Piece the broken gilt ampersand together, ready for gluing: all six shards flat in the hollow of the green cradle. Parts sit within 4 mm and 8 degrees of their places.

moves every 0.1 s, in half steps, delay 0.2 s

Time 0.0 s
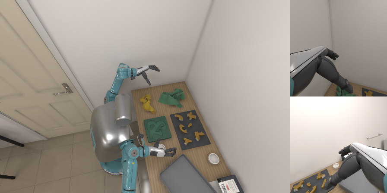C555 R532724309562554557576476440096t515488623i521606624m504606625e474743235 L514684415574564482446541426096t515512623i521394624m504394625e452710460

hold
R500498500 L500498500
R499490499e487488499 L497490500e506496497
R497482497e480478498 L496480499e508490494
R496474499e484468496 L494474497e507482493
R497468500e487460496 L497468497501500499500e504478493
R499460499501500499500e484452496 L499460499e503472491
R499452499e482446496 L499452499e500466489
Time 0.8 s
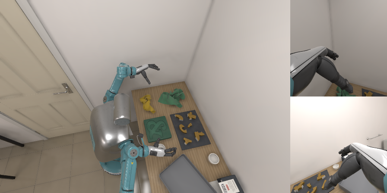C555 R532721308562554557576476440096t515488623i521606624m504606625e471739235 L513680415574564482446541426096t515512623i521394624m504394625e453707459

R499446499e480440498 L499446499e498462484
R499454501e486444497 L500454500e498466487
R500458500e487448496 L500458500e497466492
R500458500e487448496 L500458500e496466493
R499458499e487448496 L499458499e494464492
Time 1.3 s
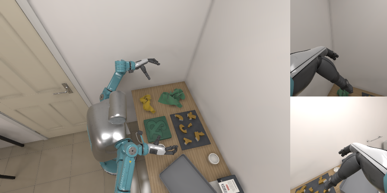C555 R531708308562553557576476440096t515488623i521606624m504606625e466725234 L513667414575564482447541426096t515512623i521394624m504394625e453698456

R500458500e490448496 L500458500e494466492
R500460500e491450497 L501460501e496466493
R500462500e491450497 L500462500e494468494
R500460500e491448497 L500460500e494466494
R500458500e491448497 L500458500e494464494
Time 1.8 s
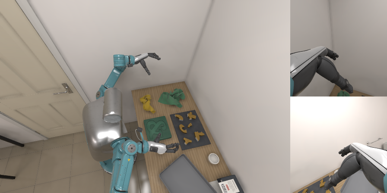C555 R531696308562553557576476440096t515488623i521606624m504606625e463708233 L513655414575564482447541426096t515512623i521394624m504394625e451687453

R500456500e490446499 L500456500e494464492
R500458500e490448499 L500460500e496466493
R500460500e491450497 L500462500e496466493
R500462500e494450497 L503462500e496466493
R500458500e493448499 L501456501e496464493
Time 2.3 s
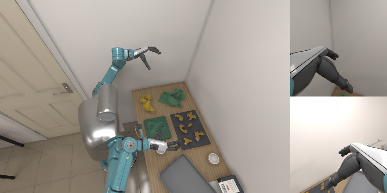C555 R531686308562553557576476440096t515488623i521606624m504606625e461696233 L513645414575564482447541426096t515512623i521394624m504394625e450679451

R500456500e493446499 L500456500e496462490
R500458500e493448499 L500458500e496464493
R501458501e496448499 L501458501e496464493
R501458501e496448499 L501458501e497464492
R501456499e494448500 L503458500e497464492
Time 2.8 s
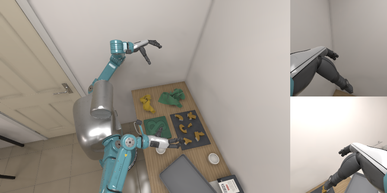C555 R531673308562553557576476440096t515488623i521606624m504606625e459680232 L513632414575564482447541426096t515512623i521394624m504394625e448667449

R501458499e496450499 L501458499e497464492
R500458500e497448500 L500458500e497462492
R501458501500500500500e497448500 L501456501e498462493
R501458501e497448500 L503458503e498464493
R501458501e497450500 L501460501e500464492
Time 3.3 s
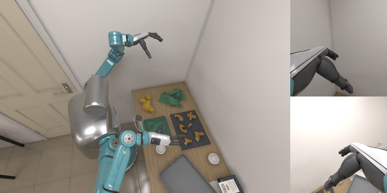C555 R531662308562553557576476440096t515488623i521606624m504606625e457666232 L513621414575564482447541426096t515512623i521394624m504394625e448657447

R500456500e497452500 L501458501e501464490
R500458500e500454500 L503460500499500501500e501464490
R503462500e501454499 L503464500e503468491
R503468500e503458497 L501468501e504472496
R501476501e503466497 L501476501e506480497
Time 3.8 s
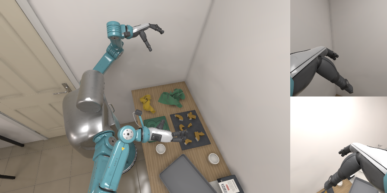C555 R532650309562553557576476440096t515488623i521606624m504606625e457653232 L514610415574564481446541426096t515512623i521394624m504394625e448648445

R500486500499500501500e504478499 L501484501e508490494
R503492500 L503492500e508498491
R503496500 Le504498493
R500498500
hold
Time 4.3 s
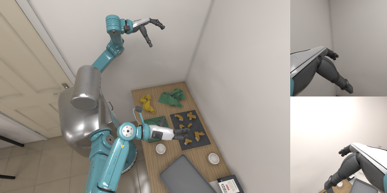C555 R532646309562554557576476440096t515488623i521606624m504606625e458648231 L514605415574564481446541426096t515512623i521394624m504394625e450645444

hold
hold
Rm500498500
Ri498500500m500481499
Ri496500500m500456485
Ri495500500m501444462
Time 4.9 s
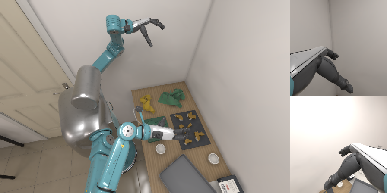C555 R532646309562554557576476440096t515488623i521606624m504606625e457648232 L514605415574564482446541426096t515512623i521394624m504394625e450646443

Rm502457456 L500500500
Ri498500500m502481468
hold
Rm501498493
Rm500500495
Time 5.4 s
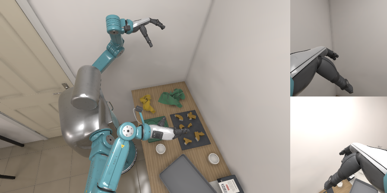C555 R532646309562554557576476440072t515488623i516604624m506544580e457648232 L514605415574564482446541426096t515512623i521394624m504394625e450646443

Rm500500496 B500500503
B498498509
B497496518
B495495528
B494493537
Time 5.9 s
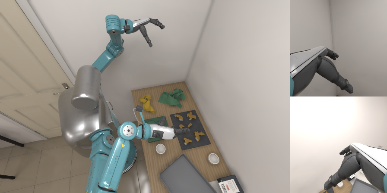C555 R533646310561554558577476441072t515488623i516605624m506544574e459648232 L513605416574564482447541425096t515512623i521394624m504394625e449646443

B493492545
B492490552
B491489559
B490487565
B489487570
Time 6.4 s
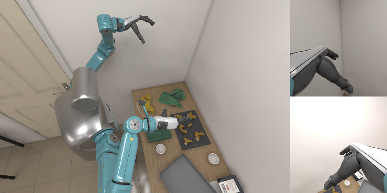C555 R536646323552554566585476453072t515488623i516605624m506544574e474648235 L501605425576564494459541418096t515512623i521394624m504394625e433646443

B488486573
B488485576
B488485579
B488485580
B488484580
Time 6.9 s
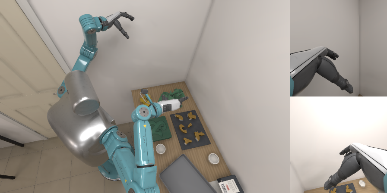C555 R536646348532554578594476477072t515488623i516605624m506544574e500648247 L474605437575564514483541410096t515512623i521394624m504394625e404646435

B488484579
B488485576
B489487572
B489487568
B490488563
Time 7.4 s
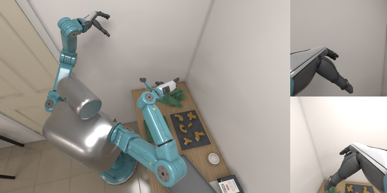C555 R528646375508554584597476507072t515488623i516605624m506544574e525647267 L443605441567564536510541409096t515512623i521394624m504394625e377646419

B491489557
B492491550
B494492542
B495494533
B496496524
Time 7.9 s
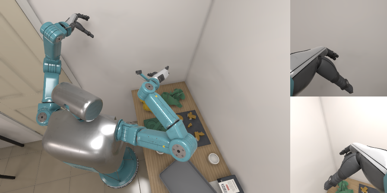C555 R517646393488554583593476529072t515488623i516605624m506544574e539648288 L419605438557564551531541414096t515512623i521394624m504394625e359646401

B497497516
hold
hold
hold
hold
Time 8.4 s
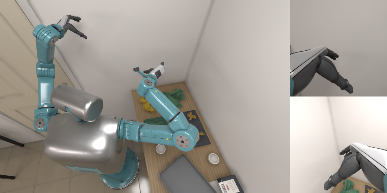C555 R512646399481554582590476537072t515488623i516605624m506544574e542648296 L411605435553564556538541417096t515512623i521394624m504394625e354646393

hold
hold
hold
hold
hold
R506500506501500501500
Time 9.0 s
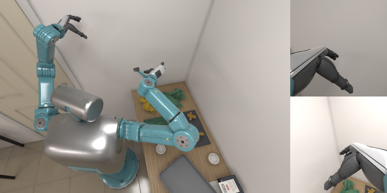C555 R512646399481554582590476537072t515488623i516605624m506544574e542648296 L411605435553564556538541417096t515512623i521394624m504394625e354645393

R514498514504502504500e510510515
R525500526506504508500e520520528
R537502536507506510500e526530539
R553508546509508514500e531544546
R569516552512514520500e532554550
R586532558513520521500e534570555
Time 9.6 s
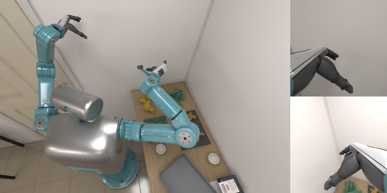C555 R519646405480549585592480533072t515488623i516605624m506544574e548654303 L411605435553564556538541417096t515512623i521394624m504394625e354645393

R600552560512524522500e531584555
R616576556509530525500e525600552
R630604547508538527500
R638634533503546525500e508616532 Le500500500
R637660513499550524500e496618518
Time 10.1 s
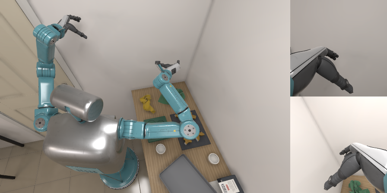C555 R545659420490537592599499511072t515488623i516605624m506544574e555679317 L411605435553564556538541417096t515512623i521394624m504394625e354646393

R633684486493554521500e486620503
R622702459488556519500
R606710433482556513500
R587708409479554507500
R566694394476552505500e453594463
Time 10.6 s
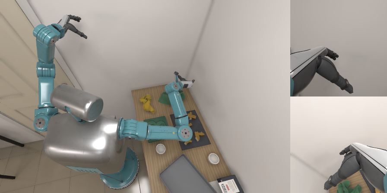C555 R578700420521541589594517470072t515488623i516605624m506544574e552705319 L411605435553564556538541417096t515512623i521394624m504394625e354645393

R546676383476546502500e450584463
R529652383475540501500e451568461
R516626391476534499500e457552464
R507596407480528498500e463538470
R500570428486520497500e471528475
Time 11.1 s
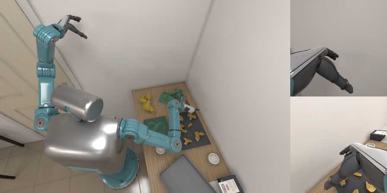C555 R596749391552559562571510431072t515488623i516605624m506544574e540728308 L411605435553564555538541417096t515512623i521394624m504394625e354646393

R498542453490512499500e481516485
R500520477
hold
hold
R500502500
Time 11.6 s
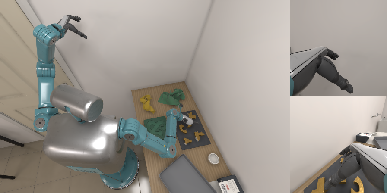C555 R597766374561564546560500420072t515488623i516605624m506544574e534734303 L411605435553564556538541417096t515512623i521394624m504394625e354645393

R500518500501500499500t500506501i499494501e485518505
R500540497t500511501i499489501e469532506
R503562494503502497500t500511501i500489501e462538508
R504578493504502496500t500513500i500488500e452542512
R501584493503502494500t500512500i500487500e444548518
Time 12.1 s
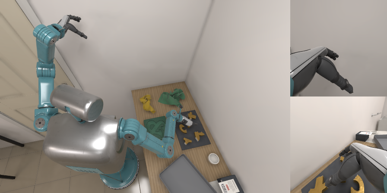C555 R597774373563563546559500419057t515497624i515595625m506544574e528740304 L411605435553564556538541417096t515512623i521394624m504394625e354645393

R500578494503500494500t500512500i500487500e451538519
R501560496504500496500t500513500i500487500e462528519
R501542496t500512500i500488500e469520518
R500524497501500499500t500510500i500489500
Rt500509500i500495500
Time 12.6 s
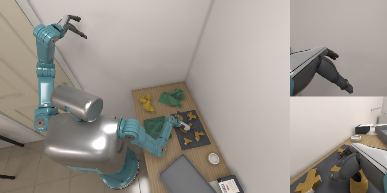C555 R598791372565559547559500419032t515514624i515578625m506544574e518748308 L411605435553564556538541417096t515512623i521394624m504394625e354645393

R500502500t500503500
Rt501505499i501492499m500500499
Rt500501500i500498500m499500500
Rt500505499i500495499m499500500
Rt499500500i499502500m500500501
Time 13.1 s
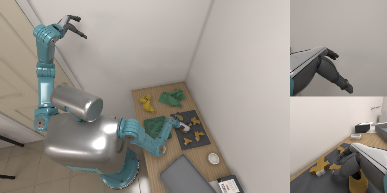C555 R598793371565559547559500419017t516524624i516568625m506543574e516749309 L411605435553564556538541417096t515512623i521394624m504394625e354645393

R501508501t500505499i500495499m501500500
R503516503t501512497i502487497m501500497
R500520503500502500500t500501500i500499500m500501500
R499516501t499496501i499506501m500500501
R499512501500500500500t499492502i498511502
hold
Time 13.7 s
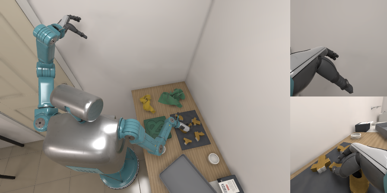C555 R599796372566559547558500418007t516531623i516561624m506544573e516750311 L411605435553564556538541417096t515512623i521394624m504394625e354645393

Rt500498501i500502501
Rt500504500i500498500
Rt500507500i500495500
Ri500494500
Rt500505500i500495500
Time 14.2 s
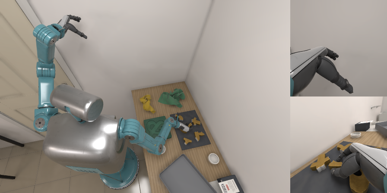C555 R598797372566559547558500419015t515526625i515568626m507543574e515750312 L411605435553564556538541417096t515512623i521394624m504394625e354645393

Rt500504500i500494500
Rt500504500i501494500
Rt500504499i501495499
Rt501514495i502486495m500500497
Rt503523491i504478491
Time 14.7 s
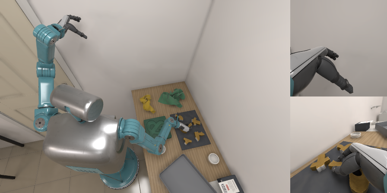C555 R598797372566559547558500419006t515532625i515562626m507543574e515750312 L411605435553564556538541417096t515512623i521394624m504394625e354645393

Rt503526489i505476489m500500497
Rt503526489i505475489m500500497
Rt503525490i505475489m500500497
Rm500500497
Rm500500497
hold
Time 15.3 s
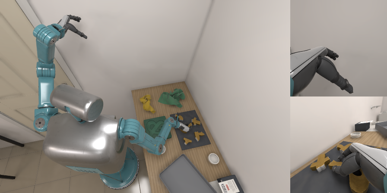C555 R598797372566559547558500419004t515533624i515561625m507544570e515750312 L411605435553564556538541417096t515512623i521394624m504394625e354645393

R500496500m500500497
R500480500
R499462499m500500497
R486446495500492500500
R467438491500484500500
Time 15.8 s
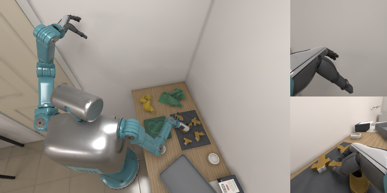C555 R598794372566559547558500419004t515533624i515561625m507544566e516750311 L411605435553564556538541417096t515512623i521394624m504394625e354645393

R446452487500476500500m500501498e493486421
R430470486500468500500e490480413
R425484486500464500500e484476413
R426492484500464500500e481472418
R430494486500468500500e483470428
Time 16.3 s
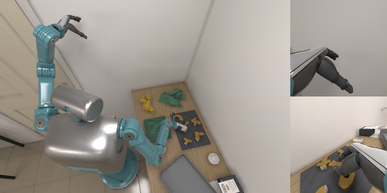C555 R585782369555559559573500432005t515533624i515561625m507545563e514747294 L411605435553564556538541417096t515512623i521394624m504394625e354646393

R439494488501472499500e486470442
R456496491503478500500
R470498494501484501500
R484500496
R493500499
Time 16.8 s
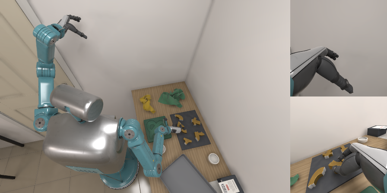C555 R569781367538559571588500453005t515533624i515561625m507545562e510740277 L411605435553564556538541417096t515512623i521394624m504394625e354645393

R499500501500498500500
hold
hold
hold
B498504500
B492514498
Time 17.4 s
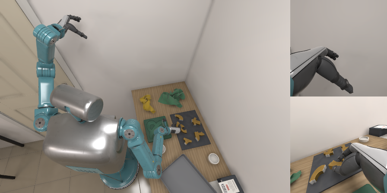C555 R567781367536559572589500455005t515533624i515561625m507545562e510738275 L411605435553564556538541417096t515512623i521394624m504394625e354645393

B484527497
B477538496
B474543496
B475541496
B480533496
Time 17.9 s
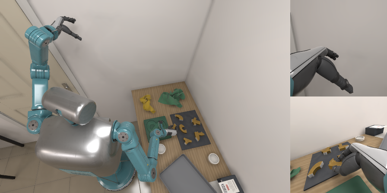C555 R557781360537559572589500454005t515533624i515561625m507545562e498738269 L401605430553565555537541417096t515512623i521394624m504394625e344645389

B487521497
hold
hold
hold
hold
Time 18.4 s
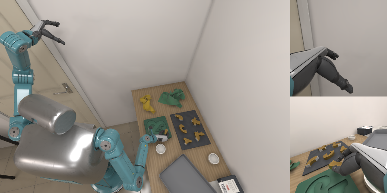C555 R541780350538559572588500453005t515533624i515561625m507545562e482738260 L385605422554564555536541416096t515512623i521394624m504394625e329645382

hold
hold
hold
R486502497500492500500
R466504495500484500500e475492476
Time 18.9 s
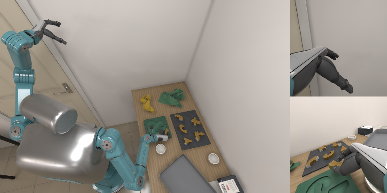C555 R542781351538559572588500453005t515533624i516561625m507545562e483738261 L386605423554564555536541416096t515512623i521394624m504394625e330645382

R447504491500476500500e460490467
R436506489500470500500e450486460
R426508487500466500500e448480456
R422508486500464500500e455474457
R426510487501466501500e460474464
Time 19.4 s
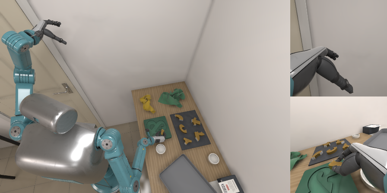C555 R529782349523559577596500471005t515533624i516561625m507545562e472735252 L387605423554564555536541416096t515512623i521394624m504394625e329645382

R435514490501470501500e464480474
R452520492500476500500e474490486
R470522496500484500500e483498495
R484514499e490500499
R494506500e497500500
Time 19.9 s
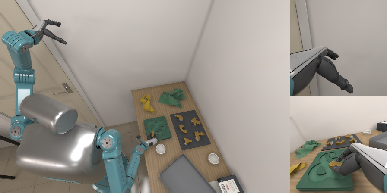C555 R513785347503559580600500496005t515533624i516561625m507545562e465731246 L387605423554564555536541416096t515512623i521394624m504394625e330645382

R499502499500498500500
hold
hold
hold
hold
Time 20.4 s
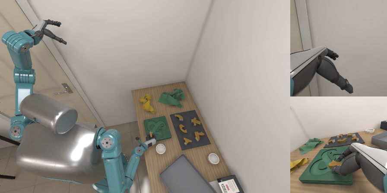C555 R511787347500559581600500500005t515533624i516561625m507545562e464731246 L387605423554564555536541416096t515512623i521394624m504394625e329645382

hold
R501504499501498499500
R500508497501496499500
R500510497
R500510500
R500510500
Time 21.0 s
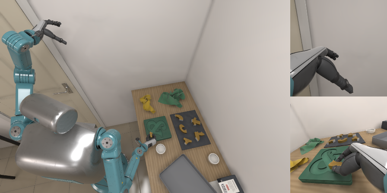C555 R511789346499559581600499502005t515533624i516561625m507545562e462731246 L387605423554564555536541416096t515512623i521394624m504394625e329645382

R500512500
R500512500
R500512500
R500512500
R500510500
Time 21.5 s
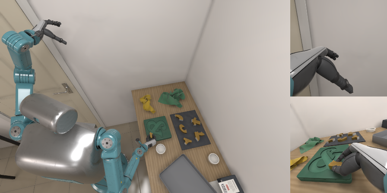C555 R511791346499559581600499502005t515533624i516561625m507545562e461733247 L387605423554564555536541416096t515512623i521394624m504394625e329645382

R500510500
R499510499
hold
R500502500
hold
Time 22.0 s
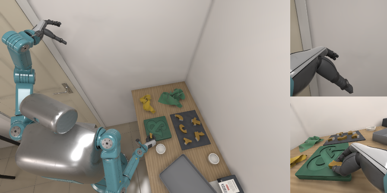C555 R511794346499559581600499502005t515533624i516561625m507545562e458735249 L387605423554564555536541416096t515512623i521394624m504394625e329645382

hold
Rt502520493i503481493
R500498500t501507498i501493498
Rt500499500i500501500
Rt500499500i500501500
Rt500498500i500501500
Rt500498500i500502500
Rt500495500i500505500m500500502
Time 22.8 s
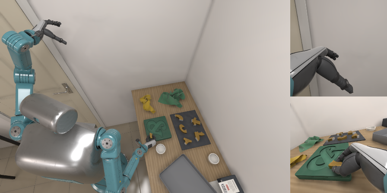C555 R511794346499559581600499502008t515531624i515563626m507545562e458735249 L387605423554564555536541416096t515512623i521394624m504394625e329645382

Rt500495500
Rt500497500i500503500m500499507
Rm499498508
Rm499499508
R500498500m500499504
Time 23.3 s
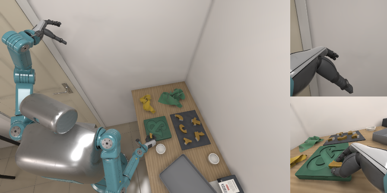C555 R511794346499559581600499502015t515526624i515568626m507544565e458735249 L387605423554564555536541416096t515512623i521394624m504394625e329645382

R500496500m500500502
R500496500m500501502
R500496500
hold
hold
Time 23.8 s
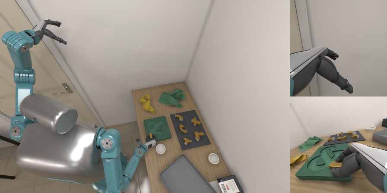C555 R511793346499559581600499502014t515526624i515568626m506543573e459735248 L387605423554564555536541416096t515512623i521394624m504394625e329645382

hold
R500478500
R507458498t500497500i500502500e538470478
R534456497499504499500t500492500i500508500e549470483
R565464493497508500500t500486500i500513500e549480495
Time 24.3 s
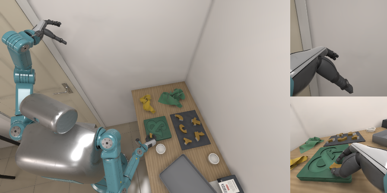C555 R511790346499559581600499502015t515526624i515568626m506544574e460733247 L387605423554564555536541416096t515512623i521394624m504394625e329645382

R592476491497512500500t500483500i500517500e557486505
R604490489497516500500t500482500i500517500e557496513
R609498488497516500500t500486500i500514500e550502520
R609500488497516500500t500491500e553500523
R609498488497516500500e560492524
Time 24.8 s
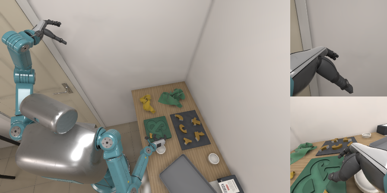C555 R535783344507561579600500491049t515504625i515591626m506544574e477728248 L387605423554564554536541416096t515512623i521394624m504394625e330646382

R609498488497516500500e560490527
R609498488497516500500e560490530
R607500487497518500500e559490534
R609502488497518500500e559490540
R606508488496516501500
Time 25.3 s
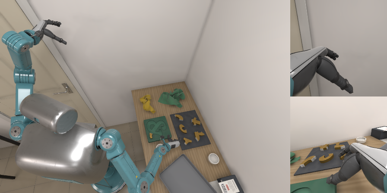C555 R564783340518562576597500477055t515499625i515594626m506544574e493726255 L387605423554564554536541416096t515512623i521394624m504394625e330646382

R593522490496514501500
R578532491497512500500
R549538495497508500500
R521536498
R506524500499502499500
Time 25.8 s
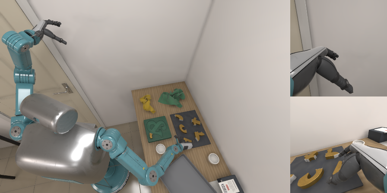C555 R587789338526564572594500466055t515499625i515594626m506544574e503728268 L387605423554564554536541416096t515512623i521394624m504394625e330645382

hold
R500502500
hold
hold
R500510500
R501520499
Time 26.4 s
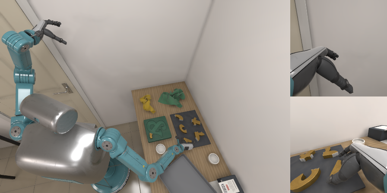C555 R588792338527564572594500465055t515499625i515594626m506544574e502730270 L387605423554564555536541416096t515512623i521394624m504394625e330645382

R501524499
R500518500
R499510501501500501500
hold
hold
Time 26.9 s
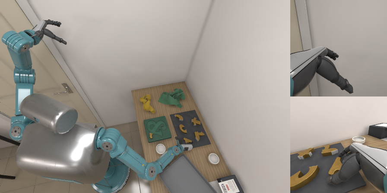C555 R588797337527564572594500465055t515499625i515594626m506544574e501734273 L387605423554564554536541416096t515512623i521394624m504394625e330645382

Rt500502500i500499500
Rt500504500i500497500
Rt500504500
Rt500504500i500497500
Rt500504500i500497500
Rt500504500
Rt500504500i500497500
Rt500504500
hold
Rt501513500i501488500m500500498
Rt501523498i501477499m500500497
Rt502526497i502474498m500500497
Rt502527496i502473497m500500497
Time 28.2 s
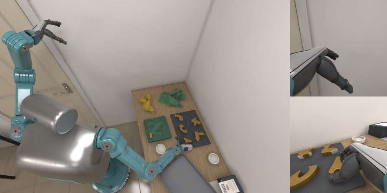C555 R588797338526564572594500465043t515508625i516588626m506544573e501734273 L387605423554564555536541416096t515512623i521394624m504394625e330645382

Rm500500497
Rm500500497
Rm500500497
hold
R500496500m500500497
R501478499
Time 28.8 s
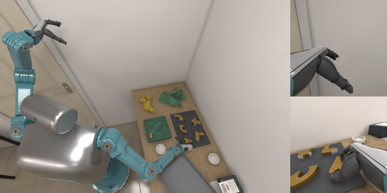C555 R588797338526564572594500465042t515509625i516587626m506544568e501734273 L387605423554564555536541416096t515512623i521394624m504394625e330645382

R497458500500502500500m500500497e518464473
R480444506499510499500
R459440514500518500500
R437458520500528500500i501473497m500501498
R423480523500534500500e456542499
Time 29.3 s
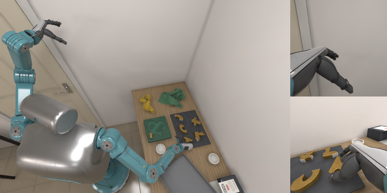C555 R587789338529564571593500462042t515509625i516587626m506544564e503728268 L387605423554564555536541416096t515512623i521394624m504394625e330645382

R417494526500536500500e452556518
R417500529500538500500e451562533
R416502530500538500500e450564546
R417502531500538500500e452560556
R419502530500538500500e452556565
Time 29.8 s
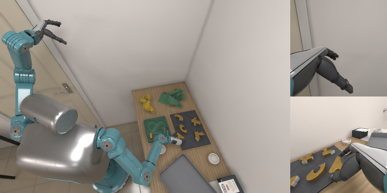C555 R568783343549564559577500436042t515509625i515587626m506545562e492738268 L387605423554564555536541416096t515512623i521394624m504394625e330645382

R419502530499538499500e452552570
R417502531499538499500e444550579
R417502531500538500500e428548586
R424504530500534500500e431536583
R433508527500530500500e448522572
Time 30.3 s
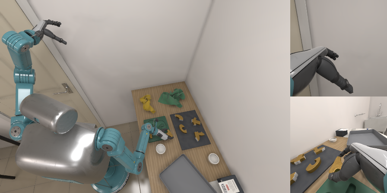C555 R547783349566564538550500414042t515509625i515587626m506545562e479752285 L387605423554564555536541416096t515512623i521394624m504394625e330645382

R451512519500522500500
R469516512500516500500
R483512506
hold
R499502501
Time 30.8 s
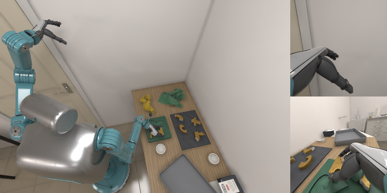C555 R532786354574564521528500404042t515509625i515587626m506545562e466758301 L387605423554564555536541416096t515512623i521394624m504394625e330645382

hold
R500500500
hold
hold
R501504501499502499500
R501508501497504497500
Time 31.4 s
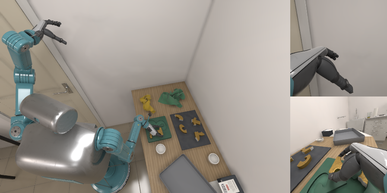C555 R531787354574564521527500404042t515509625i515587626m506545562e465758302 L387605423554564555536541416096t515512623i521394624m504394625e329645382

R501510501
R500510500
R500510500
R500510500
R500510500
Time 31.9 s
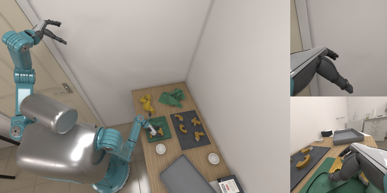C555 R531789354575563518525499403042t515509625i515587626m506545562e465758303 L387605423554564555536541416096t515512623i521394624m504394625e330645382

R500510500
R500510500
R500510500
R499510499
R499510499
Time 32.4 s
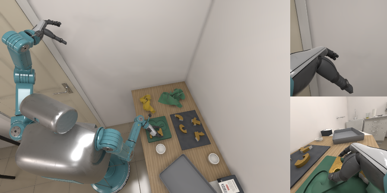C555 R531791354575563518525499403042t515509625i515587626m506545562e465758304 L387605423554564555536541416096t515512623i521394624m504394625e330645382

R500510500
R500508500
R500504500t501526496
hold
hold
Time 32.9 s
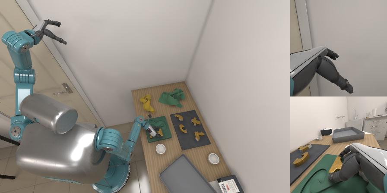C555 R531794354575563518525498403042t515509625i515587626m506545562e464758304 L387605423554564555536541416096t515512623i521394624m504394625e330645382

Rt500513499i501486500
Rt500500501i500500501
Rt500499500i500501500
Rt500498500i500501500
Rt500498500i500501500
Rt500498500i500502500
Rt499496500i500504500
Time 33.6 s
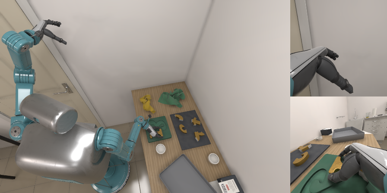C555 R531794354575563519525499403046t516507625i515590626m506545562e464758304 L387605423554564555536541416096t515512623i521394624m504394625e330645382

Ri500502500
R500498500i500499500
Ri500497500
R500496500t500497500i500498500m500499502
R500494500i500501500m500499507
Rm500498507
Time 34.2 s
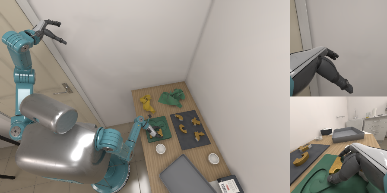C555 R531794354575564518525499403050t515503625i515591626m506545562e464758304 L387605423554564555536541416096t515512623i521394624m504394625e329645382

Rm500500506
Rm500500504
Rm500500504
hold
R500490500m500500502
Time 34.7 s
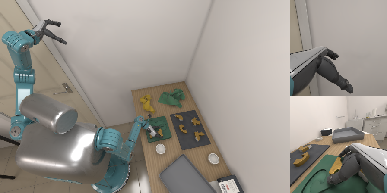C555 R531793354575564518525499403053t515500625i515592626m506544571e464758304 L387605423554564555536541416096t515512623i521394624m504394625e330645382

R500474500
R510460496t500504500i500498500m500500501
R527452490500498503500t500510500i500492500e527496487
R544456484499496504500t500510500i500491500e536492482
R556470479500496506500t500510499i500492499e532492484
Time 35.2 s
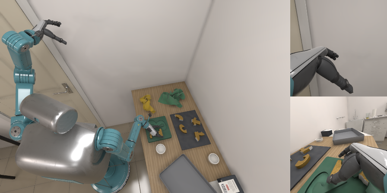C555 R533787354575564519525499403050t515502625i515591626m506543574e467758302 L387605423554564555536541416096t515512623i521394624m504394625e329645382

R555480481500496506500t500510499i500492499e513496493
R541488484t500510500i500490500e503500497
R524494490499498501500t500502500i500496500e501500499
R513498496t500509499i501489499m500500498
Rt500501500i500497500m500500501
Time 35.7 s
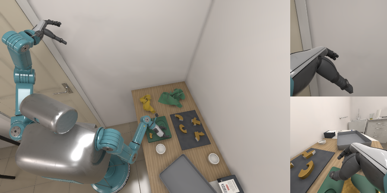C555 R545781349571567521528499404027t515518624i515577626m506543574e471757300 L387605423554564554536541416096t515512623i521394624m504394625e329645382

Rt500503500m500500501
Rt501507499i501492498m500501500
R500500500t500500501i500501500m500501500
Rt500499500i500501500
Ri499505501m500500501 B502496500
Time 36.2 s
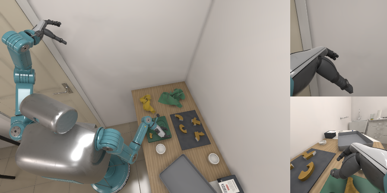C555 R546780349571567521529499404017t516524624i516568625m506544574e471757300 L387605423554564555536541416096t515512623i521394624m504394625e329645382

B508486501
B516473502
B522462502
B525456502
B525457502
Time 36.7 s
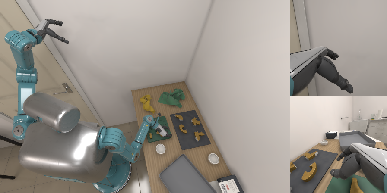C555 R551780352571567521529499404022t515521624i515572625m506544574e477757303 L391605425554564555537541416096t515512623i521394624m504394625e335645384

B521464502
B514476502
hold
hold
hold
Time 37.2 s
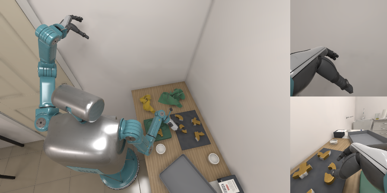C555 R574781364571567521530499405022t515521624i515572625m506544574e500757314 L415605436553565555537541417096t515512623i521394624m504394625e357645394

hold
hold
hold
hold
hold
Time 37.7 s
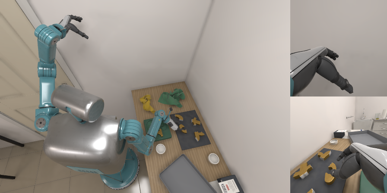C555 R573781363571567521530499405022t515521624i515572625m506544574e499757313 L413605435553564555537541417096t515512623i521394624m504394625e356645394

hold
hold
R514504494
R529508487500498503500
R545516482500496506500
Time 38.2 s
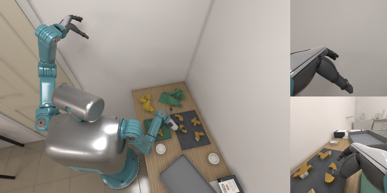C555 R573780363571567521530499405022t515521624i515572625m506544574e499757313 L413605435553564555537541417096t515512623i521394624m504394625e356645394

R552526481499496507500
R548536482499496504500
R536542485500496503500
R522536491500498503500
R510528496e508498500
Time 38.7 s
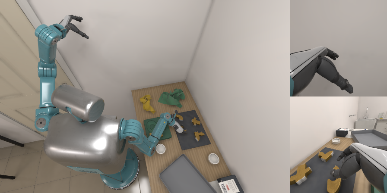C555 R584786359568570523532500405022t515521624i515573625m506544574e504755312 L413605435553564555537541417096t515512623i521394624m504394625e356645394

R503518500
hold
hold
hold
R500512500
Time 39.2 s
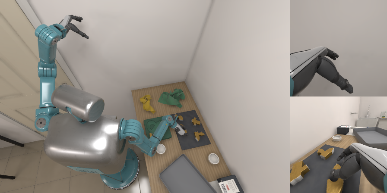C555 R587793358567571524533500406022t515521624i515573625m506544574e505755312 L413605435553564555537541417096t515512623i521394624m504394625e356645394

R501522499
R500524500
R499520499
hold
R500504500
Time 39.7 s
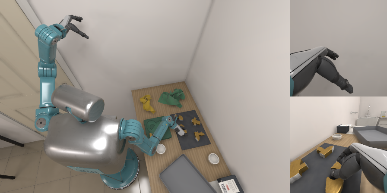C555 R587797357567571523533500406022t515521624i515573625m506544574e505755312 L413605435553564555537541417096t515512623i521394624m504394625e356645394

hold
Rt500504500i500495500
hold
Ri500495500
Rt499503500i500495500
Rt499503500i500495500
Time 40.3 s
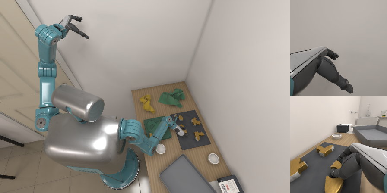C555 R587798357566571524533500406017t516524624i515569625m506544574e505755312 L413605435553564555537541417096t515512623i521394624m504394625e356645394

Ri500495500
Rt500503501i500501500
Rt500504499i501494498
Rt501514496i502485495m500500497
Rt502522492i504475491
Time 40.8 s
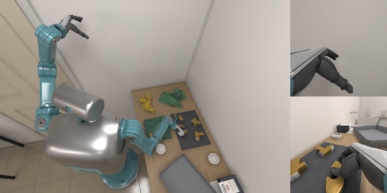C555 R587798357567571524533500406014t515526625i515566626m506544574e505755312 L413605435553564555537541417096t515512623i521394624m504394625e356645394

Ri504478492m500500497
Rt501513497i502486496m500500497
Rt500509498i501490497m500500497
Rm500500497
Rm500500497
R500488500m500500497
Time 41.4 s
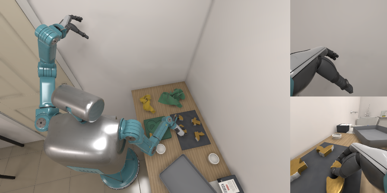C555 R587798357566571524533500406012t515527624i516563625m506544569e505755312 L413605435553564555537541417096t515512623i521394624m504394625e356645394

R500468500
R497448500500494500500t501510497m500500497
R492436503500486500500e505494463
R487444504500476500500t502512497i501489497m500500497
R483466506500468500500t502515496i502486496m500501498
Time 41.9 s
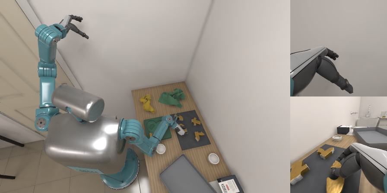C555 R587792358566571525535500406012t515527624i516563625m507544566e505755311 L413605435553564555537541417096t515512623i521394624m504394625e356645394

R480486506501462499500t502517495i502484494
R477496506501462499500t503520494i503481493
R479498507500462500500t503522493i504479492
R479500507500462500500t503525492i504478491e507474440
R479500507500462500500e512470439
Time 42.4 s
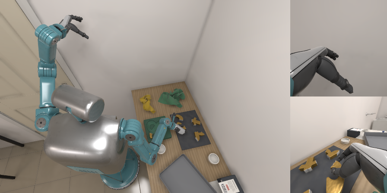C555 R582783360557571543560500420012t515527624i515562625m507545563e504752296 L413605435553564555537541417096t515512623i521394624m504394625e356645394

R479500507500462500500t502518495i502484495e512470445
R480500509500462500500t501510498i501491498e513468449
R482500507500462500500e517464450
R480500506501462501500t502511497i502489497e520460453
R480500509501460501500
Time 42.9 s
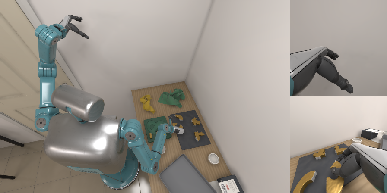C555 R575783363539571559584499446012t515527624i515563625m507545563e507745281 L413605435553564555537541417096t515512623i521394624m504394625e356645394

R480500509500460500500t502510497i502490497
R482500507500462500500t501511497i501488496
R480498509500462500500t501510498i501490497
R482500510500462500500e538452478
R482500510500462500500e541452484
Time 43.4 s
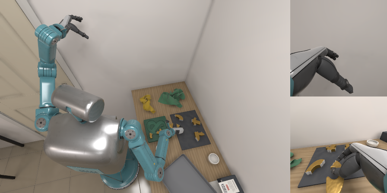C555 R569783365515571569598499479012t516527624i516563625m507545563e513735271 L413605435553564555537541417096t515512623i521394624m504394625e356645394

R482500510501462501500t501511497e541454489
R482498510501462501500e541454495
R482498510500462500500e542454502
R482500510500462500500
R480500512500462500500
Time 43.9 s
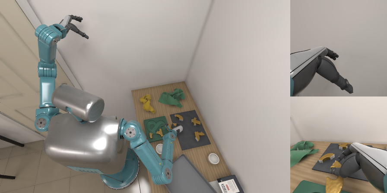C555 R563783369490571570599500514013t516527624i515563625m507545563e523723267 L413605435553564555537541417096t515512623i521394624m504394625e356645394

R480500512500462500500
R480500512500462500500
R480500512499462501500t501512497i501489497
R480500515499462501500t501511497i501490497
R480500515500462500500
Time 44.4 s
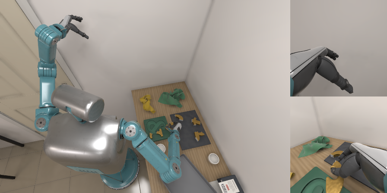C555 R557783371467571562588499548013t516527624i515563625m507545563e533713271 L413605435553564555537541417096t515512623i521394624m504394625e356645394

R480498515500462500500
R480500512500462500500
R479500513500462500500
R480500515500462500500t502512497i502489497
R479500516500462500500t502515496i502486496
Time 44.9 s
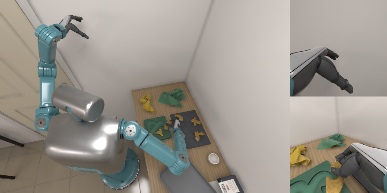C555 R550784374447571546566500575012t516527624i515563625m507545563e544705281 L413605435553564555537541417096t515512623i521394624m504394625e356645394

R479500516499462501500t501511497i501490497
R479498516499462501500t501513496i502488496e521494551
R479500516500462500500t501512497i502489497
R476500516500462500500t501510497i501490497
R478502515500464500500
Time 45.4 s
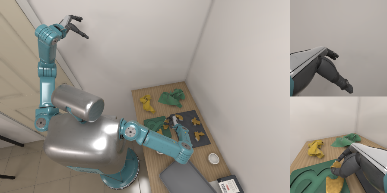C555 R544784377434571525535500594012t516527624i515563625m507545563e550703294 L413605435553564555537541417096t515512623i521394624m504394625e356645394

R480504512499466499500t501513497i502488496
R485508510499472499500t501512498i502489497
R489512509500482500500t501515497i502487496
R492512506500490500500t502518495i503484495
R496506501500494500500t501511497i501490497
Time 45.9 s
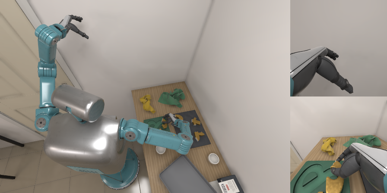C555 R538785380430571502503500600012t516527624i516563625m507545563e552707307 L413605435553564555537541417096t515512623i521394624m504394625e356645394

R499502501
hold
R500500500
hold
hold
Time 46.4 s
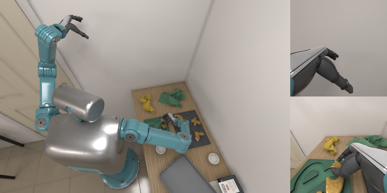C555 R537786381430571499499500600012t516527624i515563625m507545563e552708307 L413605435553564555537541417096t515512623i521394624m504394625e356645394

R500500500500502497500
R500502500500506492500
R500504500500508489500
R500506500500506486500
R501506501500506489500
R500508503
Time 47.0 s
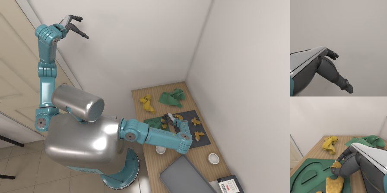C555 R538787381433574502503500600012t516527624i515563625m507545563e552706306 L413605435553564555537541417096t515512623i521394624m504394625e356645394

R499510501
R500512500
R501512499
R500510500
R499510499
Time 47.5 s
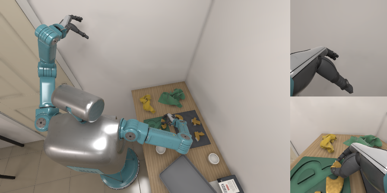C555 R538790381437578503505500600012t516527624i515563625m507545563e552706306 L413605435553564555537541417096t515512623i521394624m504394625e356645394

R500512500
R500512500
R500510500
R500510500
R500510500
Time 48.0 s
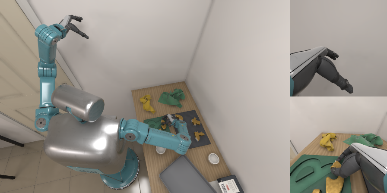C555 R538793381437578503505500600012t516527624i515563625m507545563e551709306 L413605435553564555537541417096t515512623i521394624m504394625e356645394

R500508500
Rt501512497
R500500500t501516495i502486495
Rt501518495i502485495
Rt502519495i503483495
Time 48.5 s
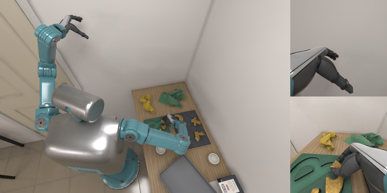C555 R538794381437578504505500600012t516527624i515563625m507545563e551711306 L413605435553564555537541417096t515512623i521394624m504394625e356645394

hold
Rt501518495
hold
Rt501514496i502486496
Rt500506499i500495499
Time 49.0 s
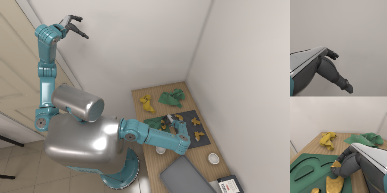C555 R538794381437578504505500600011t516528624i516563626m507545563e551711306 L413605435553564555537541417096t515512623i521394624m504394625e356645394

Rt500499500i500501500
R500500500t500499500i500501500
Rt500498500i500502500
Rt500498500i500502500
Rt500495500i500506500m500500501
Rt500494500i500507500m500499505
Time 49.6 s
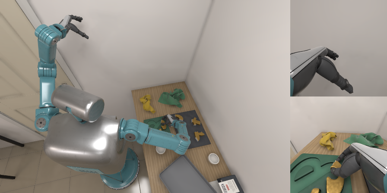C555 R538794381437578504505500600015t516526624i516565626m507545563e551710306 L413605435553564555537541417096t515512623i521394624m504394625e356645394

Rt500496500i500507499m500499506
Ri499505499m500500506
Rt499500500i499501500m500500506
R500498500i499499500m500500505
R500496500i500498500m500499504
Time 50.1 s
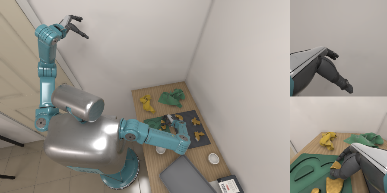C555 R538794381437578503505500600023t516521624i515573625m507544568e551710306 L413605435553564555537541417096t515512623i521394624m504394625e356645394

R500496500t500501500
R500496500t501510499i502491499m499500500
Rt500501500i500499500m500500501
R500498500t500505499i500495499m499500500
Rt499496501i499503501m500500501
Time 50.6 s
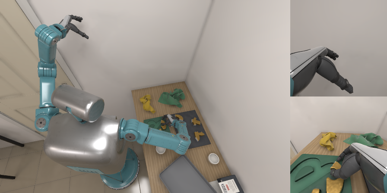C555 R538793381437578503505500600016t516525624i516569625m506543573e551709306 L413605435553564555537541417096t515512623i521394624m504394625e356645394

hold
Rt500496501i500505501
R500498500
R500496500
R500496500
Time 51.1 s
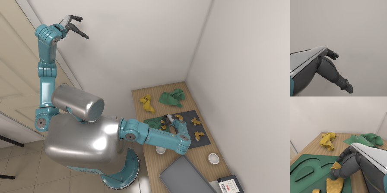C555 R538793381437578503505500600021t515522625i515572626m506543574e551709306 L413605435553564555537541417096t515512623i521394624m504394625e356645394

hold
hold
R501478499
R504460499500502500500t500499500
R521458498500510500500t500493500i500506500
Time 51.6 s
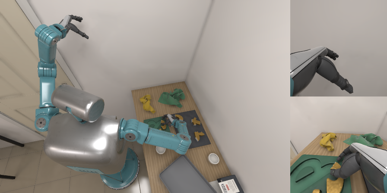C555 R538791381437578504506500600022t515521625i515573626m506543574e552707306 L413605435553564555537541417096t515512623i521394624m504394625e356645394

R542466496500522503500t500487500i500512500
R559480493501530504500t500483500i500516500
R568492493501536504500
R569500492501538504500
R569502492501538504500
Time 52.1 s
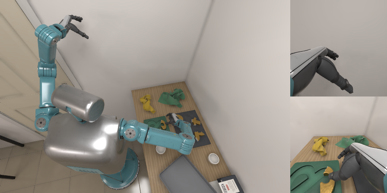C555 R549783380438576517526500597045t515506625i515588626m506543574e554699302 L413605435553564555537541417096t515512623i521394624m504394625e356645394

R568502493501536504500
R569500494503536506500
R569500494503538506500
R566502494503538503500
R565502493503536503500
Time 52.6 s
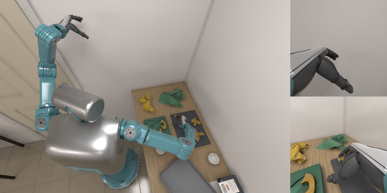C555 R568783379443573539557500582049t515503625i515590626m506543574e551703297 L413605435553564555537541417096t515512623i521394624m504394625e356645394

R566500494503536503500i500501500
R568502493503538503500
R566502494504538501500
R566502494504536501500
R566500494504536501500
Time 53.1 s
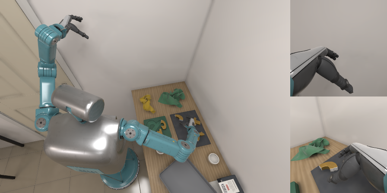C555 R587783379458570558581500558049t515503625i515591626m506543574e549707295 L413605435553564555537541417096t515512623i521394624m504394625e356645394

R566500494504538501500
R565502496504538501500
R565504496504538501500
R565510496504536501500
R559522496504534501500
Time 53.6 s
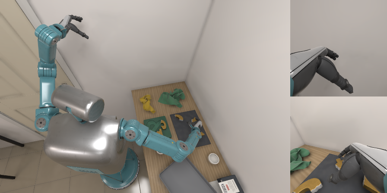C555 R605783378479566572596500528049t515503625i515591626m506543574e548712297 L413605435553564555537541417096t515512623i521394624m504394625e356645394

R549534498503530500500
R531540499501520499500
R516536501
R506522500
R501510499500502500500
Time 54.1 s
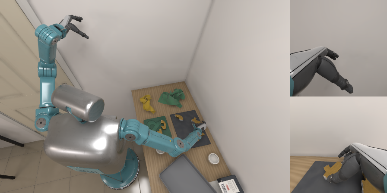C555 R617791377495564576600500507049t515503625i515591626m506543574e545722306 L413605435553564555537541417096t515512623i521394624m504394625e356645394

hold
R500500500
hold
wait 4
R501510501
R501520504
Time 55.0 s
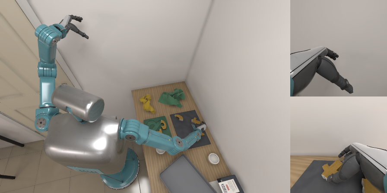C555 R617793377495564576600500506049t515503625i515591626m506543574e544723307 L413605435553564555537541417096t515512623i521394624m504394625e356645394

R501522504
R499518501
hold
R500504500
hold
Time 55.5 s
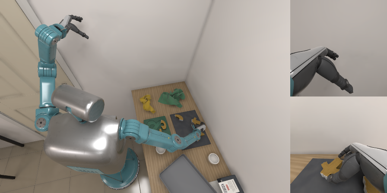C555 R617797378495564576600500506049t515503625i515591626m506543574e543727312 L413605435553564555537541417096t515512623i521394624m504394625e356645394

Rt500503500i500497500
hold
Ri500497500
Rt500502500i500497500
Rt500502500i500497500
Rt500502500i500497500
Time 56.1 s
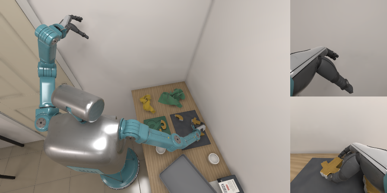C555 R617797378495564576600500506044t515506625i515586626m506543574e543727313 L413605435553564555537541417096t515512623i521394624m504394625e356645394

Rt500502500i500496500
Rt500502500
Rt500502500i500496500
Rt500498500i500501500
Rt500508500i500491500m500500499
Rt501518499i501481498m500500497
Rt501527496i502474495
Rm500500497
Rt502528495i503474494m500500497
Rm500500497
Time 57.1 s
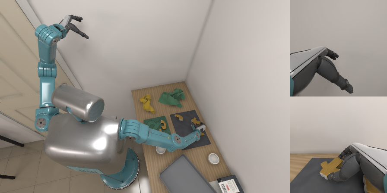C555 R617797378495564576600500506038t515509625i515581626m506543572e543727313 L413605435553564555537541417096t515512623i521394624m504394625e356645394

Rt502527496m500500497
Rm500500497
hold
R500488500i502474495m500500497
R501470499
R490452496500496500500m500500497
R470440494500488500500
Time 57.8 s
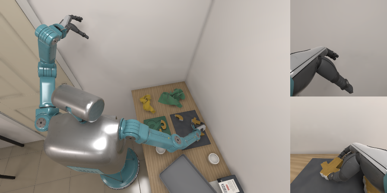C555 R617794378496564576600500506038t515509624i515581625m506544565e544725309 L413605435553564555537541417096t515512623i521394624m504394625e356645394

R447444491500478500500
R426464490500470500500m500501499
R415484488501464501500e490478444
R409496485501462501500e488486452
R409500485501462501500e489486462
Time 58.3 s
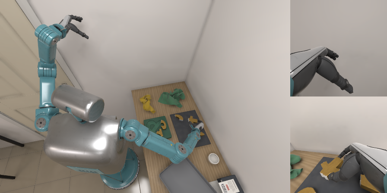C555 R604783376483565574597500523038t515509624i515581625m506544563e546715294 L413605435553564555537541417096t515512623i521394624m504394625e356645394

R409500485501462501500e492484468
R408500486501462501500e495482473
R408502486500462500500
R409502488500462500500
R409502488501464501500
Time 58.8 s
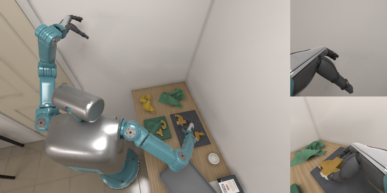C555 R576783371457565563582500557039t515509624i515581625m506545563e543710283 L413605435553564555537541417096t515512623i521394624m504394625e356645394

R409500488501464501500
R409500488501462501500
R409500488499462501500
R409500488499462501500
R408500489500462500500
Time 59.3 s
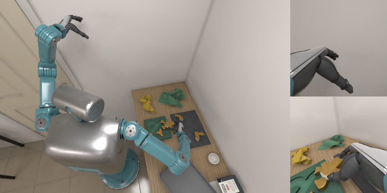C555 R554783368440564547561499579039t515509624i515581625m506545563e543706280 L413605435553564555537541417096t515512623i521394624m504394625e356645394

R408500489500462500500
R413502489499466501500
R421504490500468503500
R438508493501474501500
R456512497500482500500
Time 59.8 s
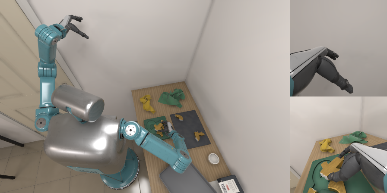C555 R529784364428565525532500595039t515509624i515581625m506545563e545703282 L413605435553564555537541417096t515512623i521394624m504394625e356645394

R474512498500490500500
R489506497
R496502499500498500500
hold
hold
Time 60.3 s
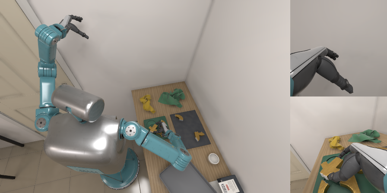C555 R520786362425564516521499598038t515509624i515581625m506545563e546704285 L413605435553564555537541417096t515512623i521394624m504394625e356645394

hold
R500502500499500501500
R499506501499500504500
R499508504497500506500t503527496
R499510504499500504500
R499512501
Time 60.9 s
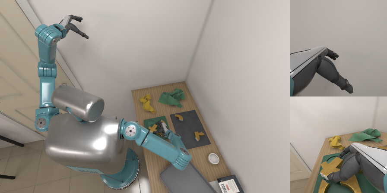C555 R520787363424563515520501598038t515509624i515581625m506545563e547704286 L413605435553564555537541417096t515512623i521394624m504394625e356645394

R500512500
R501510499
R501508499
R501508496
R503508494
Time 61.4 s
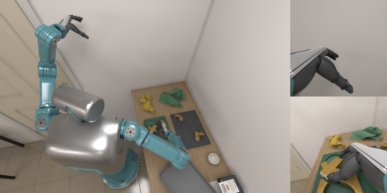C555 R520790363423562515520501598039t515509624i515581625m506545563e546707287 L413605435553564555537541417096t515512623i521394624m504394625e356645394

R503508494
R501510499
R500510500
R500510500e494514500
R500510500e493514499
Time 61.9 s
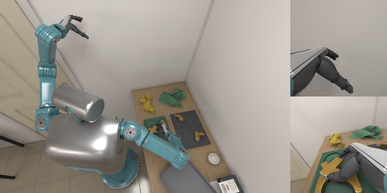C555 R520792362423562515520501598039t515509624i515581625m506545563e546709287 L413605435553564555537541417096t515512623i521394624m504394625e356645394

R500510500
R500508500
hold
hold
Rt501521498i501480497
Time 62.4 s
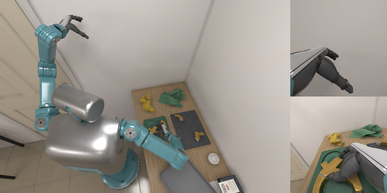C555 R520795362423562515520501598039t516509625i515581625m506545563e544712287 L413605435553564555537541417096t515512623i521394624m504394625e356645394

R500500500499500501500t500507500i500493500
Rt500499500i500501500
Rt500499500i500501500
Rt500498500i500502500
Rt500498500i500502500
Rt500495500i500506500m500500502
Ri500506500m500499506
Rt500498500
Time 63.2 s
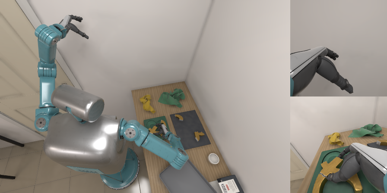C555 R520795362423562515520502598045t515505625i515585625m506545563e545712287 L413605435553564555537541417096t515512623i521394624m504394625e356645394

Rm500500506
Rt500501500m500500506
R500498500m500500505
R500496500
R500496500
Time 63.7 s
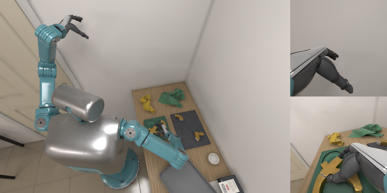C555 R520794362423562515520502598049t515503625i515590625m506544572e545712287 L413605435553564555537541417096t515512623i521394624m504394625e356645394

R500496500m500500501
hold
hold
hold
R501478499
R506456497500502500500t500502500i500497500
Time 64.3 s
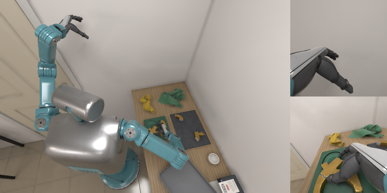C555 R520794362423562515520502598048t515503625i515590625m506544574e545711287 L413605435553564555537541417096t515512623i521394624m504394625e356645394

R527452492501512499500t500507500i500492500
R554460488500524497500t500511500i500488500
R573476482500532497500t500511500i500488500e473488447
R582490481500536497500t500509500i500495500e462510444
R585498481500540497500t500502500i500497500e462518453
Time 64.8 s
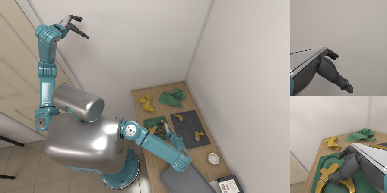C555 R526785361425563521529502596039t515509625i515583625m506544574e545702282 L413605435553564555537541417096t515512623i521394624m504394625e356645394

R585500481500540497500t500502500e470514465
R583500480500538497500t500499500e475510474
R585500481499538499500t500506499i500492499m500500499e480508481
R585500481497540497500t500502500i500499500m499500500
R585500481499540496500m500500501
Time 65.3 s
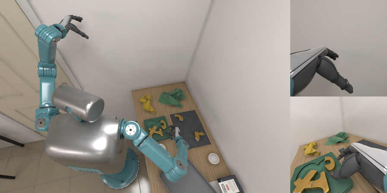C555 R549783357439565545560501580029t515516625i515576626m506544574e537705271 L413605435553564555537541417096t515512623i521394624m504394625e356645394

R582500481497540497500m500500501
R583500483497538497500
R583502483497538497500
R583500483497540497500
R583500483497540497500
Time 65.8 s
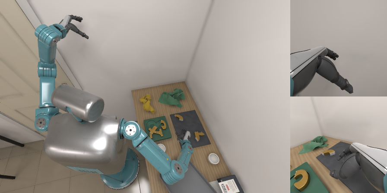C555 R573783352459567562584501554026t515518625i515575625m506543575e534707269 L413605435553564555537541417096t515512623i521394624m504394625e356645394

R582500484497540497500
R583502486497538497500
R582506484496538499500
R575520486496536499500
R565532490497532497500
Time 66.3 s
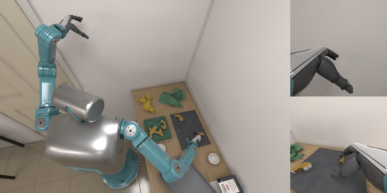C555 R596783348485569571598500521026t515518625i515575625m506543575e535710271 L413605435553564555537541417096t515512623i521394624m504394625e356645394

R542538494499520499500
R520538497497510500500
R507524498
R501510499500502500500
hold
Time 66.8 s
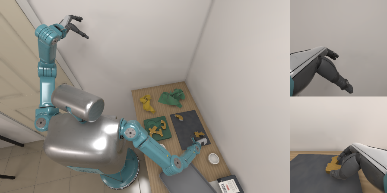C555 R611791346501570571600500498026t515518625i515575625m506543575e536718279 L413605435553564555537541417096t515512623i521394624m504394625e356645394

hold
hold
R501510501
R500522503499500499500
R499524504
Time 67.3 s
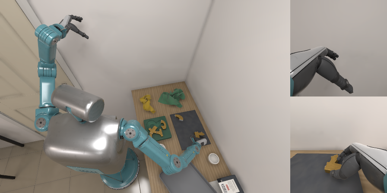C555 R611793346502570571600500497026t515518625i515575625m506543575e536719280 L413605435553564555537541417096t515512623i521394624m504394625e356645394

R499518501
R500510500
R500504500
hold
Rt500504500i500497500
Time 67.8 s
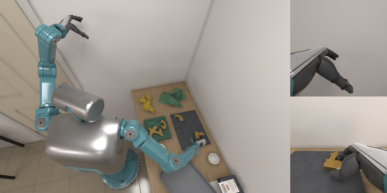C555 R611797346502571571600499497026t515518625i515575625m506543575e535723282 L413605435553564555537541417096t515512623i521394624m504394625e356645394

Rt500506500i500495500
Rt500506500i500495500
Rt500505500i500495500
Rt500505500i500495500
Rt500502500i500495500
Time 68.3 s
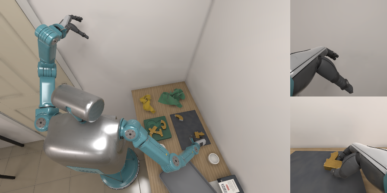C555 R611797346502571570600499497018t515524625i516570626m506543575e535723283 L413605435553564555537541417096t515512623i521394624m504394625e356645394

Rt500505499i500495499m500500499
Rt501515496i502485496m500500497
Rt502525492i503477492
Rt503526491i504475491m500500497
Rt503527491i504474491m500500497
Ri504474490m500500497
Rm500500497
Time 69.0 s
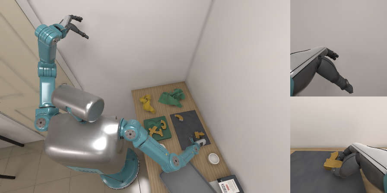C555 R611797346502571570600499497014t515527624i516568626m506544571e535723283 L413605435553564555537541417096t515512623i521394624m504394625e356645394

Rm500500497
hold
R500496500m500500497
R501478499
R500456500m500500497
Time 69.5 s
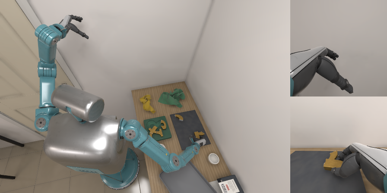C555 R611797346502571570600500497014t515527624i518567626m506544567e535723283 L413605435553564555537541417096t515512623i521394624m504394625e356645394

R490440504500490500500
R478438509500478500500
R468456513500468500500t505527491m500501499
R462480516501464501500
R459494519501462501500e507492504
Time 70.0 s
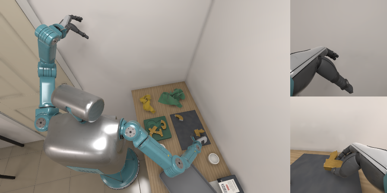C555 R608785347495571570600499508014t515527624i518567625m506544564e538713277 L413605435553564555537541417096t515512623i521394624m504394625e356645394

R458498518500460500500e509496508
R458500518500460500500e510496513
R459500519501460501500e513494518
R459498519501462501500e516494521
R458498521500462500500
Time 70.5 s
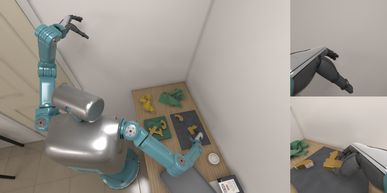C555 R596783352470571564591500542014t516527625i518567625m506545563e541708278 L413605435553564555537541417096t515512623i521394624m504394625e356645394

R458500521500460500500
R458500521500460500500
R459498522500460500500
R458500521500462500500
R457498522501462501500
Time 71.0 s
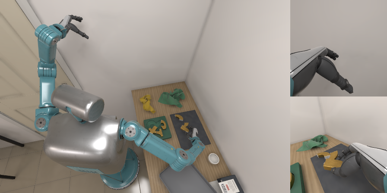C555 R583783357450571549570500572014t516527625i518567625m506545563e545707284 L413605435553564555537541417096t515512623i521394624m504394625e356645394

R457498522500460500500
R457500522500460500500
R457500522500462500500t505527491
R457498522500462500500
R457498522500460500500
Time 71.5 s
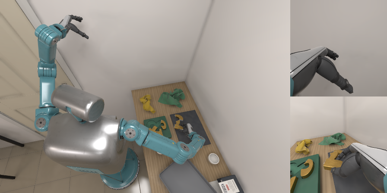C555 R571783362435571528540499592014t516527625i518567625m506545563e549707293 L413605435553564555537541417096t515512623i521394624m504394625e356645394

R457500522500460500500
R455500524499462501500
R454498522499462501500
R454498522500460500500
R454500522500460500500
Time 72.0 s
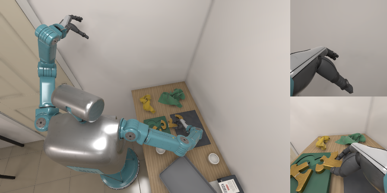C555 R558783367429571501501500600014t518527625i518567625m506545563e551710305 L413605435553564555537541417096t515512623i521394624m504394625e356645394

R452500524501462501500
R452498524501462501500
R454498522500462500500
R454500522500462500500
R452500524500460500500
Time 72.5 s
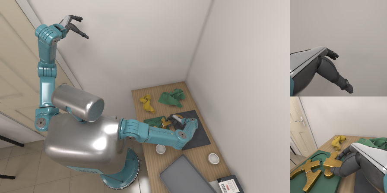C555 R547783372433571478469499595014t518527625i518567625m506545563e550714314 L413605435553564555537541417096t515512623i521394624m504394625e356645394

R451498522500460500500
R451498522500462500500
R455502521500464500500
R461506518500468500500
R471510513500476500500
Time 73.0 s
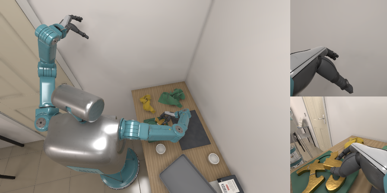C555 R533783377447571454435500576014t518527625i518567625m506545563e546720328 L413605435553564555537541417096t515512623i521394624m504394625e356645394

R480514509500484500500
R489510506
hold
hold
hold
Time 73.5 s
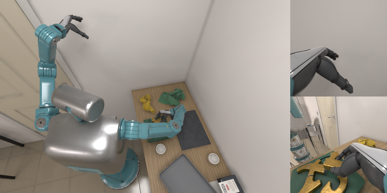C555 R529786379453571447426500567014t518527625i518567625m506545563e543723334 L413605435553564555537541417096t515512623i521394624m504394625e356645394

R500504500501498501500
R499508499503494500500
R499510499503494500500
R500510500503494500500
R500510500
R500510500
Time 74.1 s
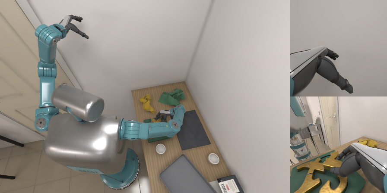C555 R529788379455572447423499564014t519527625i518567625m506545563e542724336 L413605435553564555537541417096t515512623i521394624m504394625e356645394

R500510500t501527491i501475491
R500510500
R501510499
R501510496
R501510496
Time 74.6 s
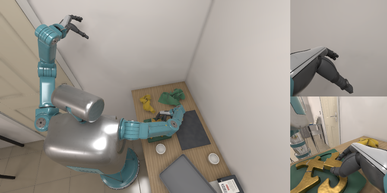C555 R529791379455572447423499563014t518527625i515567625m506545563e540725338 L413605435553564555537541417096t515512623i521394624m504394625e356645394

R501510496
R500510497
R500512500
R500512500
R500498500
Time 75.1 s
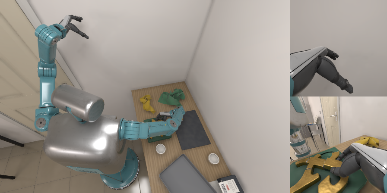C555 R529793378455572447423498563014t518527625i515567625m506545563e539726338 L413605435553564555537541417096t515512623i521394624m504394625e356645394

Rt500527490
R500498500
hold
hold
hold
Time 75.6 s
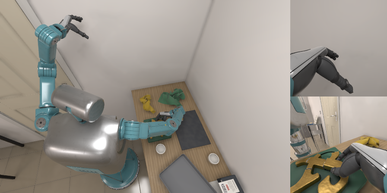C555 R529793378455572447423498563014t517527624i515567625m506545563e539726339 L413605435553564555537541417096t515512623i521394624m504394625e356645394

R500496500
R500492500
R500492500
R500494500
hold
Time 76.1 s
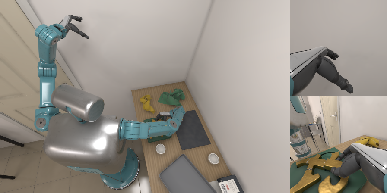C555 R529792378455572447423499563014t517527624i515567625m506545563e540725338 L413605435553564555537541417096t515512623i521394624m504394625e356645394

hold
hold
R500500500500498503500t500526491
R501502499500496506500
R500506497500496506500
R499506499499498504500
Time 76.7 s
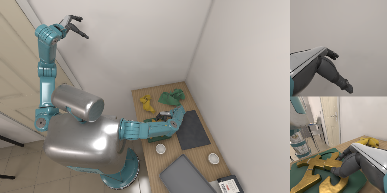C555 R529791378455572447422498563014t516527624i515567625m506545563e540725338 L413605435553564555537541417096t515512623i521394624m504394625e356645394

R500508500
R500510500
R500508500
R500508500
R500508500
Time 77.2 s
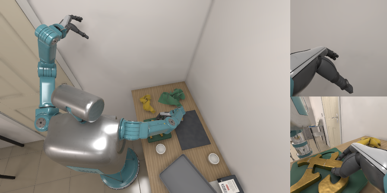C555 R529793377453570446421496562014t515527624i515567625m506545563e537727342 L413605435553564555537541417096t515512623i521394624m504394625e356645394

R500500500
hold
hold
hold
hold
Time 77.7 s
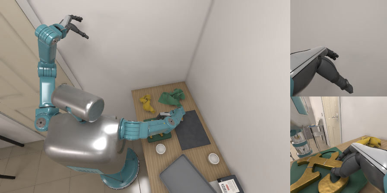C555 R529794377454570446421496562014t515527624i515567625m506545563e537727343 L413605435553564555537541417096t515512623i521394624m504394625e356645394

hold
Rt501521493i504479493
R499498501t500508498i501492498
Rt500499500i500501500
R500498500t500499500
Rt500499500i500502500
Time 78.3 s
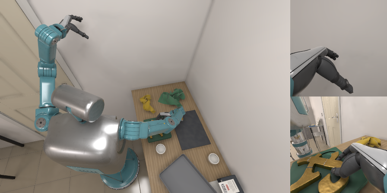C555 R529794377454570446421496562015t515526624i516568625m506545563e537727343 L413605435553564555537541417096t515512623i521394624m504394625e356645394

Rt500498500i500502500
Rt500495500i500505500m500500501
Rt500494500i500505500m500499505
Rt500496500i500503500m500500506
Rm500500506
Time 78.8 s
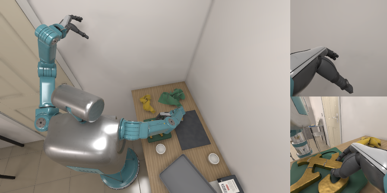C555 R529793377454570446421496562020t515523624i515572626m506545563e537727342 L413605435553564555537541417096t515512623i521394624m504394625e356645394

Rm500500506
Rm500499505
R500498500m500500502
R500496500m500500502
R500494500
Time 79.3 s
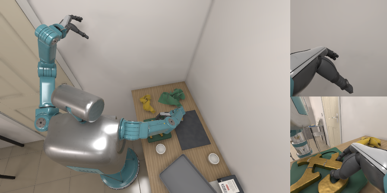C555 R529793377454570446421496562025t515519624i515574626m506544572e537727343 L413605435553564555537541417096t515512623i521394624m504394625e356645394

hold
Ri500499500
hold
hold
R500478500
R503458500500502500500t500499500i500501500
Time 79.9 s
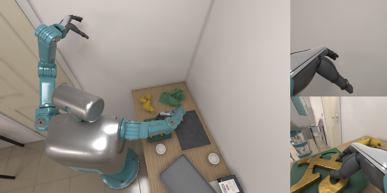C555 R529792377454570446421496562025t515519624i515574626m506543574e538727342 L413605435553564555537541417096t515512623i521394624m504394625e356645394

R514456500500514500500
R526466505500526500500
R533482506499534501500
R537494508499538501500
R538500506499540501500
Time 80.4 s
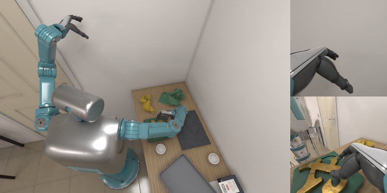C555 R532784378449570450428496569026t515519624i515575626m506543574e544722334 L413605435553564555537541417096t515512623i521394624m504394625e356645394

R540500505499540501500
R538500503499540501500
R537500505499540501500
R538502506499540501500
R537502508499538501500
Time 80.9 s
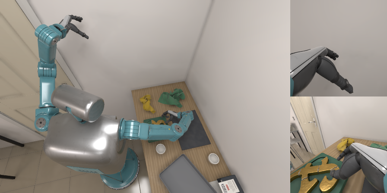C555 R541783380434569471457497590026t515518624i515575626m506543574e546720327 L413605435553564555537541417096t515512623i521394624m504394625e356645394

R537500505500538500500
R537500505500540500500
R534500505499540501500
R534502505499538501500
R534502505500538503500
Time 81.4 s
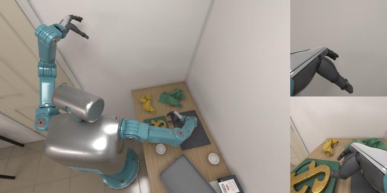C555 R551783383427568496492497600026t515518624i515575626m506543574e548718318 L413605435553564555537541417096t515512623i521394624m504394625e356645394

R537500505501540501500
R535500506500540500500
R534502505499540501500
R534502505500540503500e495498465
R534500505501538501500e494500466
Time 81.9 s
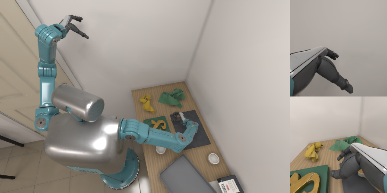C555 R560783386429567522527498596026t515518624i515575626m506543574e549715309 L413605435553564555537541417096t515512623i521394624m504394625e356645394

R533500506501538501500e494498469
R533500506499540501500e494498472
R533502506499540501500e492500473
R531502505501538501500
R530502506501538501500
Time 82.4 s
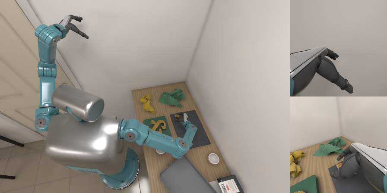C555 R570783388440565546560499580026t515518624i515575626m506543574e548714301 L413605435553564555537541417096t515512623i521394624m504394625e356645394

R531506508501540501500
R530520506501538501500
R524532507500532500500
R517538505500520500500
R507538504500510500500
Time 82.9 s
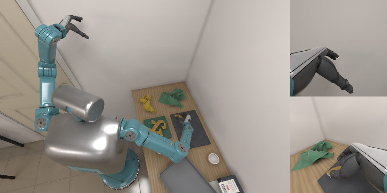C555 R580786391460564566586500552026t515518624i515575626m506543574e544719296 L413605435553564555537541417096t515512623i521394624m504394625e356645394

R501526501500504500500
R500512500
hold
hold
hold
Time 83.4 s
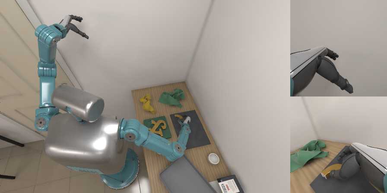C555 R582793392465564569589500545026t515518624i515575626m506543574e542724299 L413605435553564555537541417096t515512623i521394624m504394625e356645394

R501510501
R501518501
R500520500
R499518499
R500512500
hold
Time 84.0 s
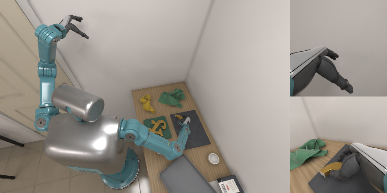C555 R582796392465564569589500545026t515518624i515575626m506543574e540727301 L413605435553564555537541417096t515512623i521394624m504394625e356645394

hold
Rt500503500i500497500
Rt500505500i500494500
Rt500505500
Rt500505500i500494500
Rt500504500i500494500
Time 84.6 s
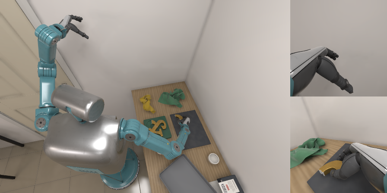C555 R582797392465564569589500545023t515521624i515573626m506543574e540728301 L413605435553564555537541417096t515512623i521394624m504394625e356645394

Rt500504500i500494500
Rt501504499i501494499
Rt501515496i502485495m500500497
Rt502524492i504477491
Rt502526492i504476491m500500497
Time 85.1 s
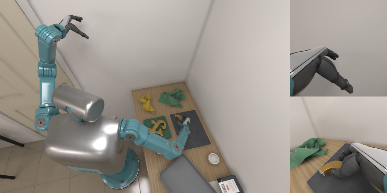C555 R582797392465564569589500545016t515524625i515567626m506543574e540728301 L413605435553564555537541417096t515512623i521394624m504394625e356645394

Rt503527491i504475491m500500497
Rm500500497
Rm500500497
Rt503525492m500500497
hold
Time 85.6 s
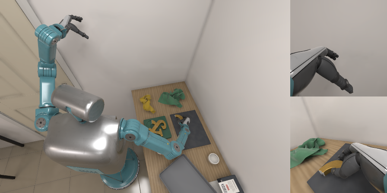C555 R582797392465564569589500545014t515526624i517566625m506544569e540728301 L413605435553564555537541417096t515512623i521394624m504394625e356645394

R500496500m500500497
R500478500
R499458499m500500497
R489442497500492500500
R476438496500480500500
R465454496500470500500m500501499
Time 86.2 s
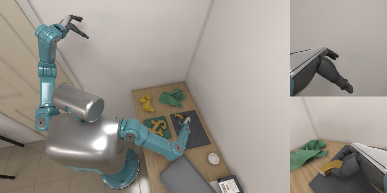C555 R582793392465564568589500545014t515526624i517566625m506544565e542724299 L413605435553564555537541417096t515512623i521394624m504394625e356645394

R457478495499464501500
R453494494499462501500
R452498492501462501500
R452500492501462501500e502502510
R453498494500462500500t504526492
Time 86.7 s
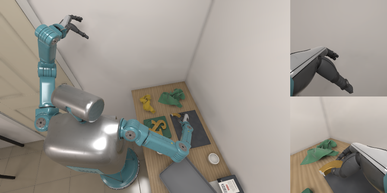C555 R571783390449565556574500567014t515526624i517566625m506545563e547713296 L413605435553564555537541417096t515512623i521394624m504394625e356645394

R452500495500462500500
R452500495500462500500
R452500495500462500500
R452498495500460500500
R452498495499460501500
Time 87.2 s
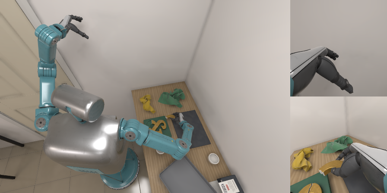C555 R558783388432564536547500588014t516526624i517566625m506545563e548713300 L413605435553564555537541417096t515512623i521394624m504394625e356645394

R450500494499462501500
R449500495500462500500
R449498495501462501500
R450498497501462501500
R449500495500462500500
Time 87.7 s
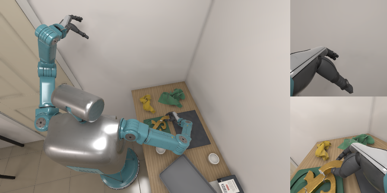C555 R544784385424564509513500599014t516526624i517566625m506545563e550713307 L413605435553564555537541417096t515512623i521394624m504394625e356645394

R449498495500462500500
R449498495500462500500
R448500497499462501500
R446500495499462501500
R446498495500462500500t504525491
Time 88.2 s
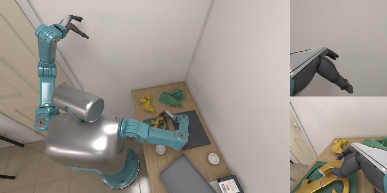C555 R531783383425564483478500597014t516526624i517566625m506545563e549716314 L413605435553564555537541417096t515512623i521394624m504394625e356645394

R446498495500462500500
R446500495500462500500
R449500495500464500500
R452502495500466500500
R455506495500468500500
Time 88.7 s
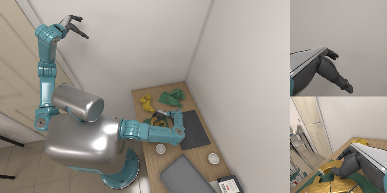C555 R515783380437564456442500582014t517526624i517566625m506545563e546721324 L413605435553564555537541417096t515512623i521394624m504394625e356645394

R467512496500476500500
R479514499500486500500
R490512499500492500500
R496506499
hold
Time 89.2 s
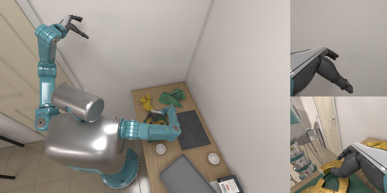C555 R507786379448564443426500568014t517526624i517566625m506545563e543725329 L413605435553564555537541417096t515512623i521394624m504394625e356645394

hold
hold
R500502500503500500500
R500504497507500498500
R501506496507502498500
R500508497506502497500
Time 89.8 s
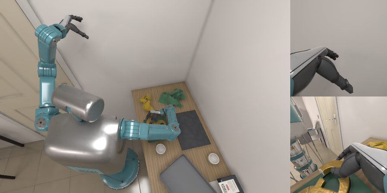C555 R506787379449565443425500567014t517526624i517566625m506545563e542725330 L413605435553564555537541417096t515512623i521394624m504394625e356645394

R501510499
R500512500
R500512500
R501510499
R503508497
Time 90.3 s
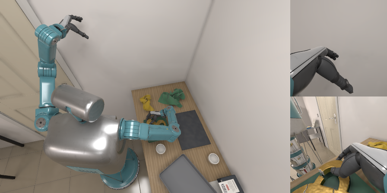C555 R507789378450568446426498567014t517526624i517566625m506545563e542726328 L413605435553564555537541417096t515512623i521394624m504394625e356645394

R504508499
R504510499
R503510500
R501510499
R500510500
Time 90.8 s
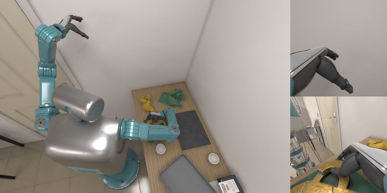C555 R507792378450568446426498567014t517526624i517566625m506545563e541727329 L413605435553564555537541417096t515512623i521394624m504394625e356645394

R500510500
R500510500
R499508499
hold
hold
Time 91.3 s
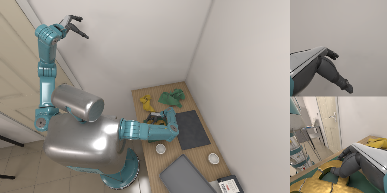C555 R508794378450568446426498567014t518526624i517566625m506545563e540728330 L413605435553564555537541417096t515512623i521394624m504394625e356645394

Rt501519495i501480494
Rt500506499i500493499
R500500500t500499500i500501500
Rt501499500
Rt501499500i501502500
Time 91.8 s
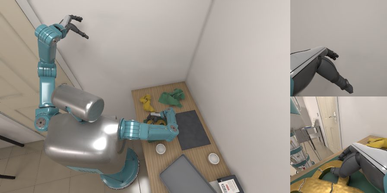C555 R507795377450568446426498567016t517525624i516567626m506545563e540728330 L413605435553564555537541417096t515512623i521394624m504394625e356645394

Rt500498500i500502500
Rt499495500i500505500m500500502
Rt498494500i499506500m500499506
Rt497495500
Rt497496500i499502499m500500506
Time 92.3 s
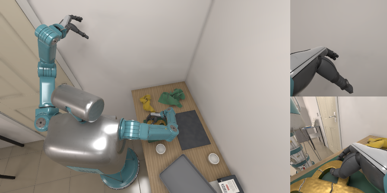C555 R507795377450568446426498567021t518522624i517571626m506545564e540728330 L413605435553564555537541417096t515512623i521394624m504394625e356645394

Rt497497500i499500499m500500506
R500500500t496498500
R500498500t496498500m500500503
R500496500t496498500
R500496500t496499500m500500501
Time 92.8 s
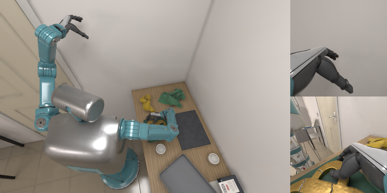C555 R507794378450568446426499567025t516519624i515574625m506544573e540728330 L413605435553564555537541417096t515512623i521394624m504394625e356645394

hold
hold
Rt500501500
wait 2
R500480500t501502500e507496490
R500458503
R503440511500508500500
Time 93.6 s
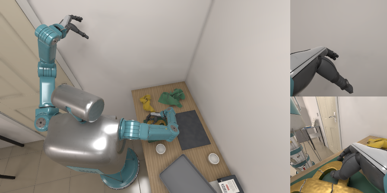C555 R507793378450568446426499567026t513518624i515574625m506544574e541728329 L413605435553564555537541417096t515512623i521394624m504394625e356645394

R505434527499516501500t501496500i500504500
R506448539497526503500t501490500i500510500
R508466552496532504500t501487500i500513500
R508480555496536504500
R508486555497536506500
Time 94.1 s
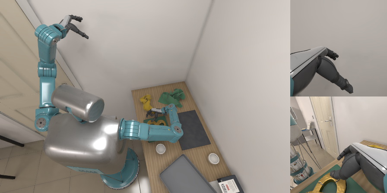C555 R508779384442567453436499577034t515514624i515580625m506544574e546721326 L413605435553564555537541417096t515512623i521394624m504394625e356645394

R507490554497536506500
R508490555497536506500
R508488555499536504500
R507488556499536504500
R505490555499536504500
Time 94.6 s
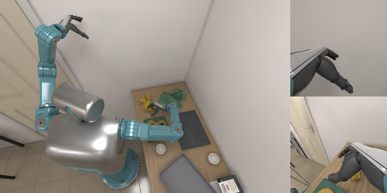C555 R510775400427562473464499593045t515506624i515588625m506544574e545722326 L413605435553564555537541417096t515512623i521394624m504394625e356645394

R507488554499536504500
R505490549499532504500
R504490542500528506500
R502494532501522504500
R502496521501516501500
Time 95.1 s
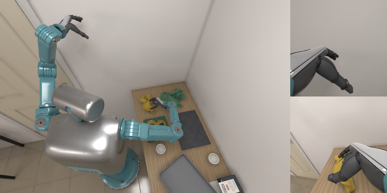C555 R511772414419559494492500600045t515506624i515588625m506544574e545722326 L413605435553564555537541417096t515512623i521394624m504394625e356645394

R502498513500508500500
R501500504500504500500
hold
hold
hold
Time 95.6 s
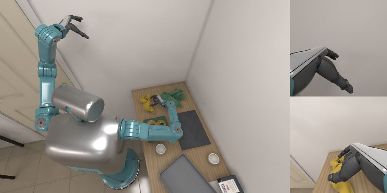C555 R511771419418557504505500600045t515506624i515588625m506544574e545723326 L413605435553564555537541417096t515512623i521394624m504394625e356645394

hold
hold
hold
hold
hold
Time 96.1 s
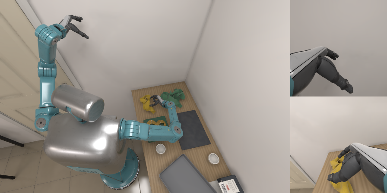C555 R511771419418557504505499600045t515506624i515588625m506544574e545723326 L413605435553564555537541417096t515512623i521394624m504394625e356645394

hold
hold
hold
hold
hold
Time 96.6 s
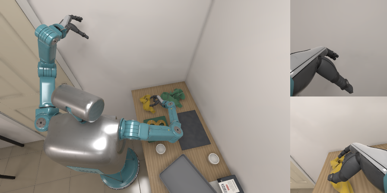C555 R511771419418557504505499600045t515506624i515588625m506544574e545723326 L413605435553564555537541417096t515512623i521394624m504394625e356645394

done
